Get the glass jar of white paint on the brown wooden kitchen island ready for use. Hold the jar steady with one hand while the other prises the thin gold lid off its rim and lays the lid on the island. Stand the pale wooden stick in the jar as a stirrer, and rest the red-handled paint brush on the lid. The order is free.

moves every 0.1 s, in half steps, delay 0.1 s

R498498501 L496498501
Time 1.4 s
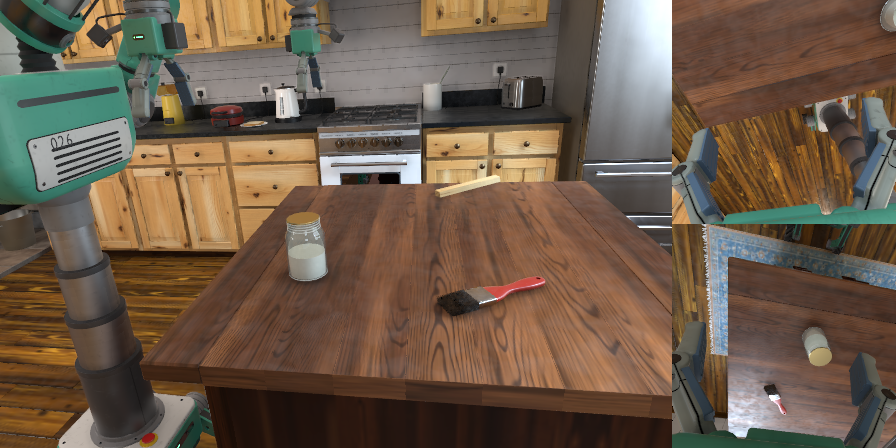C521 R431518435500600500520500598116e360453389 L481522537500600500480500402116e401448560

B500501496
B502502486
R497496503 L499496503 B503505473
B505507460
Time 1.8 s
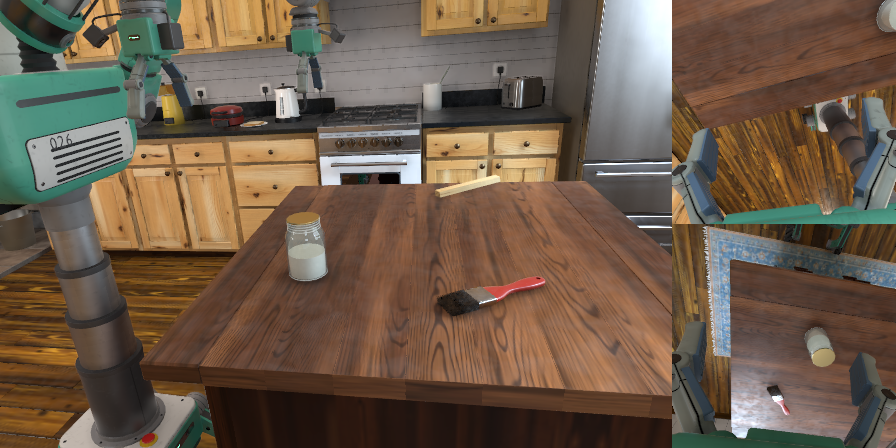C521 R429518432500600500524500597116e357453389 L483522532500600500476500403116e404448558

B507509447
B511510435
B512512427
B510513425
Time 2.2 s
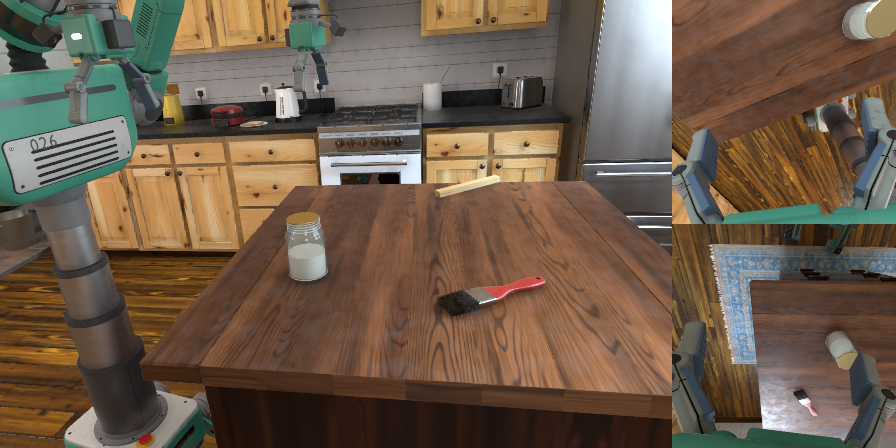C521 R416517418501600501541499591116e343452393 L487520507501600501459501409116e419449549

B508513425
B508512426
B507510428
B506509434
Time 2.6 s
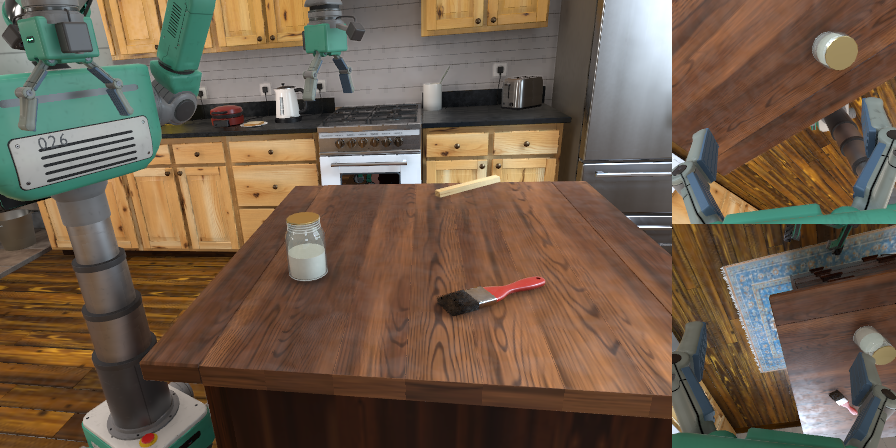C521 R404518409500600500560500580116e325453398 L494522480500600500440500420116e433450534

B506508443
B505507454
B504506466
B502504479
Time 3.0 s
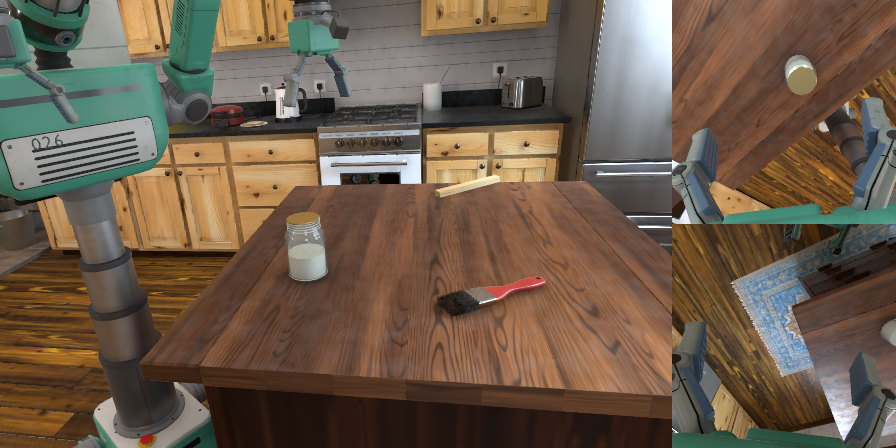C521 R391518401500600500571499570116e311453402 L490522458500600501429501430116e439450521

hold
hold
hold
hold
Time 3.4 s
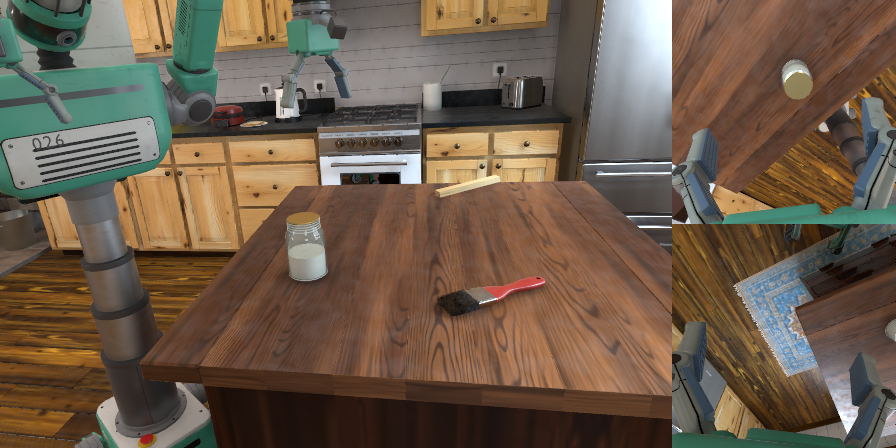C521 R391518401500600500572500569116e311453403 L490522457500600500428500431116e440450520

R515512506506506500500 L502508499500494500500
R527522516515512499500 L501514502500488500500
R538532525521518499500 L501520502500484500500
R544538529525524498500 L499524503500480500500
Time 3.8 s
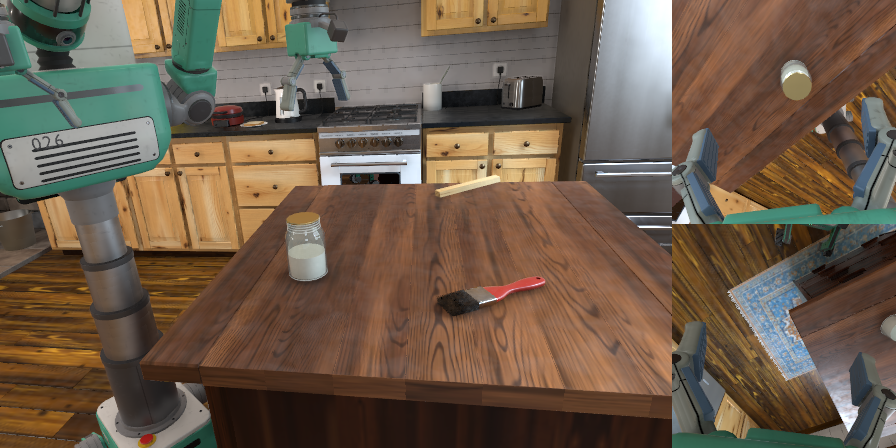C521 R395522404501600509577493563116e315455402 L489524457500600500433500425116e438450520

R548542530527526497500 L496526501500476500500
R549544532529526498500 L497528503501474502500
R549546532529526498500e511534464 L496528501501474502500
R552546533528528496500e508536463 L497530503500472500500
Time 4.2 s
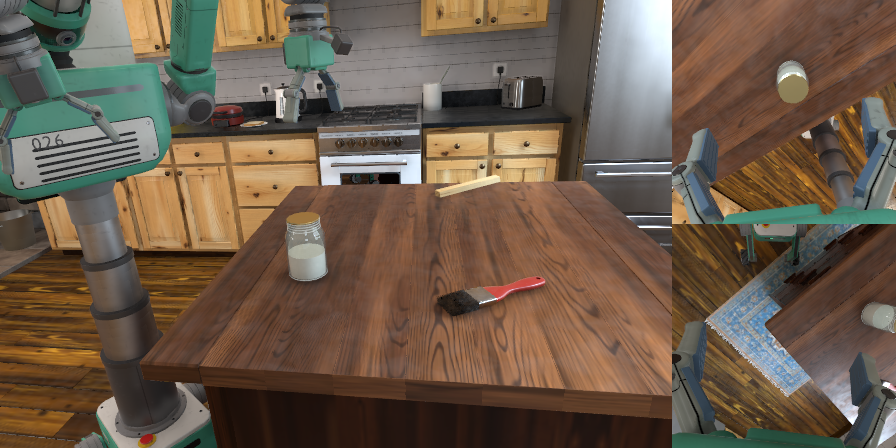C521 R404531411506596528588481545116e323460397 L488529458500600500448500414116e436450517

R552544533528528496500 L494530502500472500500
R549544532529526498500 L493530505500472500500
R549544532529526498500 L495530504500472500500
R552544533530528496500 L497530503500472500500
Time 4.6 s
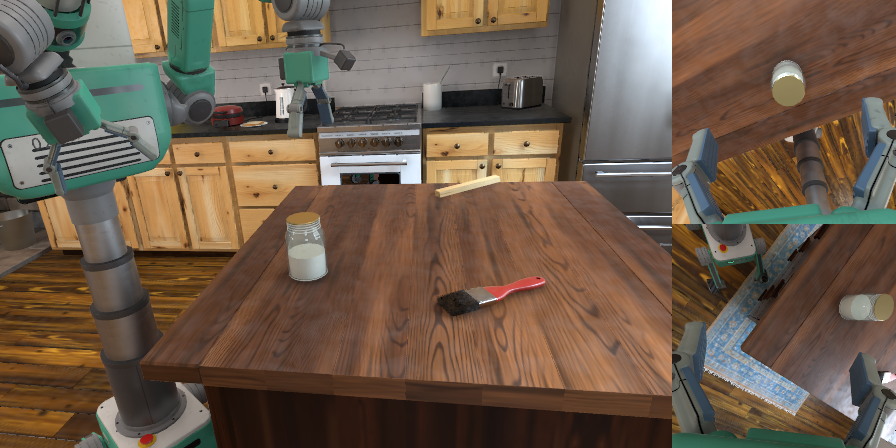C521 R415540418514588546594473522116e330468393 L486535459500600500468500405116e433450514

R551544531530528496500 L496530501500474500500
R549544532528526496500 L494530502500474500500
R551544531528526496500 L494528502500472500500
R552544533528528496500 L495528504500472500500
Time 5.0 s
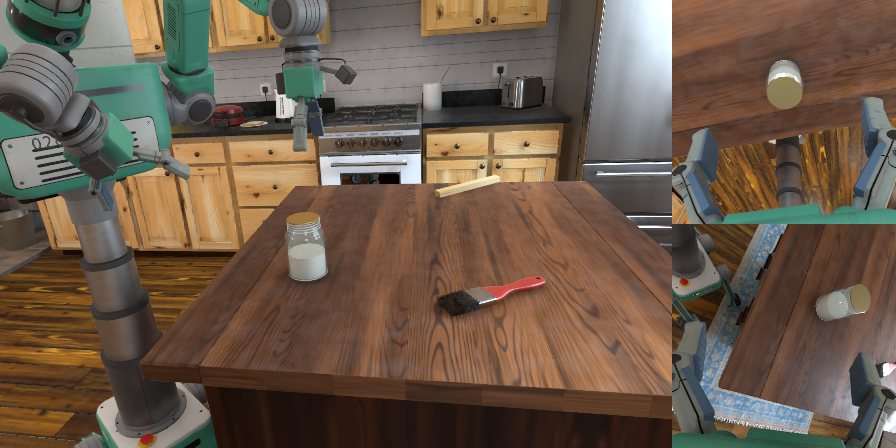C521 R425549425527576560595469496116e335477388 L484541459500600500488500401116e431451511

R551544531529528498500e500560464 L497530503500472500500
R549544532529528498500 L495532504499472503500
R550544529528528496500 L496530501498474501500e482502489
R551544531528526496500 L494530502500474500500e487498494
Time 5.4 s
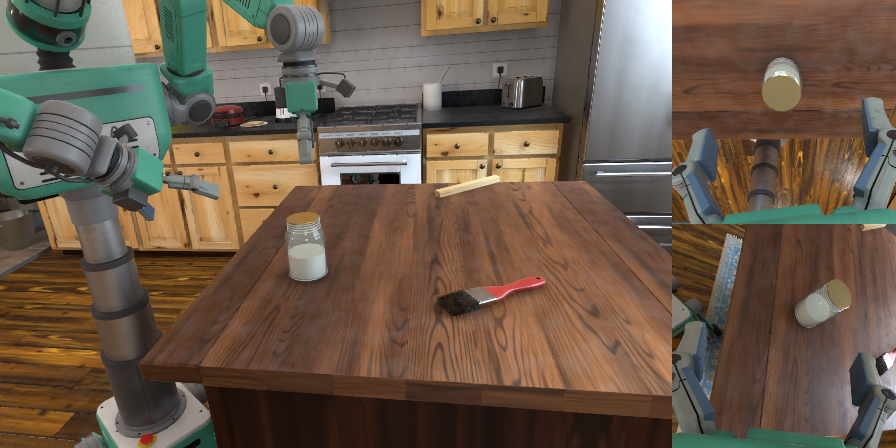C521 R435558432541562567591472471116e340490383 L482547460500600500508500400116e429453509

R551544531528526496500 L495528504500472500500e484500491
R551544531528528496500 L495530504500472500500e478504484
R550544529528528496500 L496530501500472500500e481504488
R550544529530528496500 L494528502500474500500e489502491
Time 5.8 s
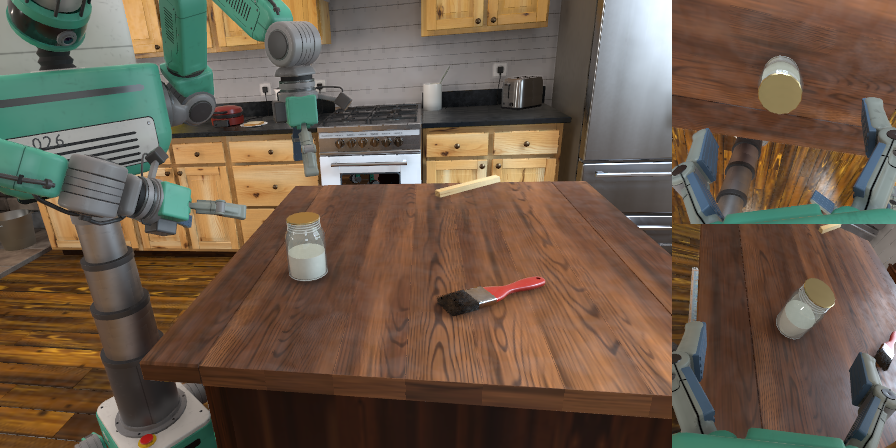C521 R445567439555546569583479448116e345507380 L481553460500600500529500404116e429454507

R551544531528528496500 L495528504501474502500e487502492
R551544531528528496500 L495530504501472502500e488502489
R551542531528526496500 L497530503500474500500e491502493
R549544532528526496500 L496526501500476500500e487502492
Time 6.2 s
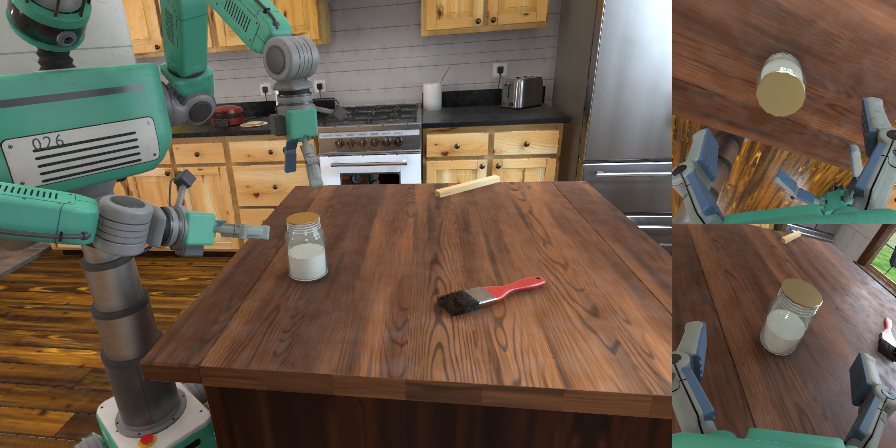C521 R455576445569531565570491429116e348529380 L479558461500600500547500412116e431454507

R547544532525522498500 L498522501500480500500
R546540529518518498500 L498518501500484500500
R541534526 L499516503500486500500
R533528522 L501514502500488500500e488498496
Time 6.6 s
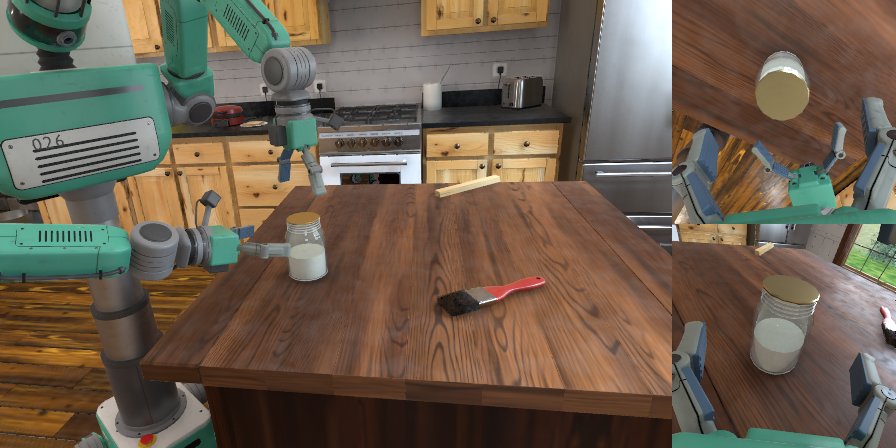C521 R464584452577521560561500421116e352549385 L478562461500600500558500419116e430456505

R522516514 Le489496500
R510508505500502500500
hold
hold
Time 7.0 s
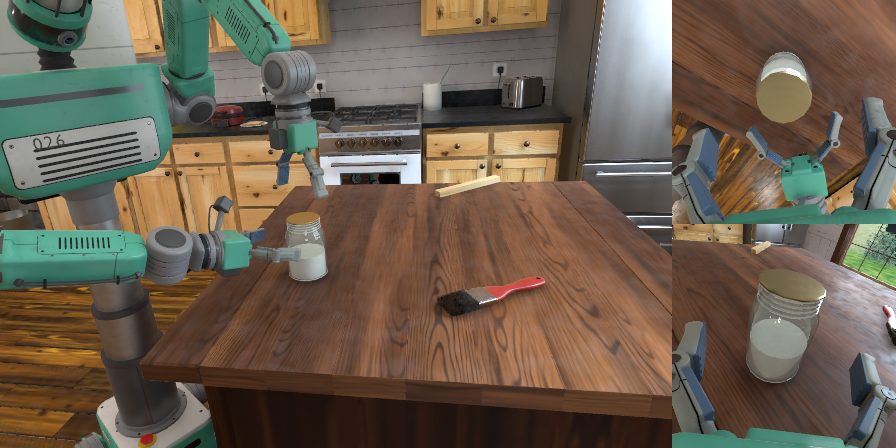C521 R467586453578521559560500420116e354551387 L478563462500600500561500420116e431456505

hold
hold
R504504501 L504504501
R506506500 L506506500
hold
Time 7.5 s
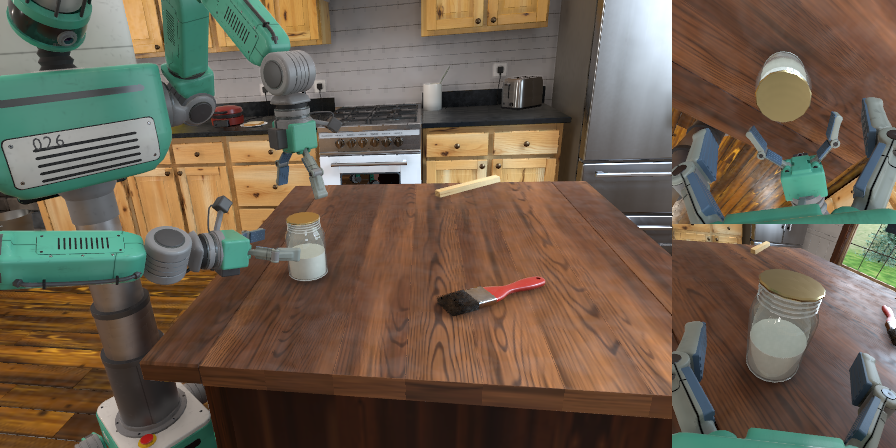C521 R467586453578521559560500420116e354551388 L478563462500600500560500420116e431456505

hold
hold
R522510514 L502512499498500501468
R540518529 L500522500
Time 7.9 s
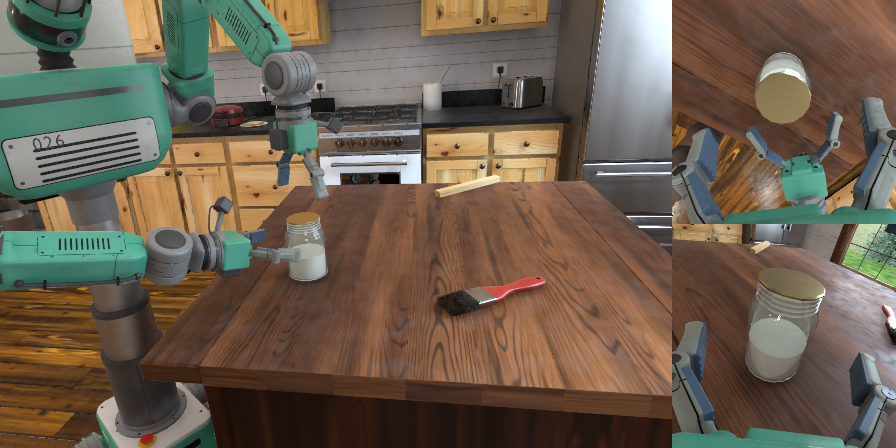C521 R468586454578521559560500420116e355551389 L478564462500600500560500420116e432456505

R552522539 L503528501
R551522537502500499500 L503524501
R540520530 L503520501
R529514522 L503516501
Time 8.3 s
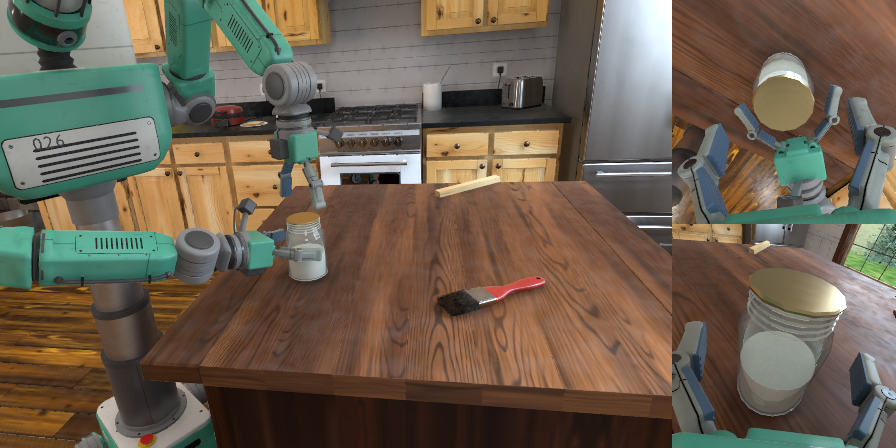C521 R478590462578520560561500421116e364555398 L478568462500600500560500420084e434458504

R517508511 L502510499
hold
hold
R504504499500500500460
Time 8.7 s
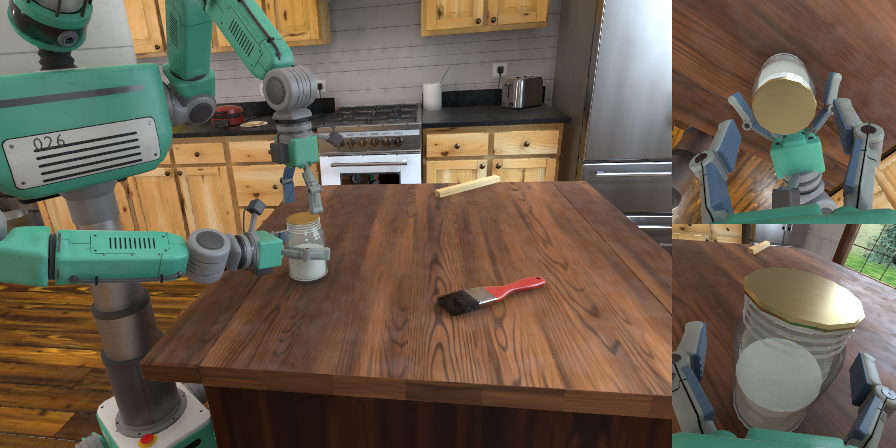C521 R479591463578520559561500420116e365556400 L477569462500600500560500420084e434458503

R504504499500500500460
R504504501500500500460
hold
R504504501501500502460
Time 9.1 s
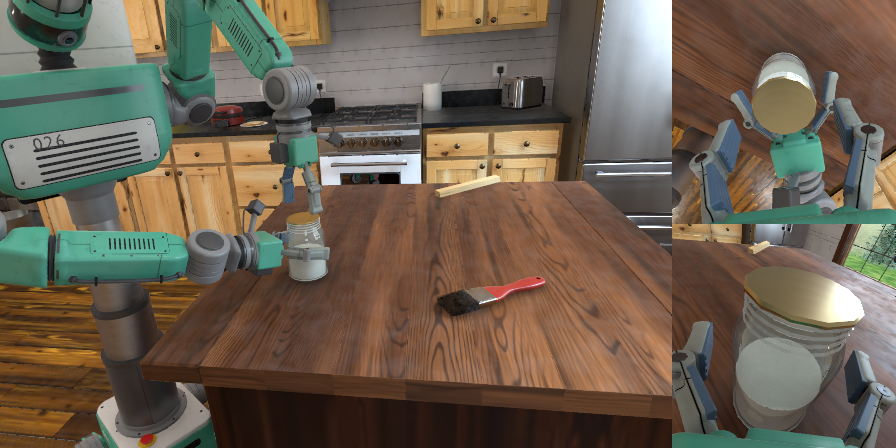C521 R479591463578520559561500420087e365556400 L477569462500600500560500420084e434458503

R504502499
hold
hold
hold
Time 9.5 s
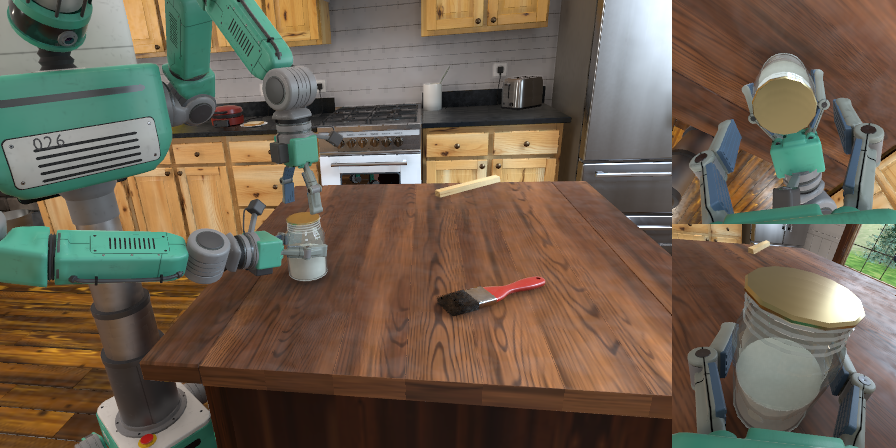C521 R479591463578520559561500420079e365556400 L477569462500600500560500420084e434458503

hold
L502514499
L502524499
L502528499
L503524501
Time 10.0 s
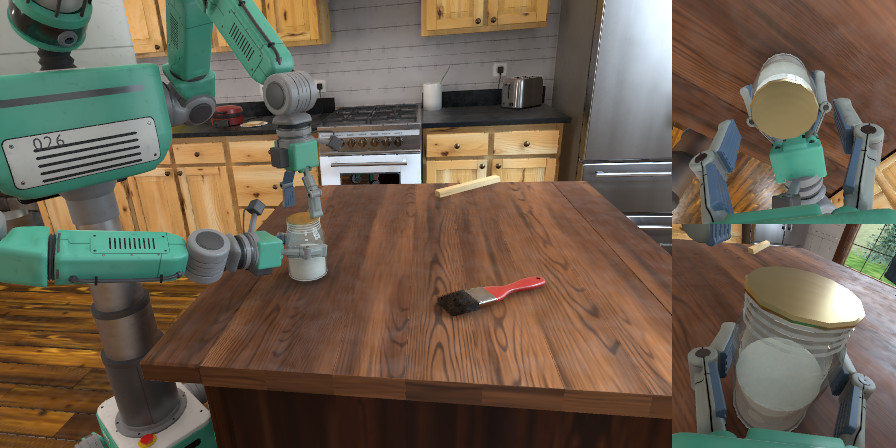C521 R479591463578520559561500420079e365556400 L477573462500600500560500420084e435460502

L503518501
L504514499
L504510499
hold
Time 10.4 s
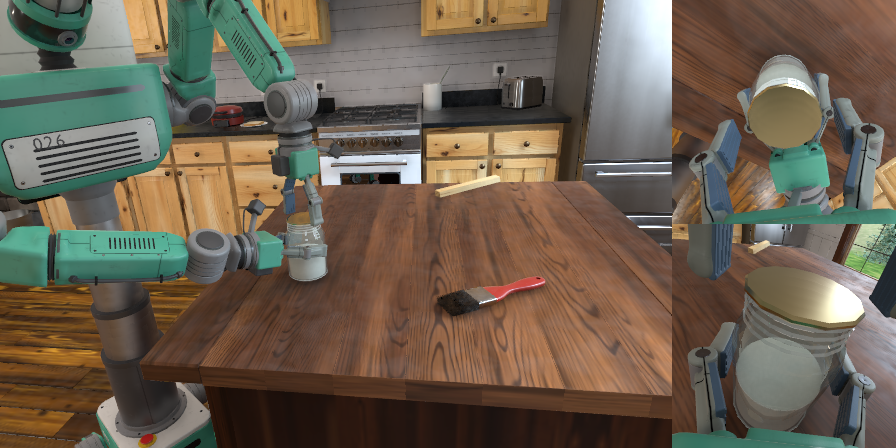C521 R479591463578520559561500420079e365556400 L477575462500600500560500420084e436461501

hold
L503502501503500501475
hold
L502502499500500500500
hold
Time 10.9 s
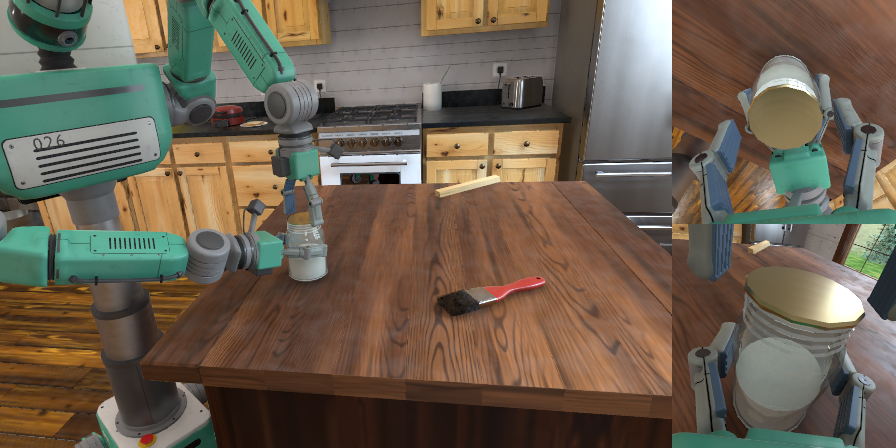C521 R479591463578520559561500420079e365556400 L477575462500600501560501420079e436461501

hold
hold
L504502501
L504498501
L504494499
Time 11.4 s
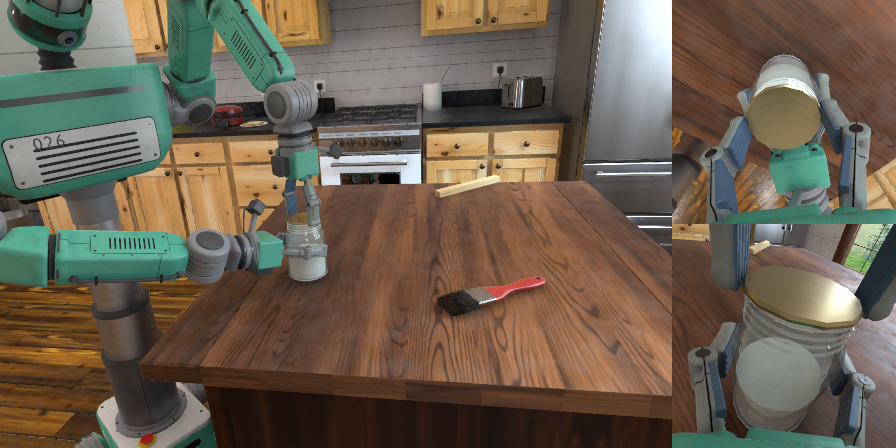C521 R479591463578520559561500420079e365556400 L477575462500600500560500420065e436461501

L502488499
L502484499
L504480501
L504482501
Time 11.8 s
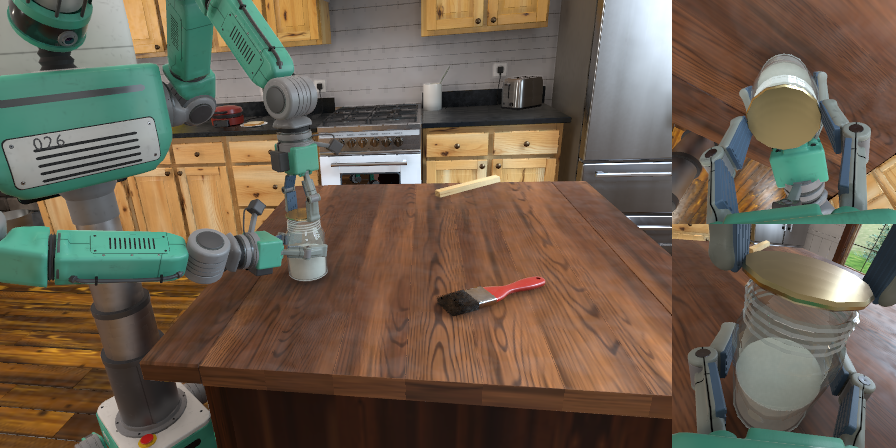C521 R479591463578520559561500420079e365556400 L477572462500600500560500420065e434459502

hold
hold
hold
L518490509
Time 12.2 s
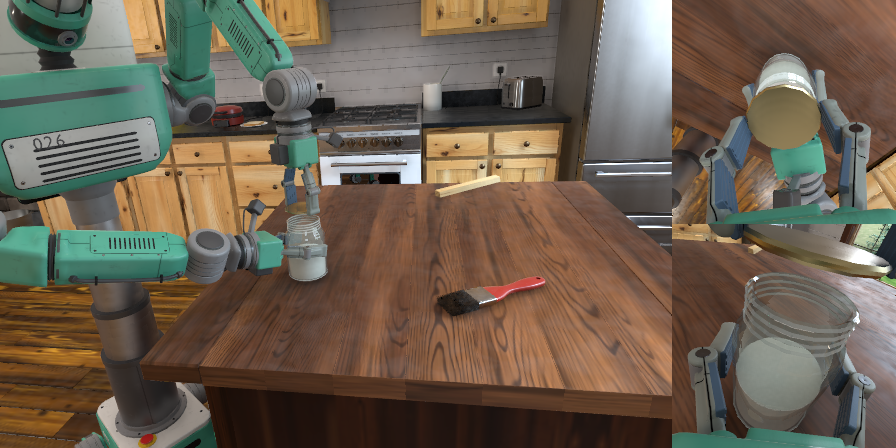C521 R479591463578520559561500420079e365556400 L477570462500600500560500420065e434459503

L532476519
L550462529
L562454540
L573448547
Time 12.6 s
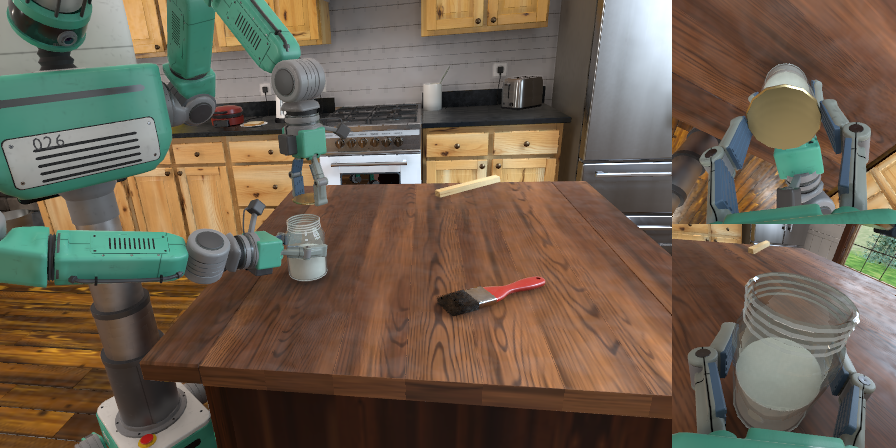C521 R479591463578520559561500420079e365556400 L485563466500600500560500420065e437456509

L581452550
L589474554
L590504558
L584540551
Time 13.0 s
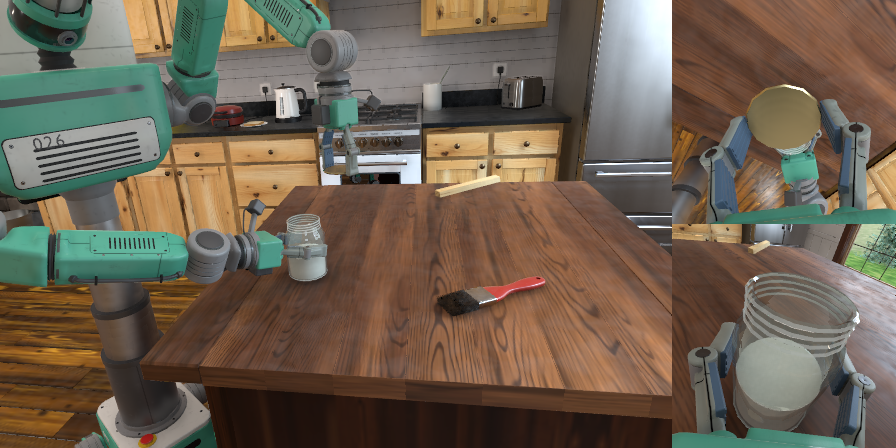C521 R479591463578520559561500420079e365556400 L502555478500600500560500420065e447456516

L575566544
L564582539
L557588535
L550584529
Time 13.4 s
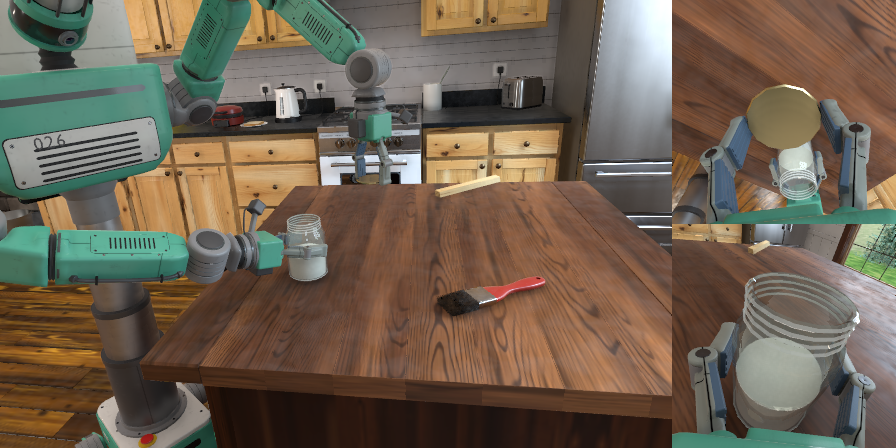C521 R479591463578520559561500420079e365556400 L517569487499600500561501420065e461466518

L545580527
L538576523
L533572520
L527566516
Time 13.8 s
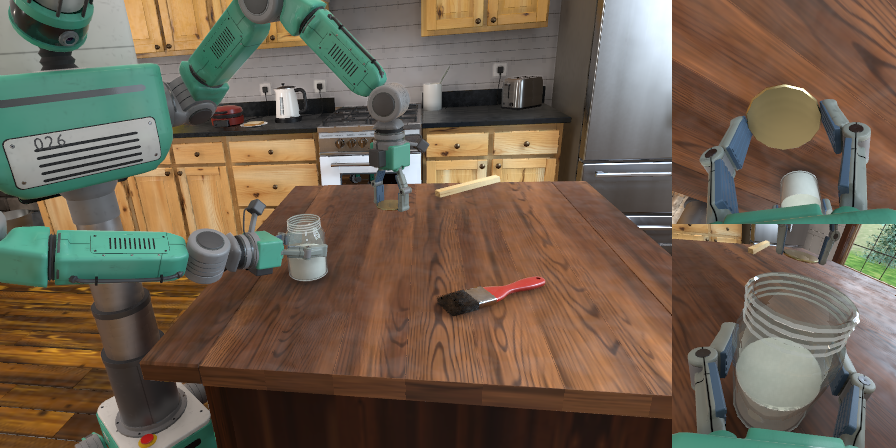C521 R479591463578520559561500420079e365556400 L525586493499600500560501420065e471477518

L521562512
L515556506500502500500
L510550503
L507542502
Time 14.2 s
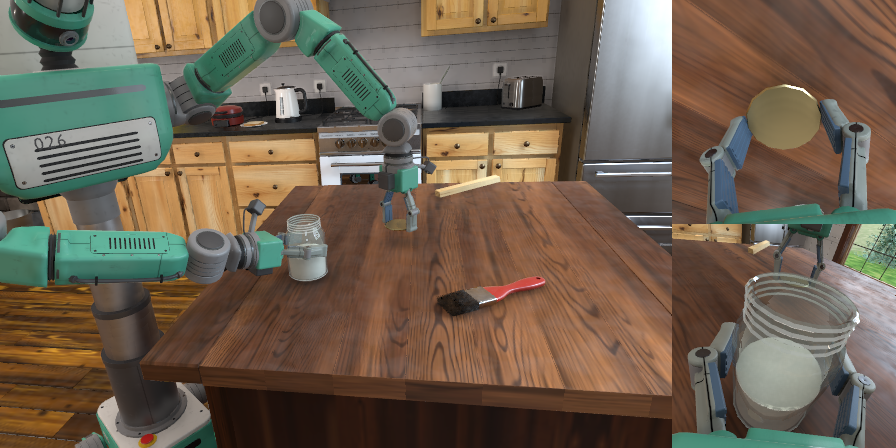C521 R479591463578520559561500420079e365556400 L529598495499600500560501420065e476486518

L504536501
L503528501
L502522499
L502514499
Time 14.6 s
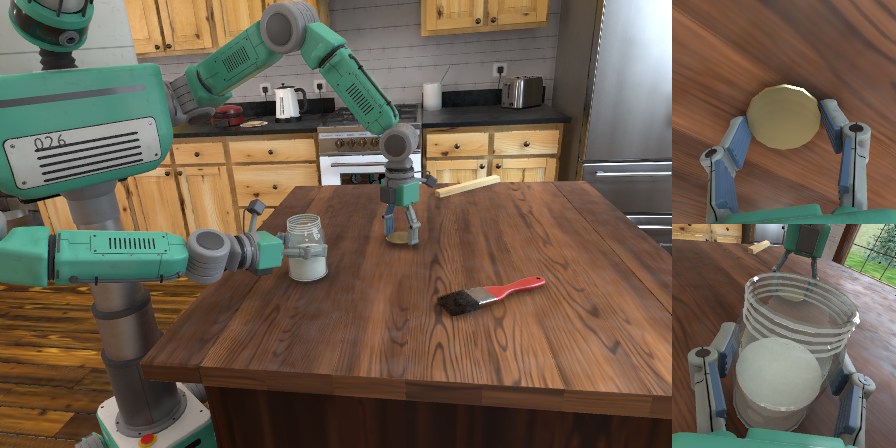C521 R479591463578520559561500420079e365556400 L529604496500600500560501420065e478490517

hold
hold
hold
R504504501498500501529 L504504499500500500515
hold
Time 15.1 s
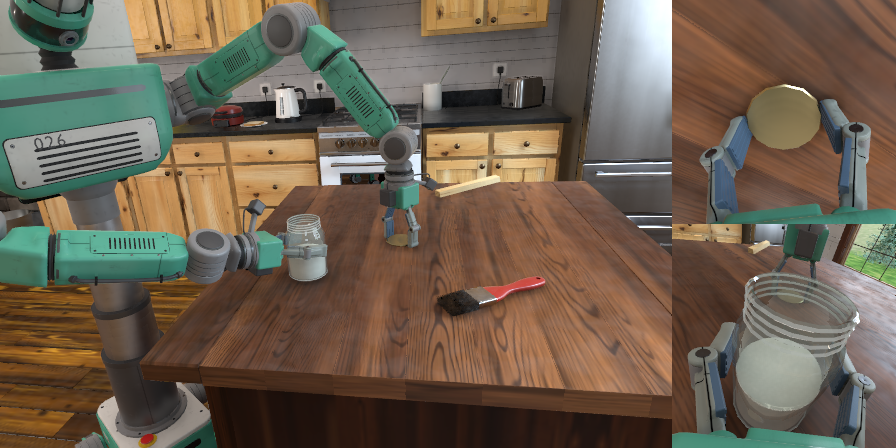C521 R479591463578520559561500420079e365556400 L529605496500600500560500420065e478490517

hold
hold
hold
L503504501
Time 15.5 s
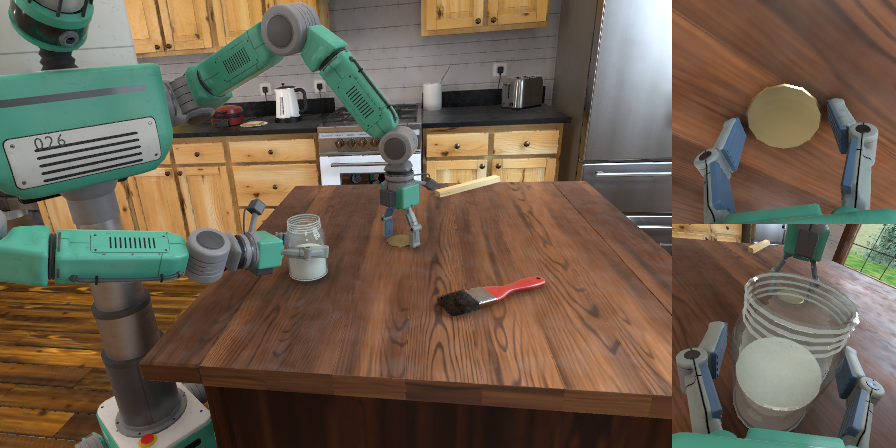C521 R479591463578521559561500420108e365555400 L529605495500600500560500420080e478490517

R502502499 L503500501
R496500495 L506480506
R489498487 L514462516501500497500
R481494483 L530460545504502494500
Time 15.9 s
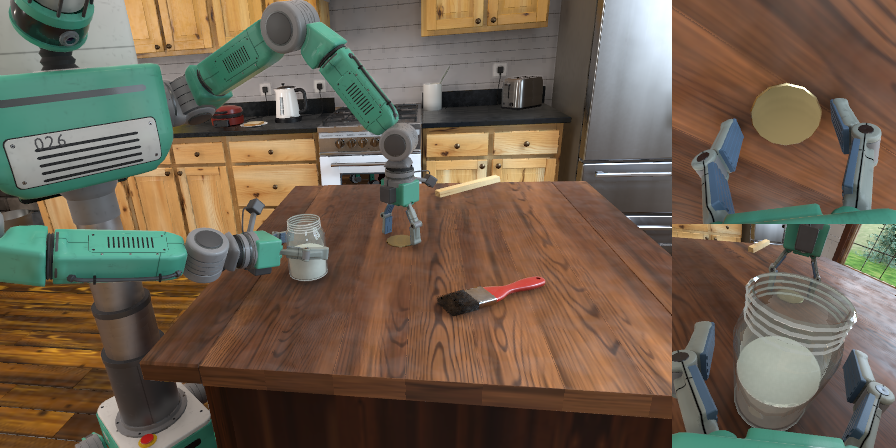C521 R478591462578521559560500420108e364555398 L530601497501600500560500420080e477487518

R476492481 L546470573507504491500
R472492476 L559484590509504489500
R469488473 L563494597508504487500
R466484469 L564498599508504487500e511490538
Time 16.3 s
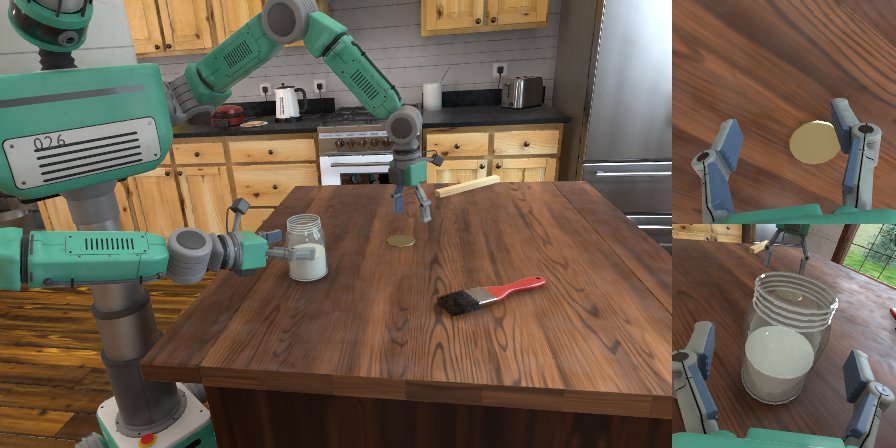C521 R471588457578521559560500420108e358553391 L541596515509599506557499418080e479484526

R464482468 L562500599510504486500e511492538
R465482472 L562500599510504486500
R470482474 L561502597510504486470
R476482479 L561502597510504486500
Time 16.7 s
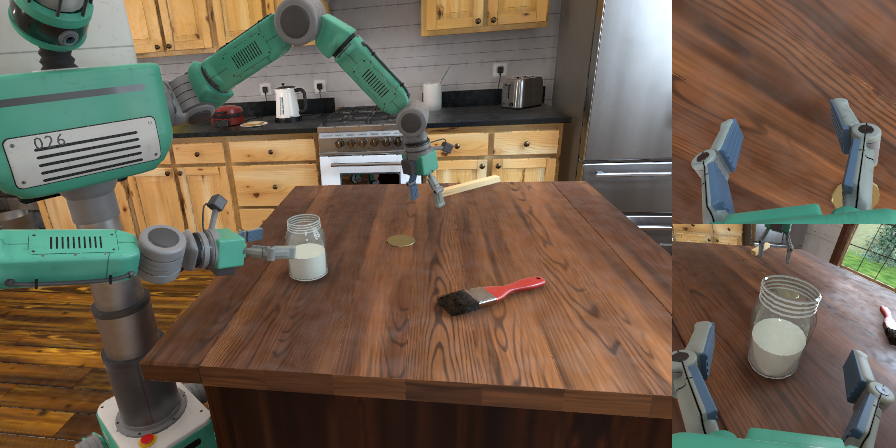C521 R463583451578521559560500420108e350549384 L553595536519597512555499416080e484486535

R481482481 L563502597510506486500
R487482486 L563500597510506486500
R493486492 L562500599508504487500
R499494496 L563502597508504487500
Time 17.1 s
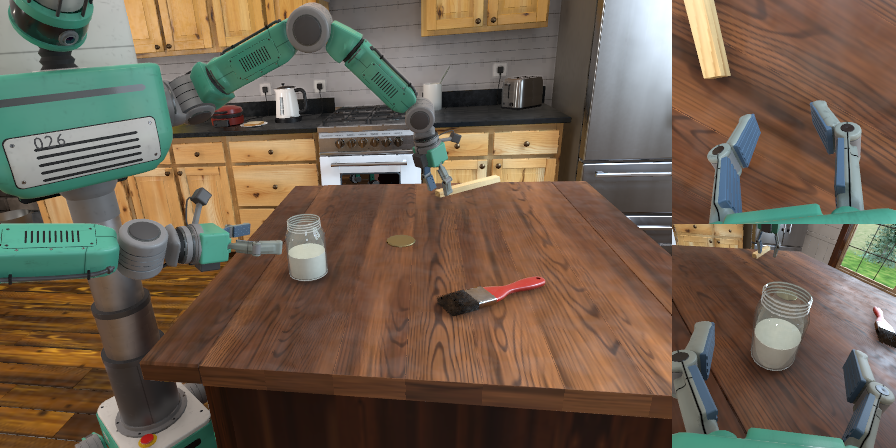C521 R459579448578521559560500420108e346545381 L566594557529594517552499414050e488490545

L561502597510504486500
R504502499 L555502587509504489500
L549502574507504489500
L541502558506502492500
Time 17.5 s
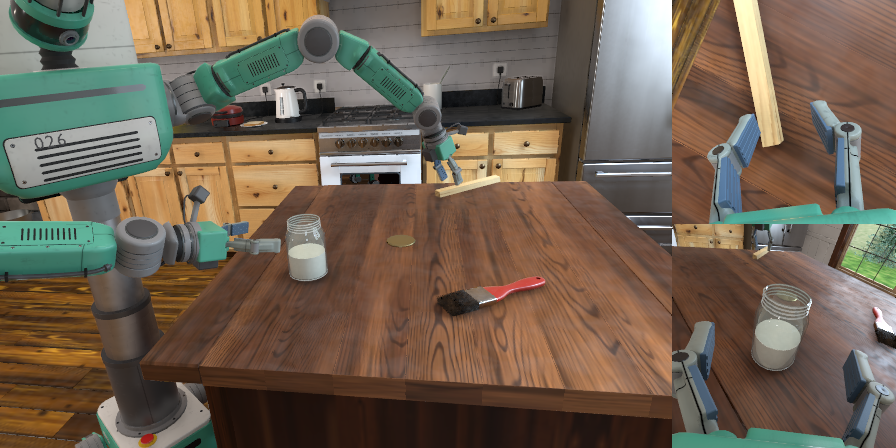C521 R459579448578521559560500420108e346545380 L577593576538590521549500413050e491497555

L532502542504502494500
L518502521502502495500
L508504506501500497500
hold
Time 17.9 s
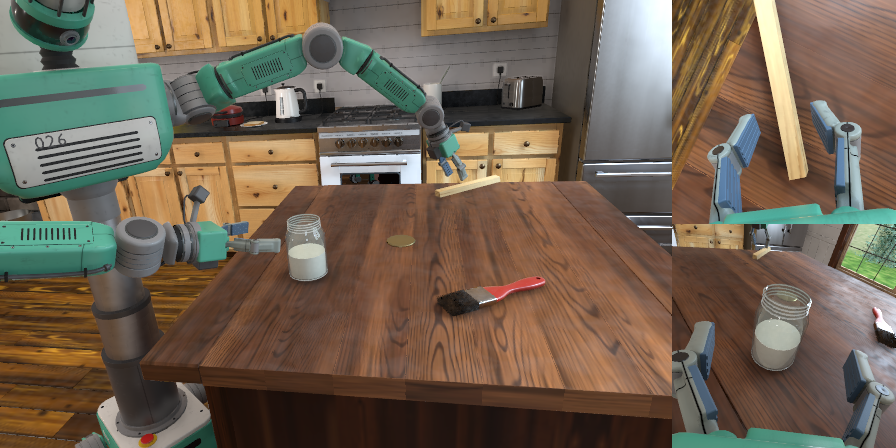C521 R459579448578521559561500420108e346545380 L581593582541588522548500412050e492499559

hold
L509522501
L513540502
L514546504
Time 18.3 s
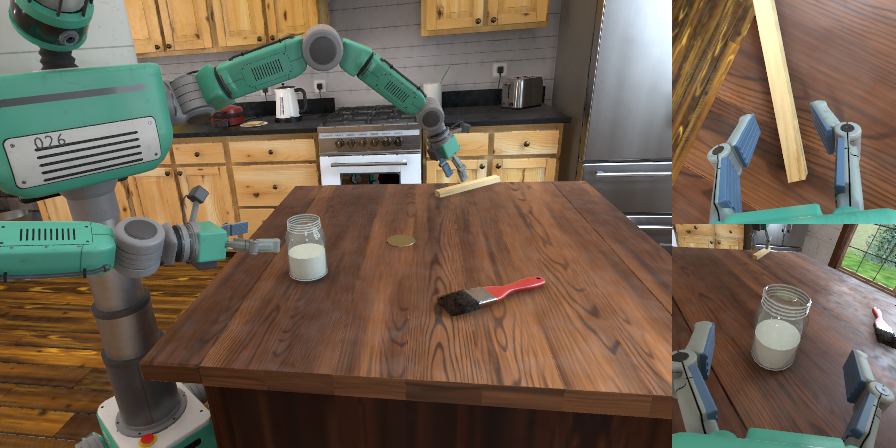C521 R459579448578521559561500420108e346545380 L582596582541588523548500413050e493503558

L513540502
L511530500
L509524501
L508514499
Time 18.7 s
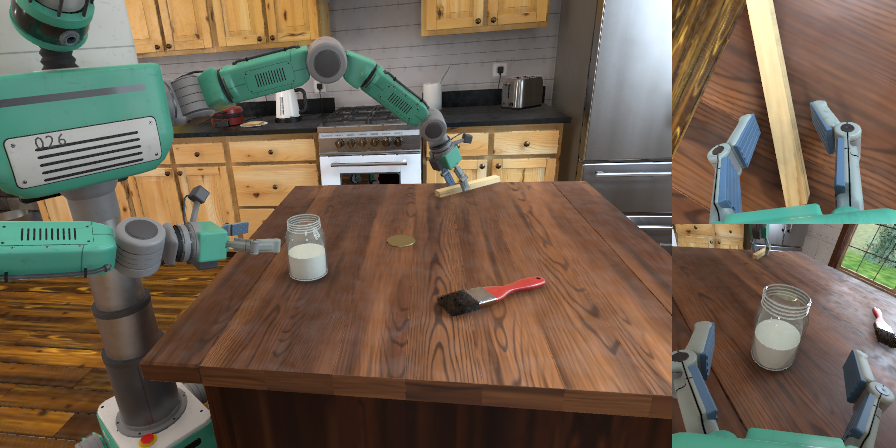C521 R459579448578521559561500420108e346545380 L583602583541588523549500413050e494509559

hold
hold
L504504501500500500460
L504504501500500500460
L504506501500500500460
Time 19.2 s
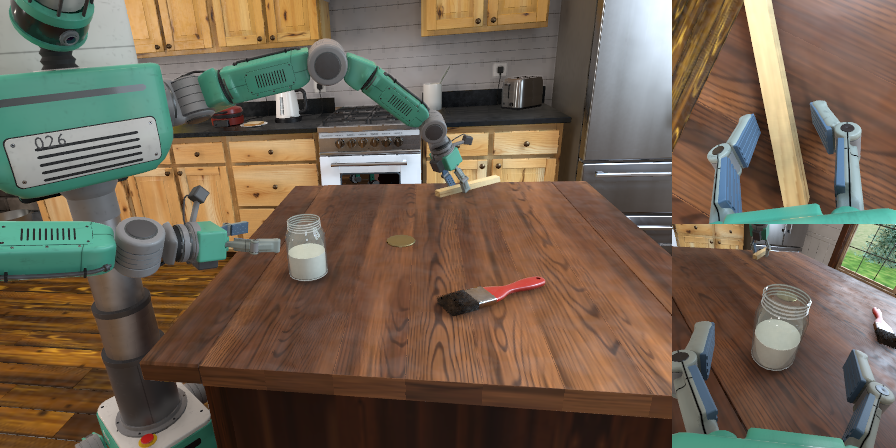C521 R459579448578521559561500420108e346545380 L583603583541588523549500413049e494509559

L504506501500500500460
L504506499500500500477
L506506498
hold
hold
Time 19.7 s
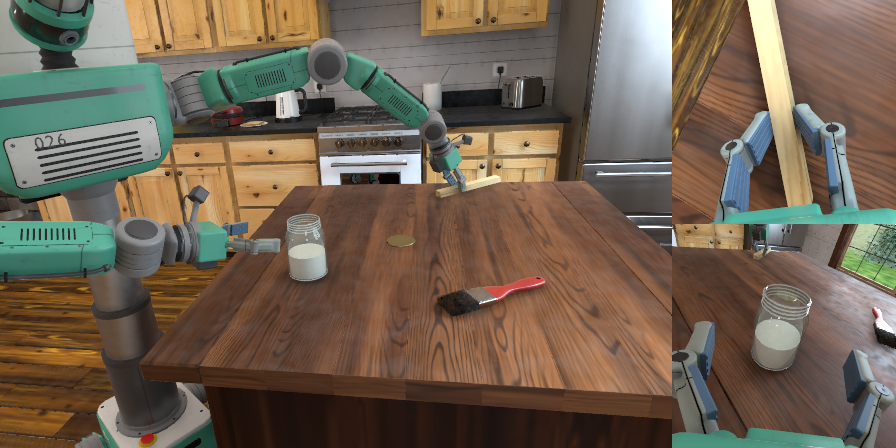C521 R459579448578521559561500420108e346545380 L583603582541588523549500413021e494509559

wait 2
L504484499501500502500
L500462494499500504500
L488440479495500510500
L473428465491502518500
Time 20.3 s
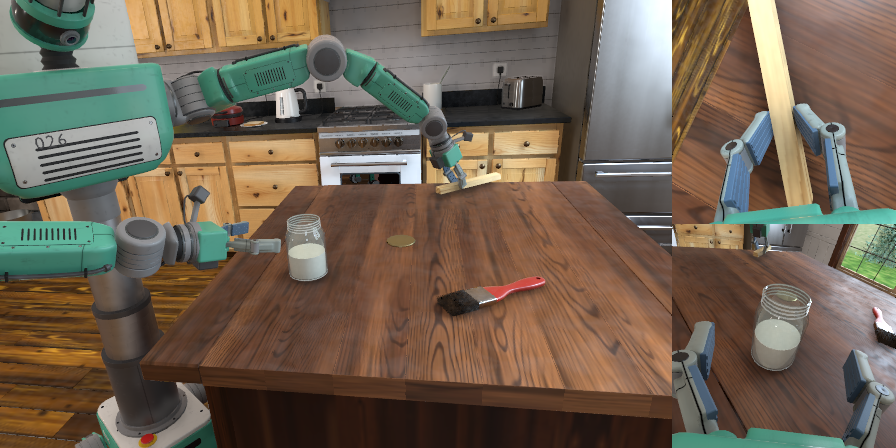C521 R459579448578521559561500420108e346545380 L582597582539589522549500413021e493502559

L461422450491502524500
L454422442490502527500
L452424434489504529500
L450426435489504529500
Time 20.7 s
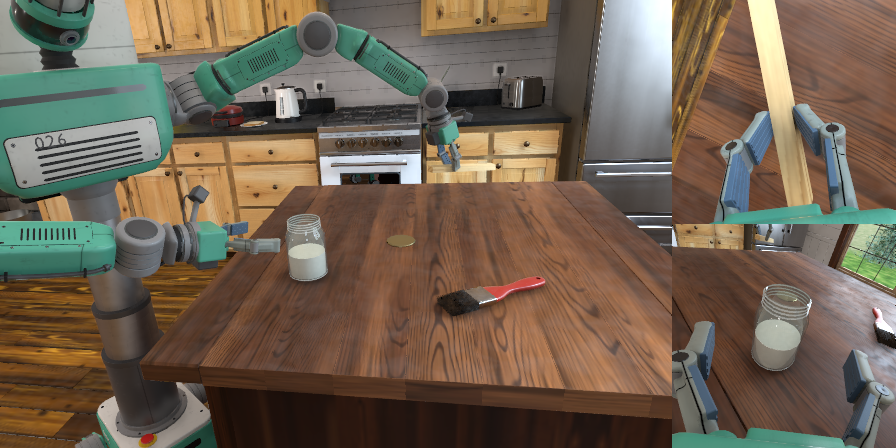C521 R459579448578521559561500420108e346545380 L573580571525596515547502412021e488487558

L448426436488502527500e465434497
L450424435488502527500
L449424433489502529500
L449424433489504529500
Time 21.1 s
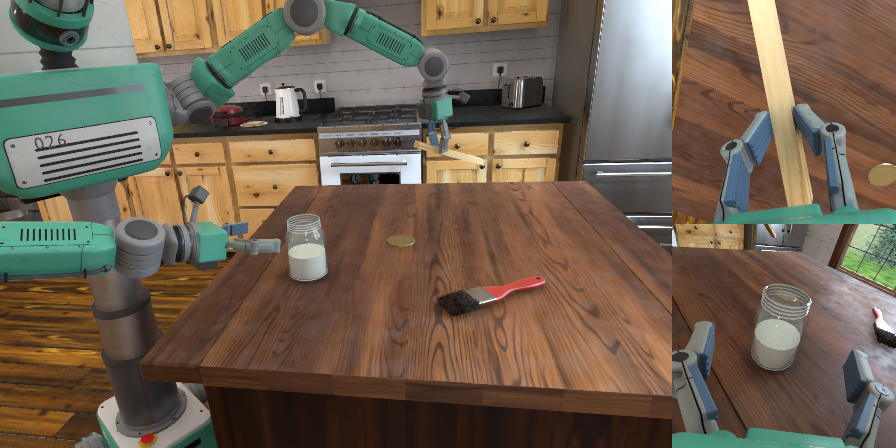C521 R459579448578521559561500420108e346545380 L561563557506600507544503410021e482477557

L449424433488504527500
L449424433486502528500
L447426434487502530500
L449428431488504527500
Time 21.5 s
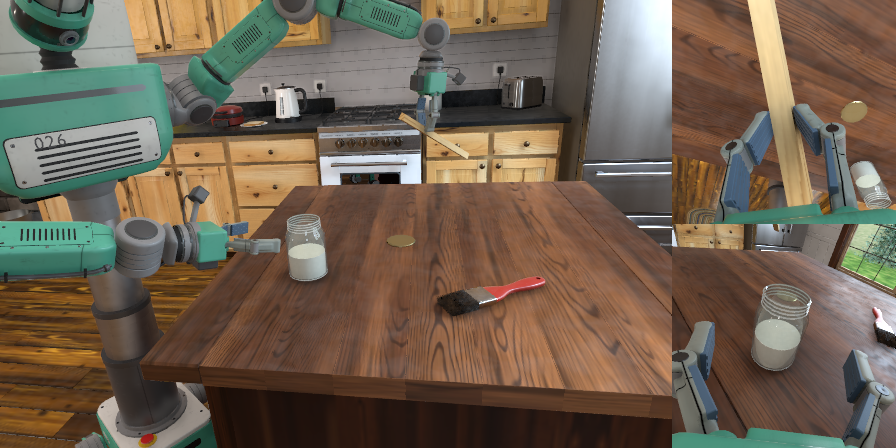C521 R459579448578521559561500420108e346545380 L549546543487599498542504409021e478471554

L445434426488504527500
L439442422489502529500
L435456417489502529500
L432470414486504528500
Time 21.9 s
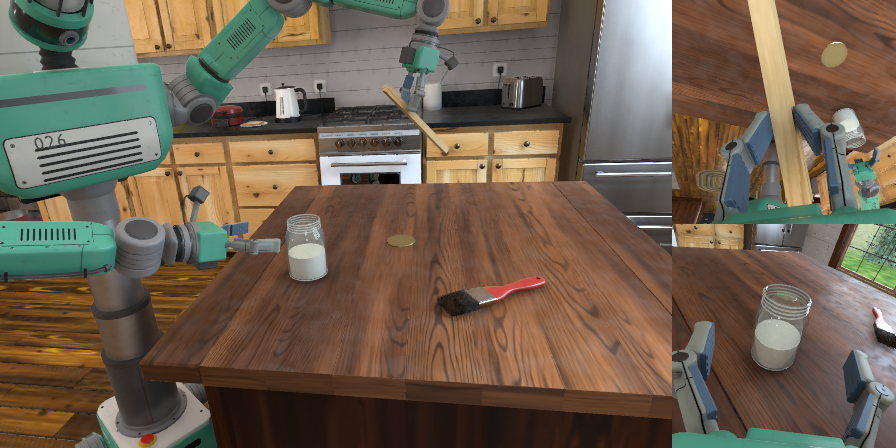C521 R459579448578521559561500420108e346545380 L536532528468594491539505408021e475467550

L431486412486504528500
L429496410488502527500
L428504409489502529500
L428506409486502528500
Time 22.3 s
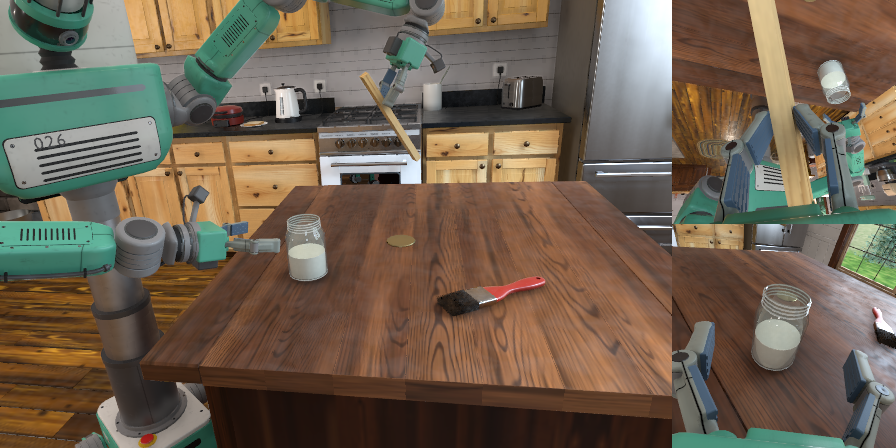C521 R459579448578521559561500420108e346545380 L520529509450585485536504407021e472465545

L429508410486502528500
L429508410488502527500
L428508409488502527500
L428506409488502527500
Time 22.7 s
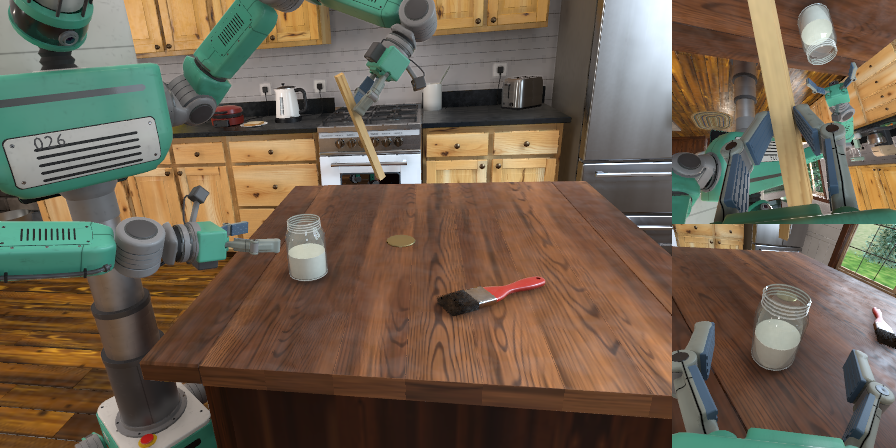C521 R459579448578521559561500420108e346545380 L504530490434572479533503406021e471466539

L431506412488502527500
L433506415488502527500
L440508425490502525500
L450506435490502520500
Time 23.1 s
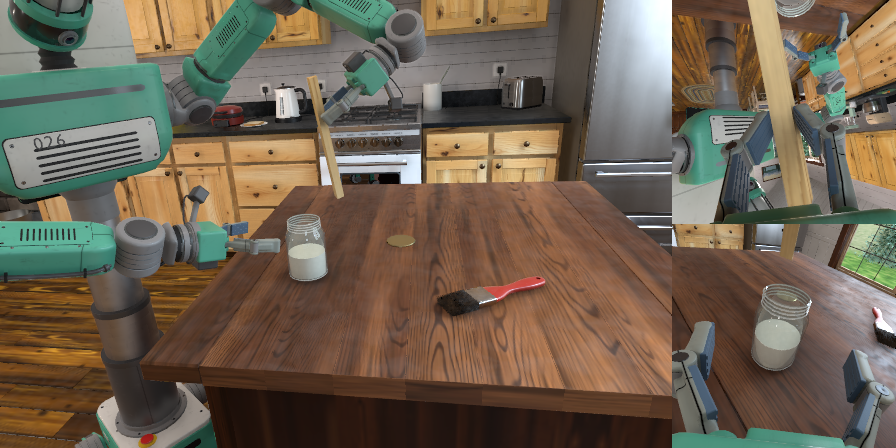C521 R459579448578521559561500420108e346545380 L488530472421557476531502405021e472469533

L463506449493500515500
L475504464495500510500
L489504481496500508500
hold
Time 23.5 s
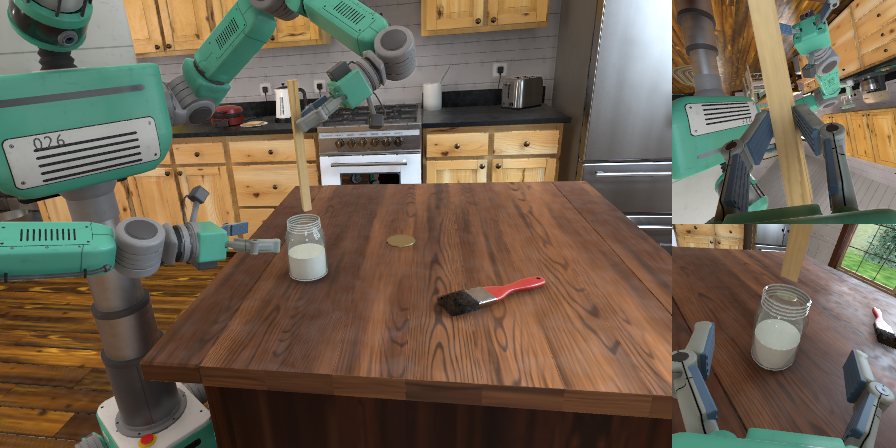C521 R459579448578521559561500420108e346545381 L480531463416548474530501405021e472471529

hold
hold
L503528501499500498500
L498554501
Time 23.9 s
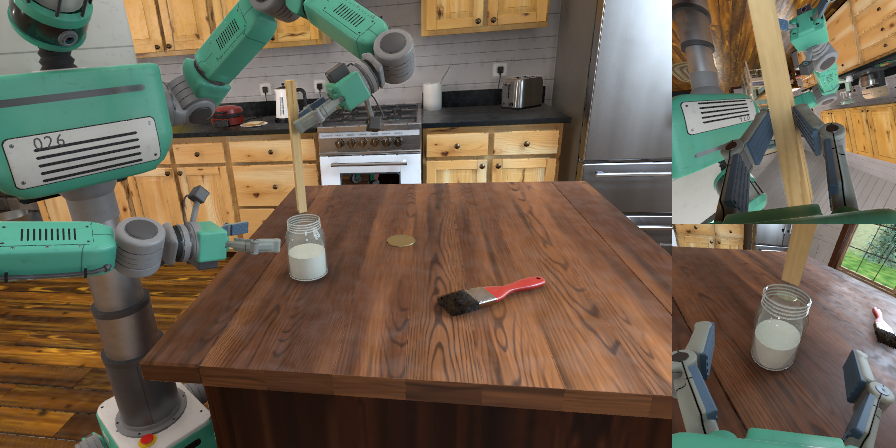C521 R459579448578521559561500420108e346545381 L480531462416547474530500405021e472471529

L500574500
L504580501
L506578500
L504570499
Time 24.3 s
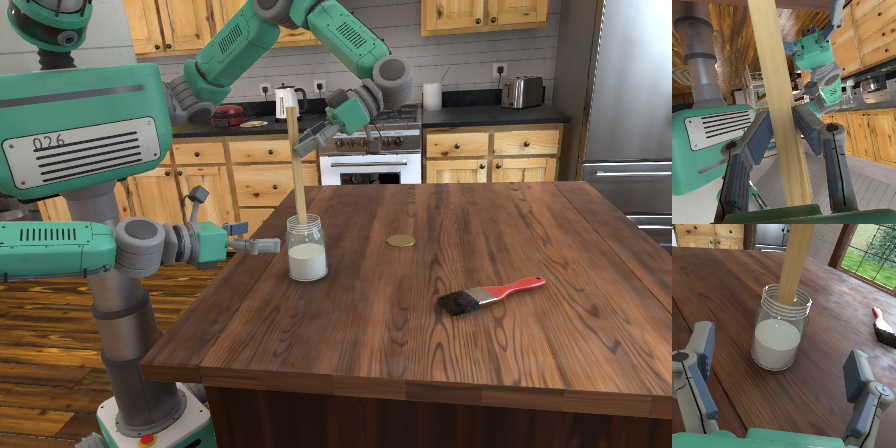C521 R459579448578521559561500420108e346545381 L480546463416547474530500405021e476478527

L504562499
L504554499
L504546499
L504538501
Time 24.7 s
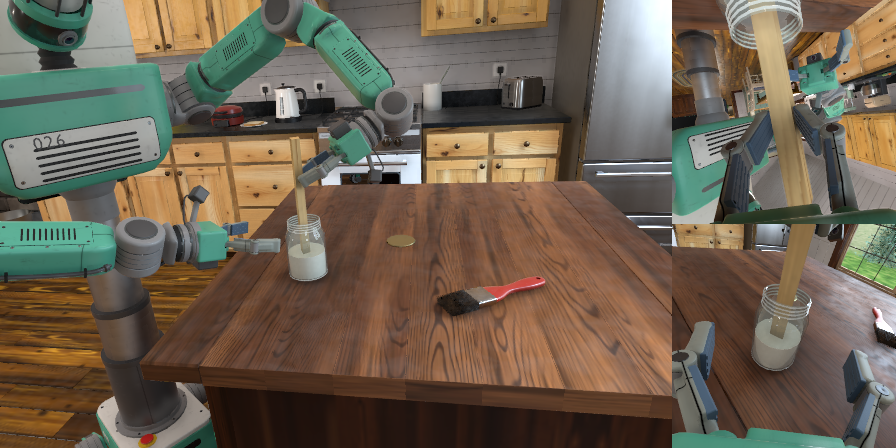C521 R459579448578521559561500420108e346545381 L480559462416547474530500405021e479484524

L504530501
L504522499
L504514499
hold
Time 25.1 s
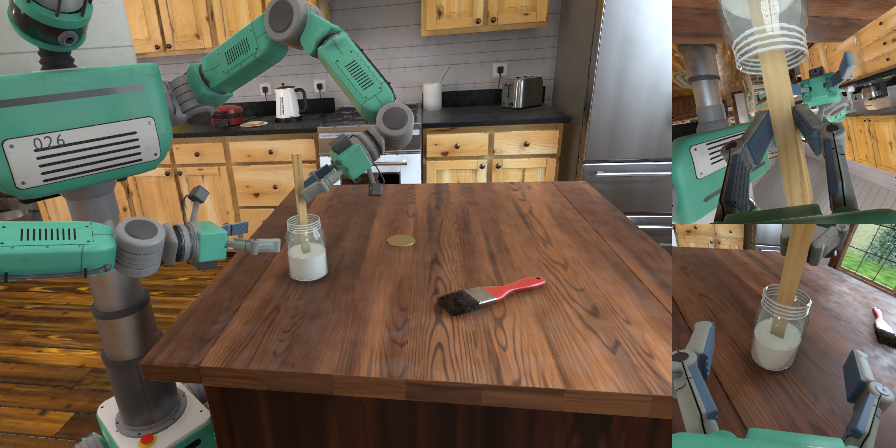C521 R459579448578521559561500420108e346545381 L480564462416547473530500405021e480487523

hold
L503502501500500500538
hold
hold
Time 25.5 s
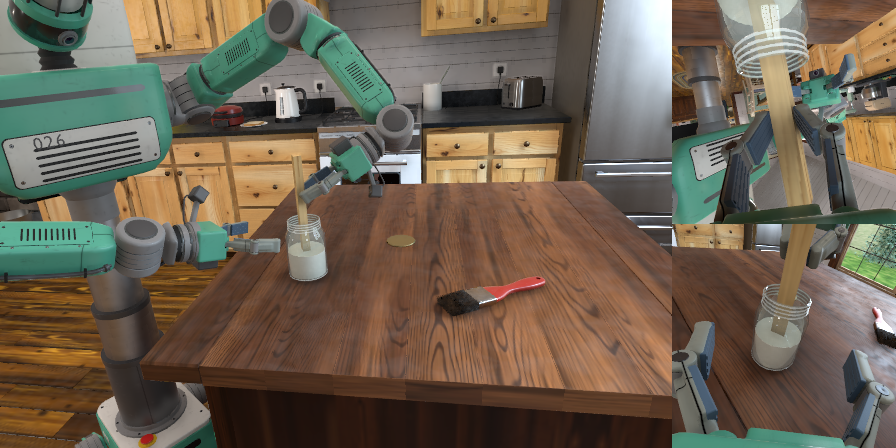C521 R459579448578521559561500420108e346545381 L480564463416547473530500405021e480487523

hold
hold
hold
L506502500
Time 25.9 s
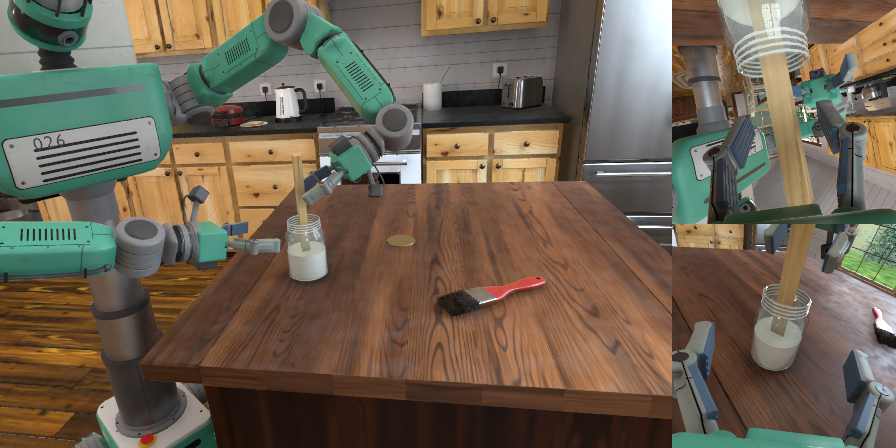C521 R459579448578521559561500420108e346545381 L480564463416547473530500405060e480487523

L523492505
L540480512
L556462516
L563442518500500500500
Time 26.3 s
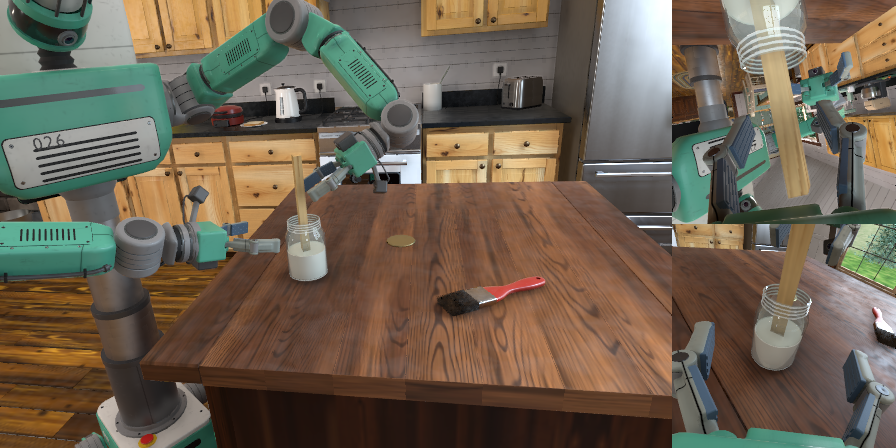C521 R459579448578521559561500420108e346545381 L485561464416548474530500405060e481487525

L558422516
L547408513
L535406509
L525412506
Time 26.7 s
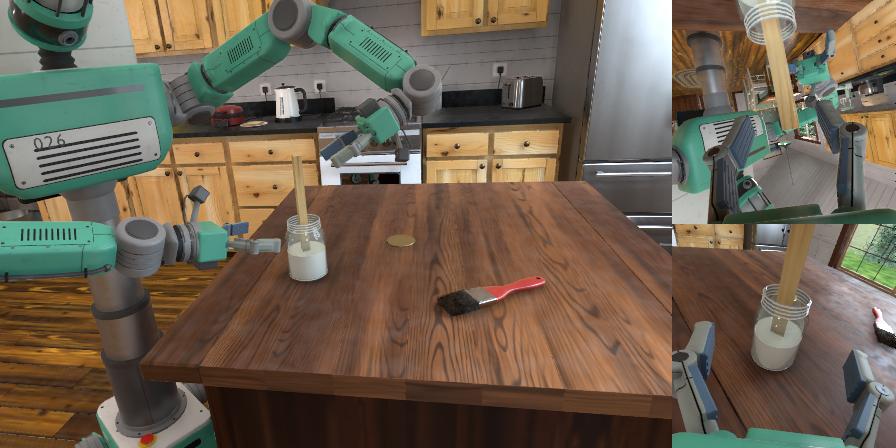C521 R459579448578521559561500420108e346545381 L496543468416548473530500405060e481484529

L518430502
L513448502
L508474499
hold
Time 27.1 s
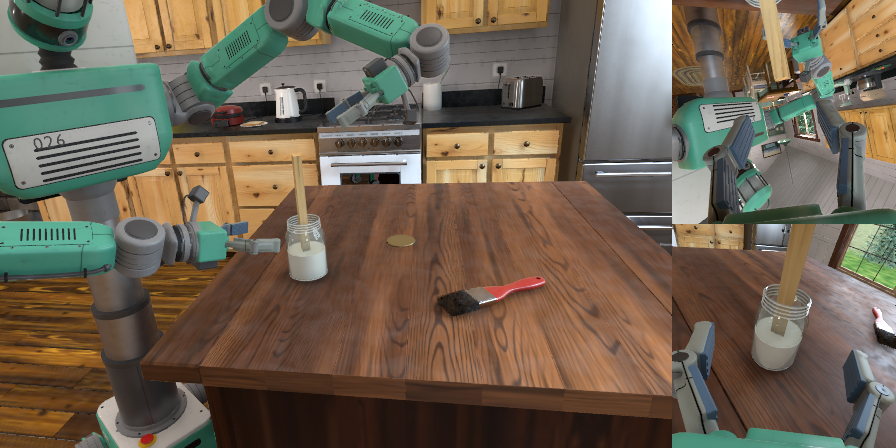C521 R459579448578521559561500420108e346545381 L498528469416548474530500405060e479481530

hold
hold
hold
hold
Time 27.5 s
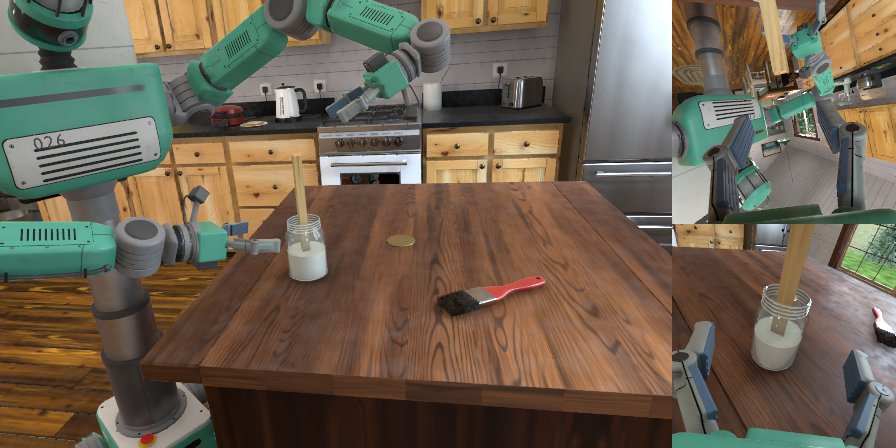C521 R459579448578521559561500420108e346545381 L498528468416548474530500405060e479481530

B503497497
B510487488
B520474477
B527463469
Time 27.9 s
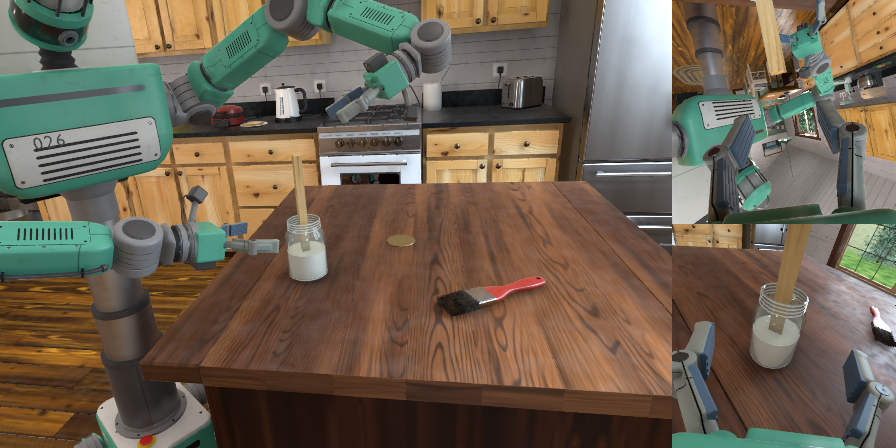C521 R458579443579522557559499419108e340545374 L498528463415547475528499404060e479481519

L492500477 B530459466
B527463469
B520474477
B510489488
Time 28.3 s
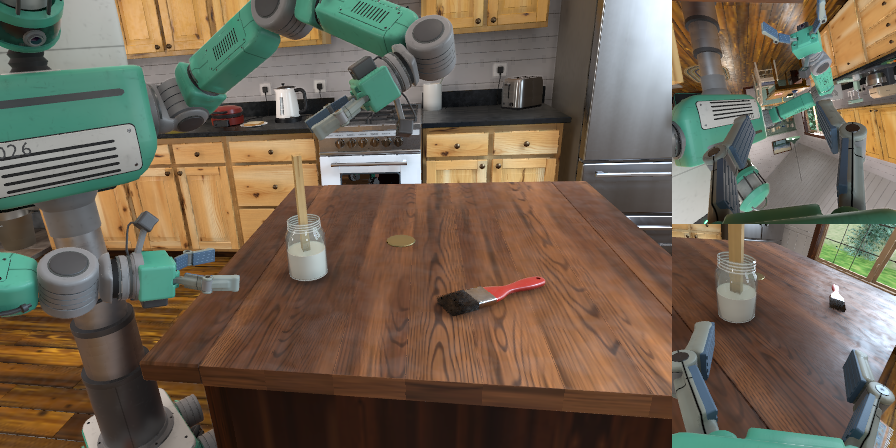C521 R444579409584520550551500414108e323545356 L486528425414548484518501402060e475480489

B508495491
B516489484
B528477473
B535467467
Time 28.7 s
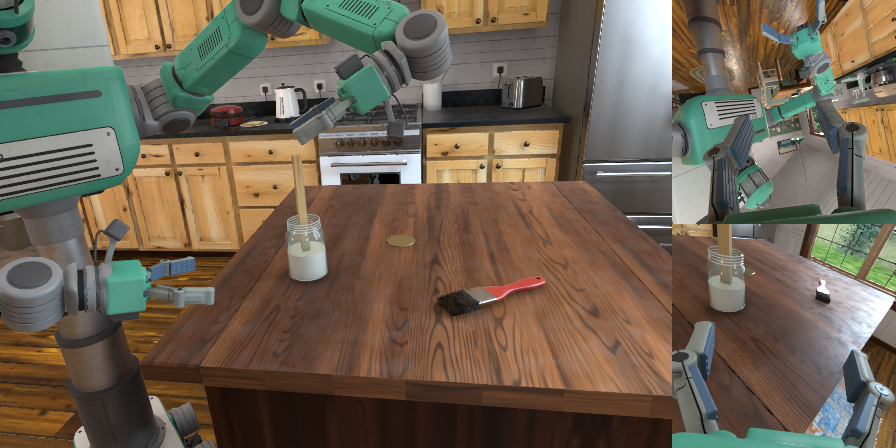C521 R444578403586522546547499412108e320545350 L486528418413547486515498401060e476482475

B536463466
R479498482503500497500 B531468471
B520479481
hold
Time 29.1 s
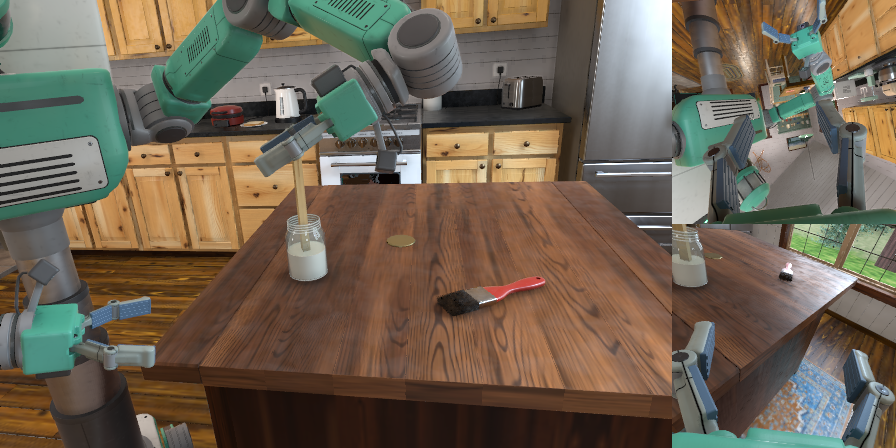C521 R429579369590520538539501408108e302545334 L472528379412548496505501400060e470480445

hold
hold
hold
R505508490
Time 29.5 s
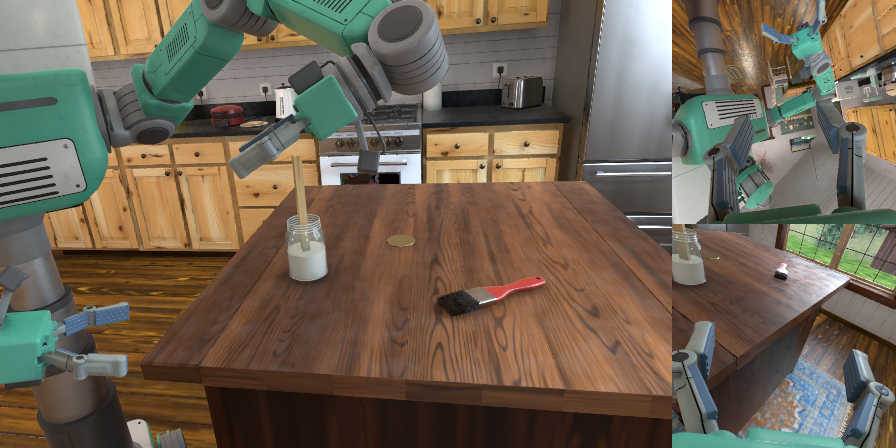C521 R431578372590521538539500408108e307545335 L475528383412548495505499400060e473482446

hold
hold
hold
hold
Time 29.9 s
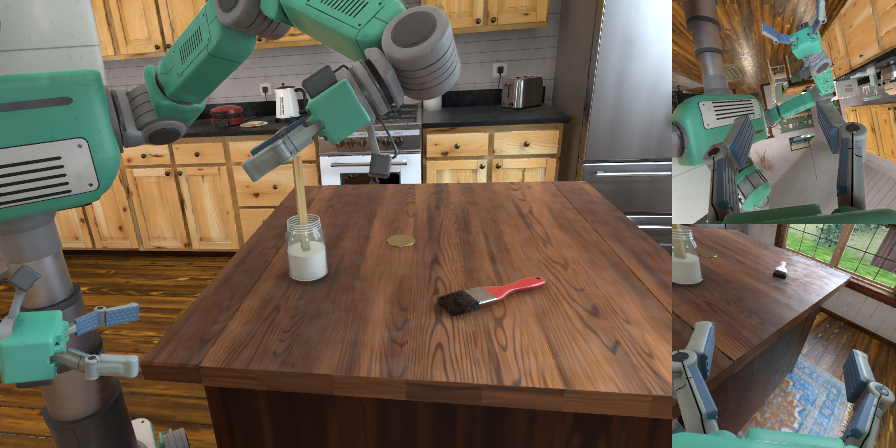C521 R430579371590520537538500408108e303545334 L474528381412548496505500400060e471481445

hold
R509504501 L527520512502498493513
L545534520503496484500
L561548530505494477500
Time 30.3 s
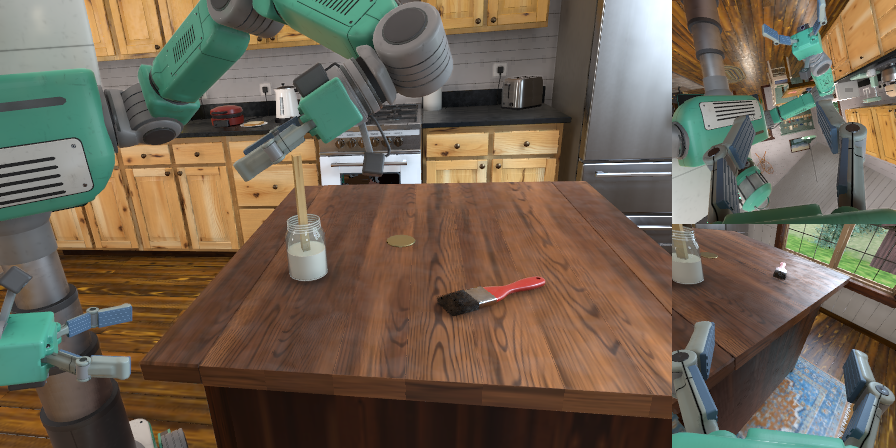C521 R430579370590520538538500408108e304545334 L476530382414551495506500400060e472481446

L571556535505494473500
L577564539508494468500
R501502497 L581566539507494466500
L582568541507492466500
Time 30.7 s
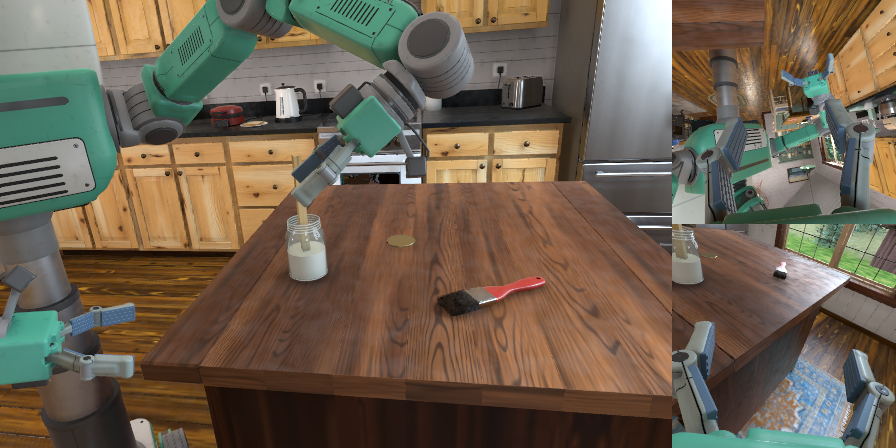C521 R430579371590520537538500408108e304545334 L491542390427568494511503401073e474482448

L585568543508492463500
L585568543508492463500
L584566541509494465500
L584568541507494466500
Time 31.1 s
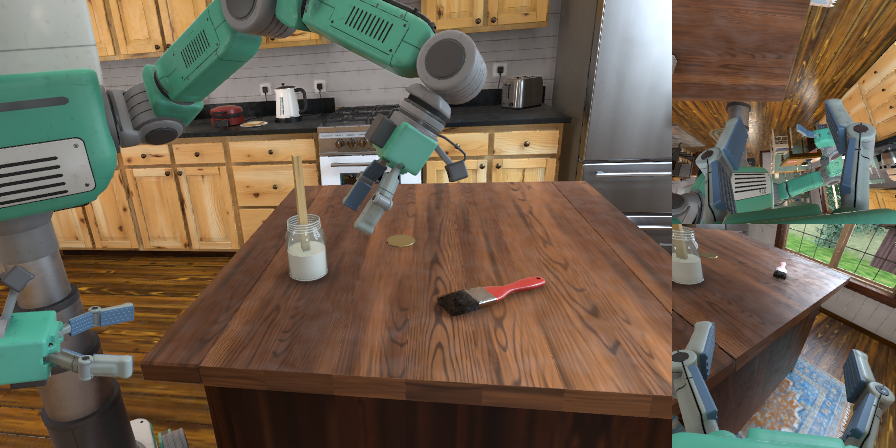C521 R430579371590520538538500408108e304545334 L508556400447585495518505402073e475483450

L584568541507492464500
L583568543507492464500
L583566543508492463500
L585568543509492465500
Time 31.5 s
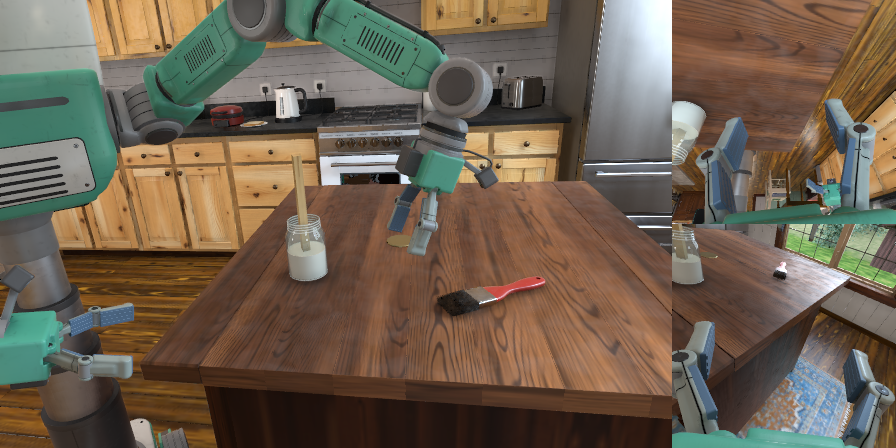C521 R430579371590520538538500408108e304545334 L525569409470595497524504403073e477486450

L586568540507492466500
L585568543507492464500
L582566541507492464500
L574558536506494468500
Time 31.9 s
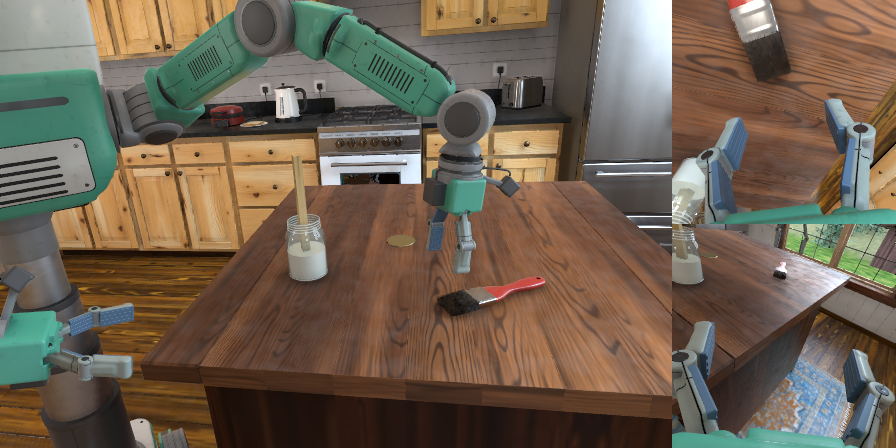C521 R430579371590520537538500408108e304545334 L542583419495600501530503405073e480492449

L566552530505494473500
L552542522505494477500
L539532516503496484500
L522518507501498491500
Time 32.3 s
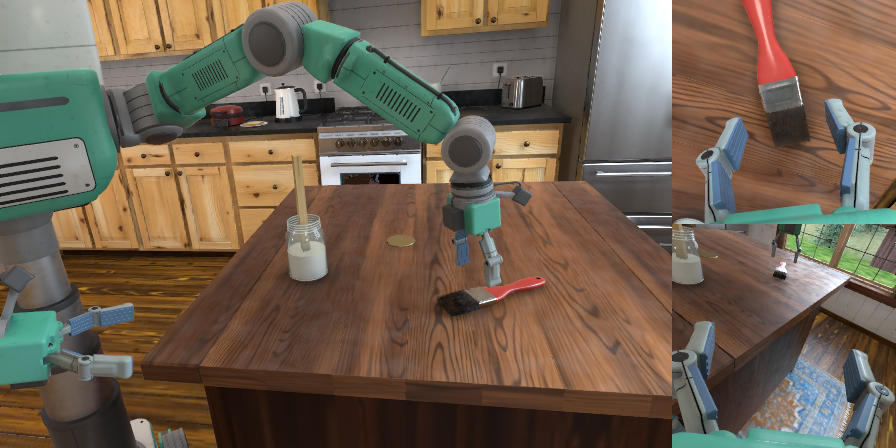C521 R430579371590520537538500408108e304545334 L554592425513599505534500406073e481498448

L509510501
hold
hold
hold
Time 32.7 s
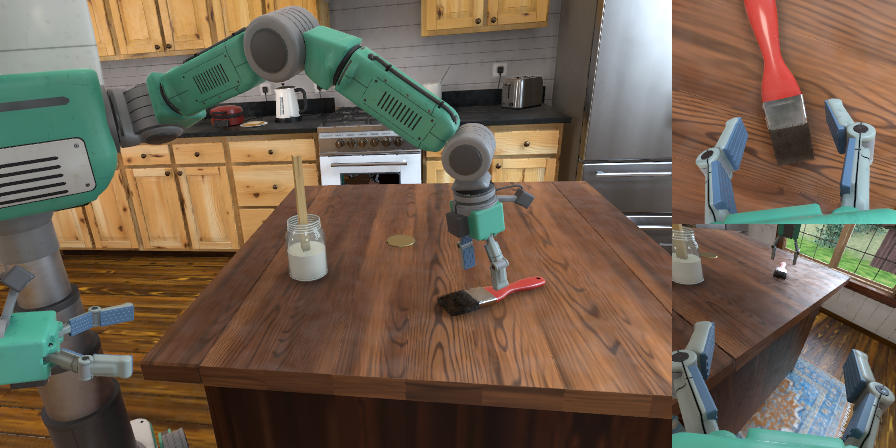C521 R430579371590520538538500408108e304545334 L556593426516599506535500406073e481498447

hold
L502506495
hold
hold
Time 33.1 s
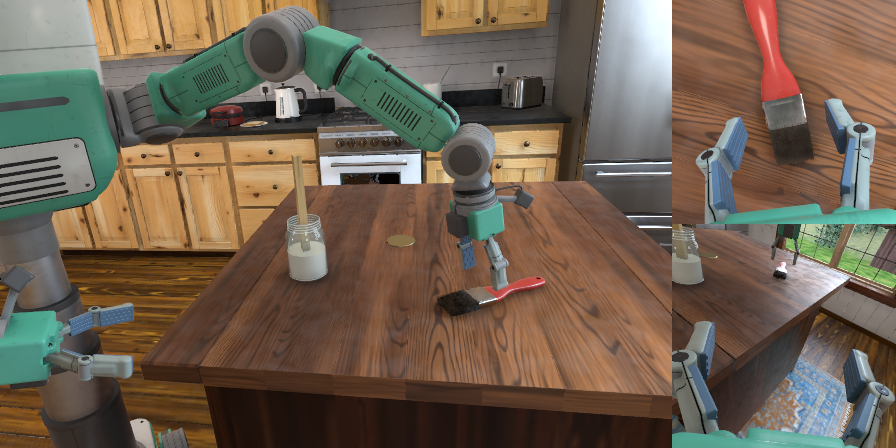C521 R430579371590520538538500408108e304545334 L556594426516599506535500406073e481498447

L504504499
hold
L504508499
L504522501502500499500
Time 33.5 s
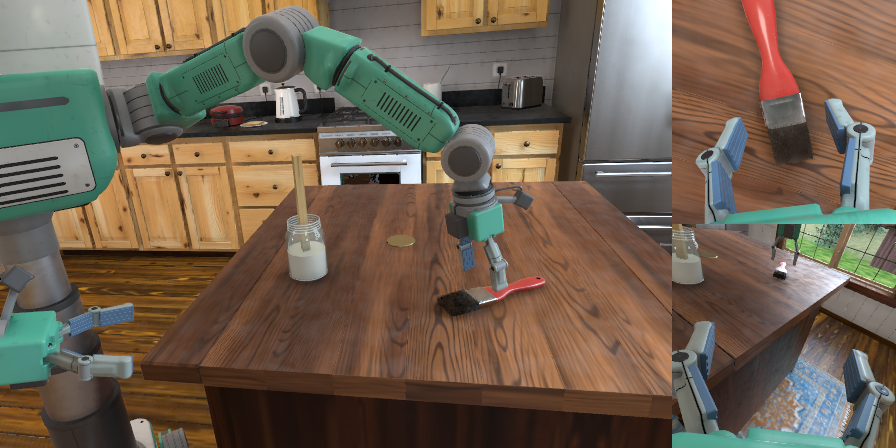C521 R430579371590520538538500408108e304545334 L556594426516599506535500406073e481498447

L505538502
L508542504
L508538504
L507530502
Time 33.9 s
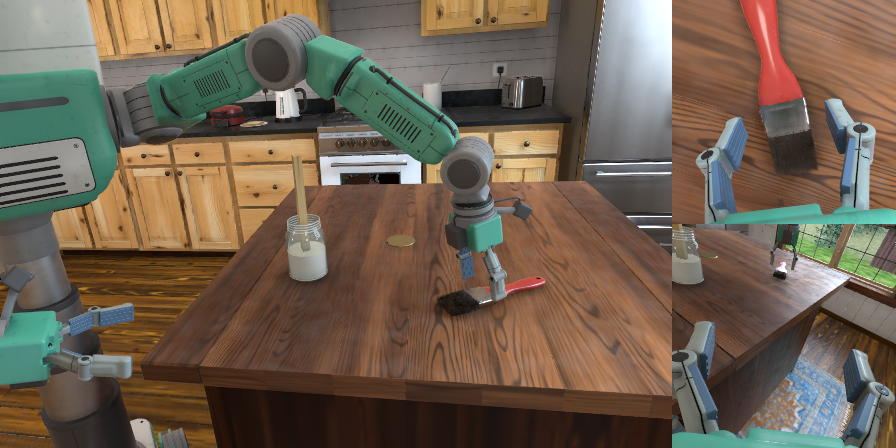C521 R430579371590520538538500408108e304545334 L556600426516598507535500406073e482503446

L504524501
hold
hold
L504504499500500500466
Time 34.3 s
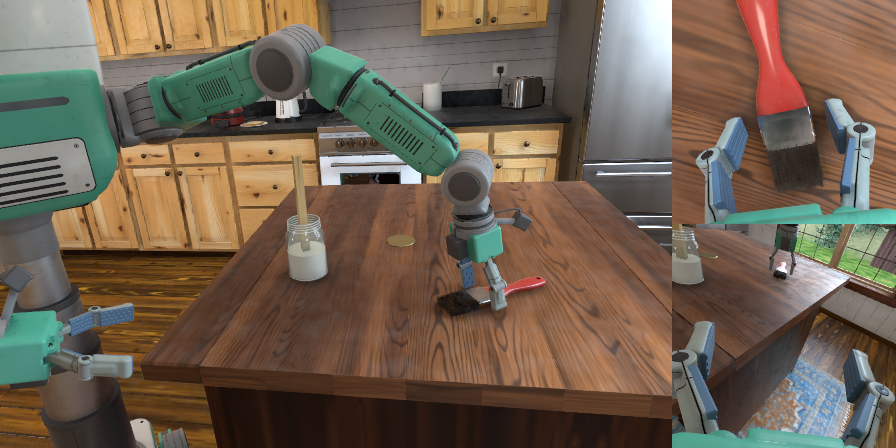C521 R430579371590520538538500408108e304545334 L556603427517598506535500406073e483505446

hold
hold
hold
hold
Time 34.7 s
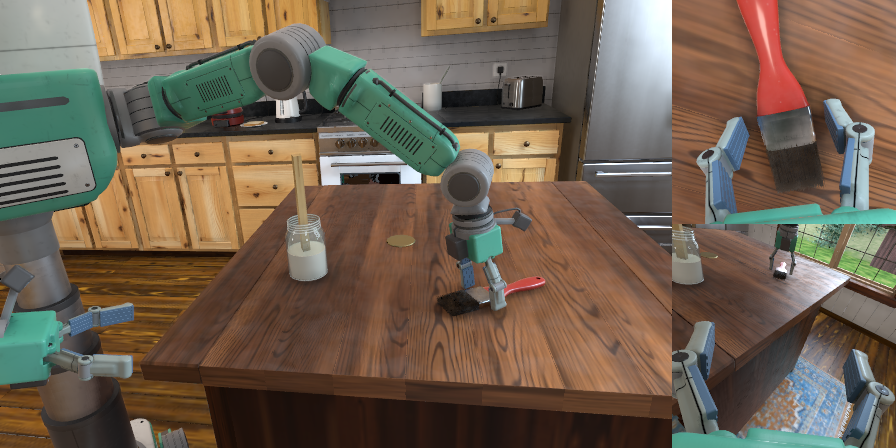C521 R430579371590520538538500408108e304545334 L556603427517598506535500406053e483505446

hold
hold
hold
L503484501
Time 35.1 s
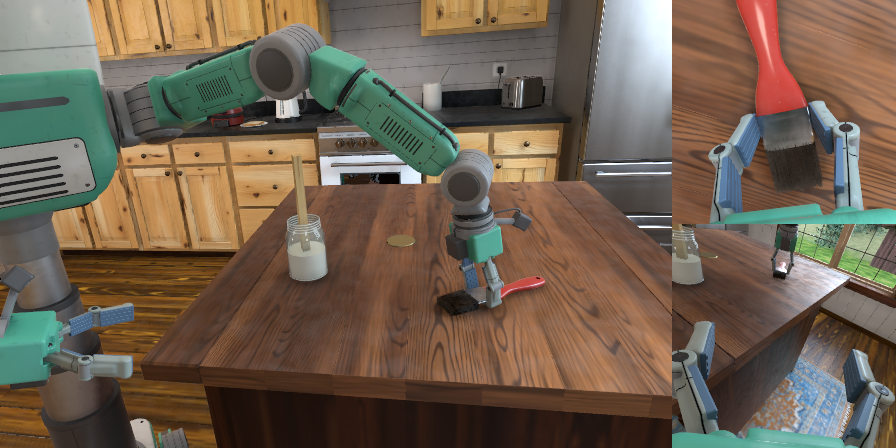C521 R430579371590520538538500408108e304545334 L556603427517598506535500406047e483505446

L499464509
L486456532
L470464561501502502500
L461476581
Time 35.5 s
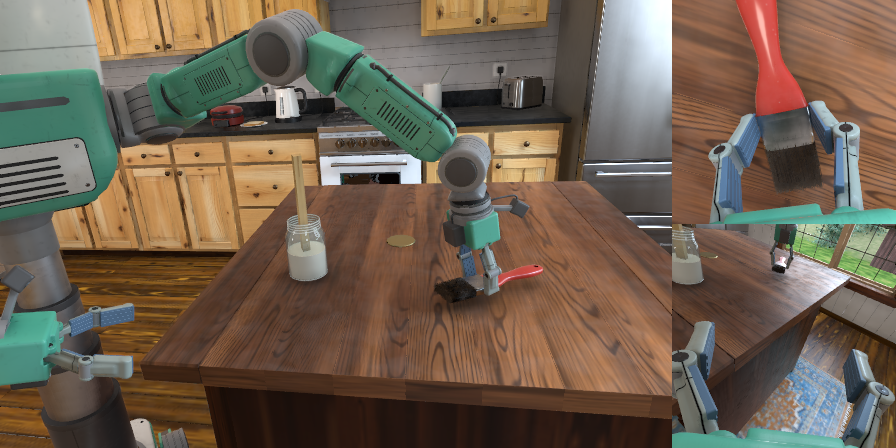C521 R430579371590520538538500408108e304545334 L554596432517598506535500406047e481493450

L454490592
L451498597
L451502595
L452502595
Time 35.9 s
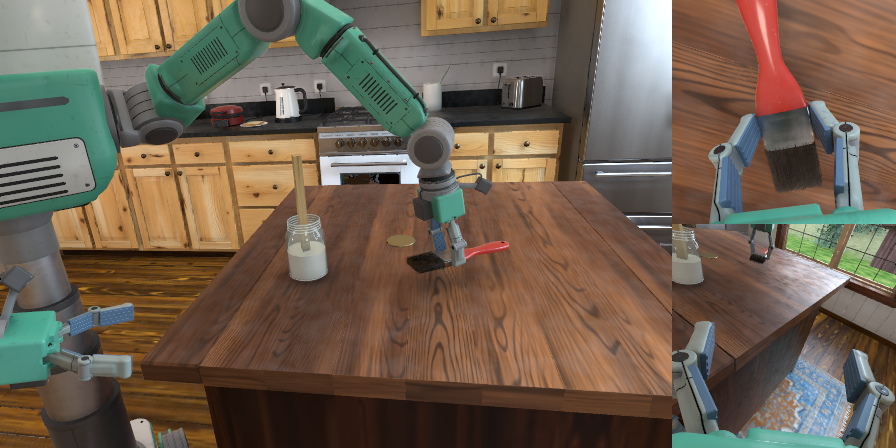C521 R430579371590520538538500408108e304545334 L543593452517598506534500406047e479479461

L454502592503502501500
L456502587
L461502581
L462504574
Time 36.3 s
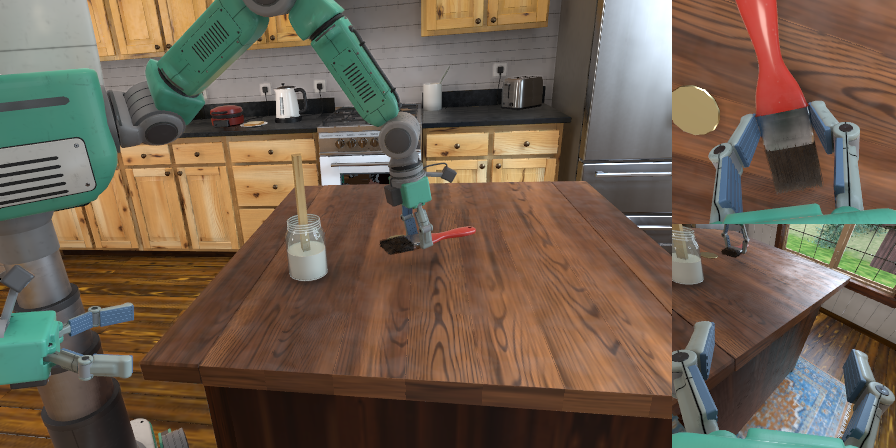C521 R430579371590520538538500408108e304545334 L533593471517598506533500406047e477471473

L466506567
L470512559
L474516553
L480522545500502500500
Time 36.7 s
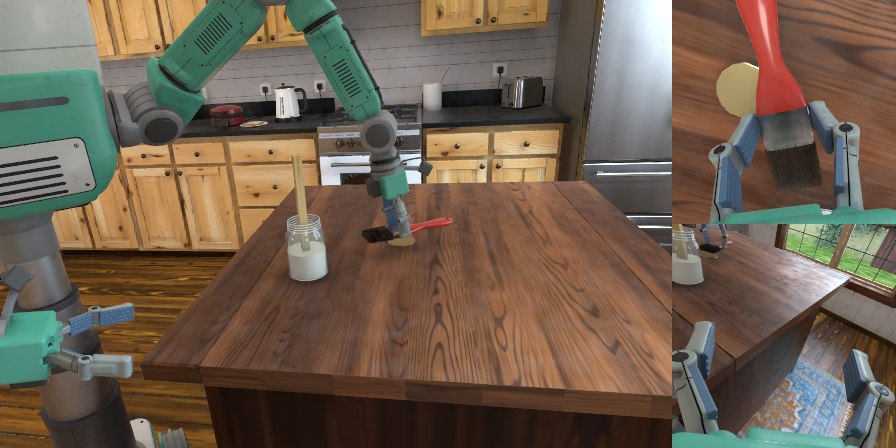C521 R430579371590520538538500408108e304545334 L525594485517598506533500406047e477469482

L487528534
L492532520
L497532510
L501528502
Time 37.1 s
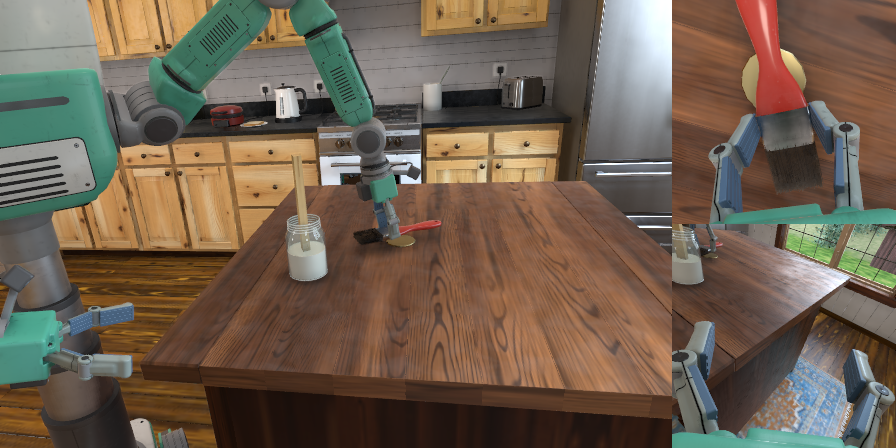C521 R430579371590520538538500408108e304545334 L522599492517598506532500405047e479471486

L502522499
L504512499
hold
hold
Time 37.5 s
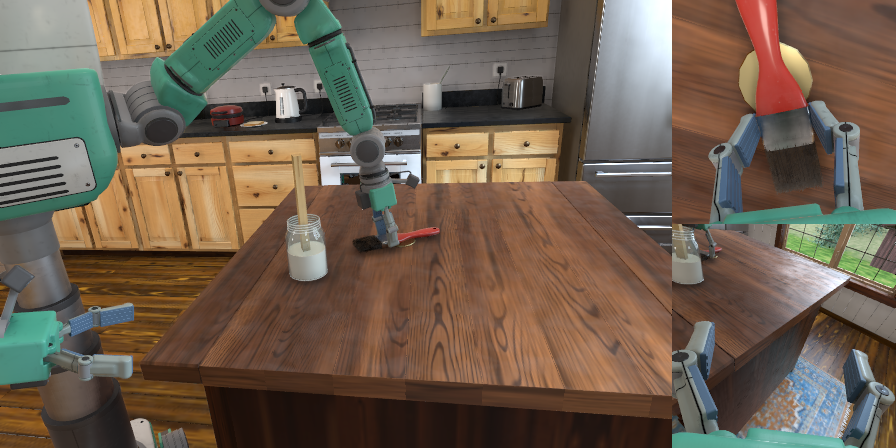C521 R430579371590520538538500408108e304545334 L521602492517598506532500405047e481473486

hold
hold
hold
hold
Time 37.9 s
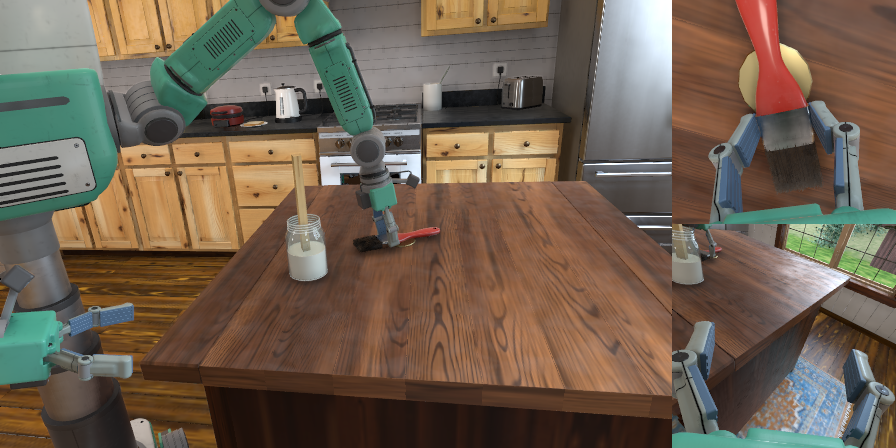C521 R430579371590520538538500408108e304545334 L522602492517598506532500405047e481473486

hold
L504502501500500500521
hold
hold
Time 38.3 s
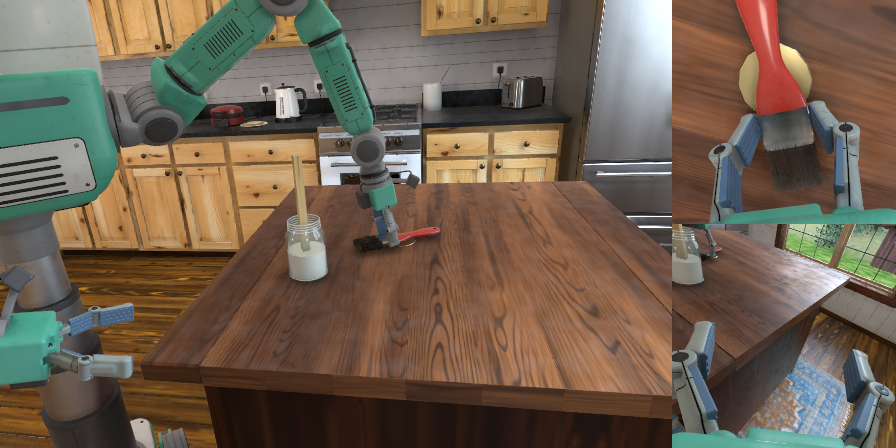C521 R430579371590520538538500408108e304545334 L522602492517598506532500405047e480473486

L502504499
hold
hold
L504494499
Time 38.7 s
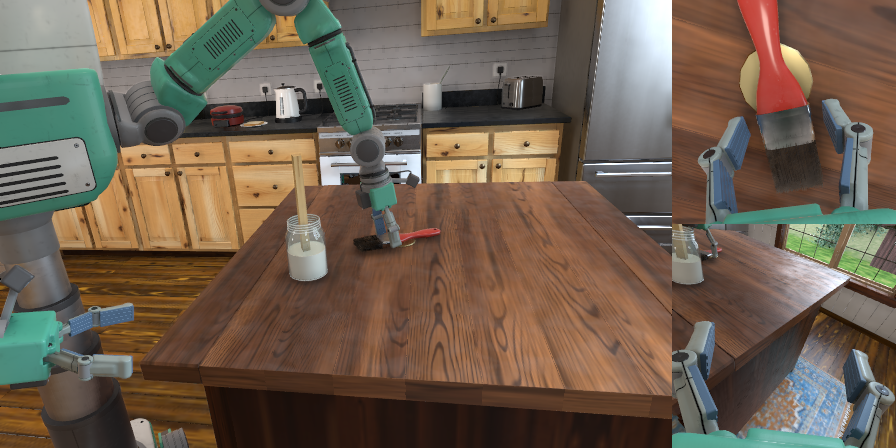C521 R430579371590520538538500408108e304545334 L521602492517598506532500405069e480473486

L501480497
L499462498
L497446499
L501438496
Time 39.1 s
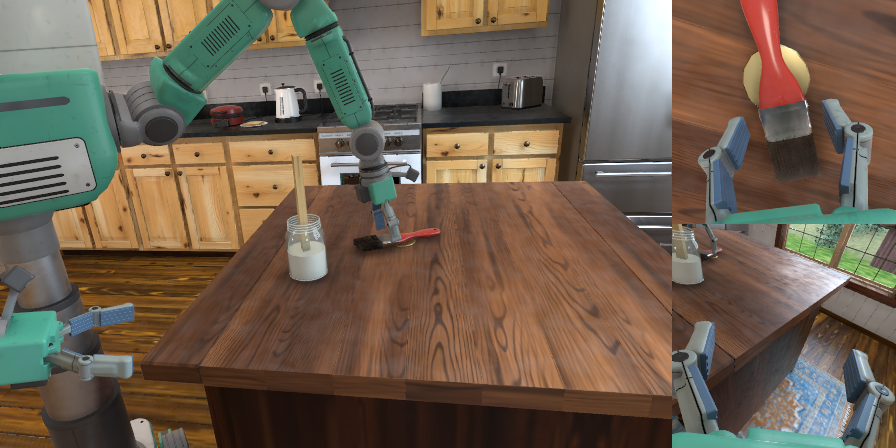C521 R430579371590520538538500408108e304545334 L521596492517598506532500405069e476467486

L501438497
L501446497
L502456499
L504472499
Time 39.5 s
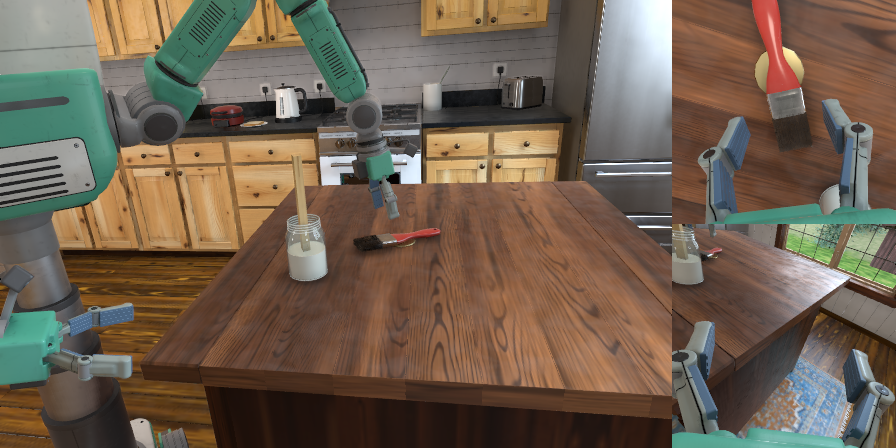C521 R430579371590520538538500408108e304545334 L520582492517598506532500405069e468459486

hold
hold
hold
hold
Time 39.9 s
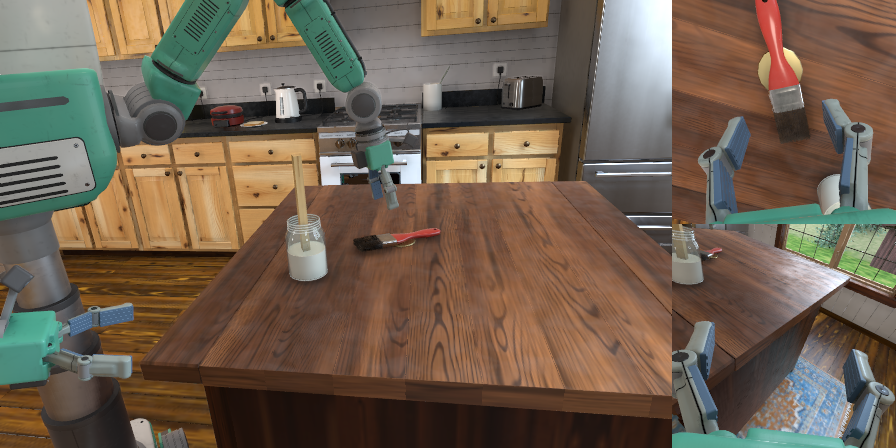C521 R430579371590520538538500408108e304545334 L521580492517598506532500405069e467458486

hold
hold
hold
hold
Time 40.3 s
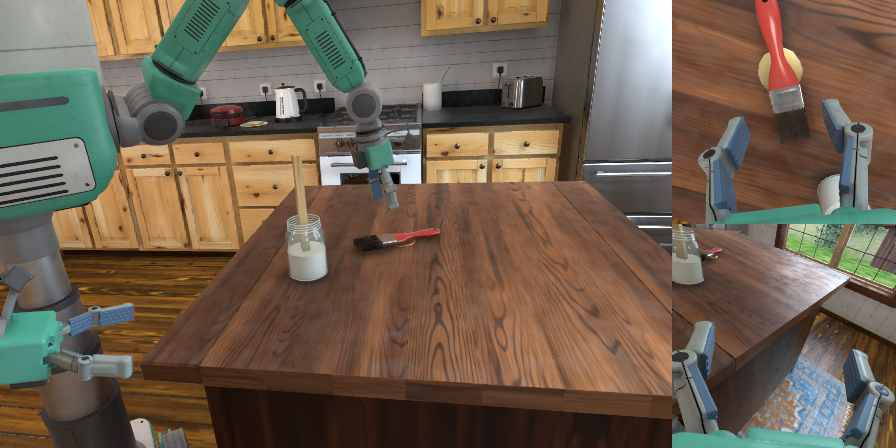C521 R430579371590520538538500408108e304545334 L521580492517598506532500405069e467458486

hold
hold
hold
hold
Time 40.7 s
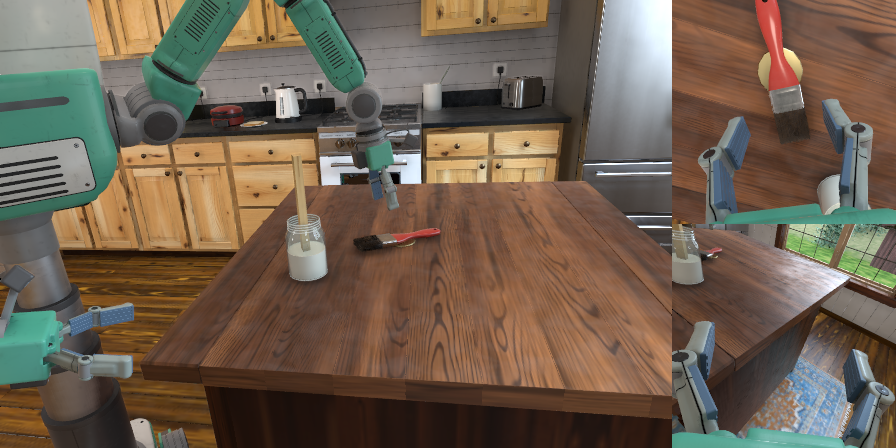C521 R430579371590520538538500408108e304545334 L521580492517598506532500405069e467458486

hold
hold
hold
hold
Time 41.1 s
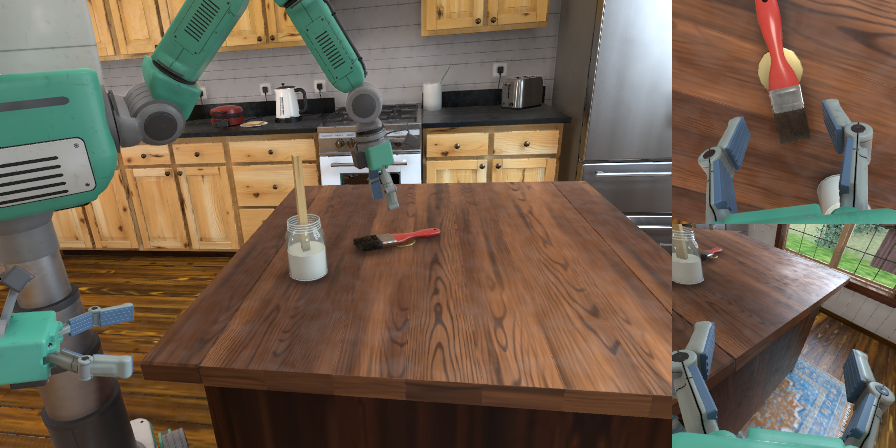C521 R430579371590520538538500408108e304545334 L521580492517598506532500405069e467458486

hold
hold
hold
hold
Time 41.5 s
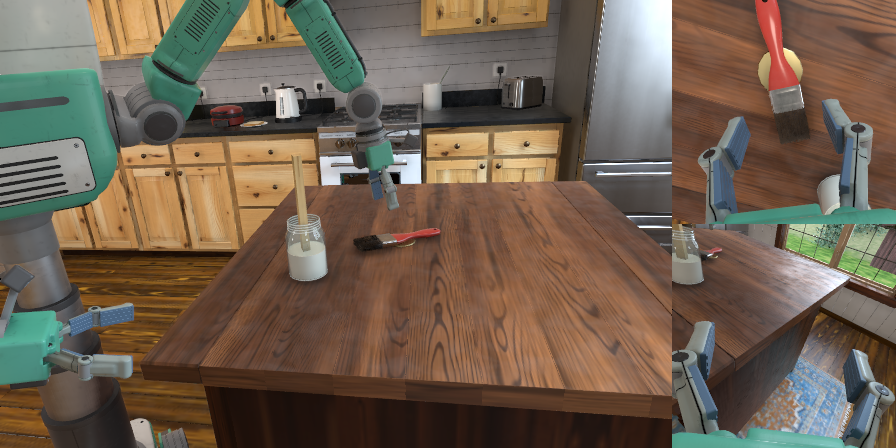C521 R430579371590520538538500408108e304545334 L521580492517598506532500405069e467458486

done
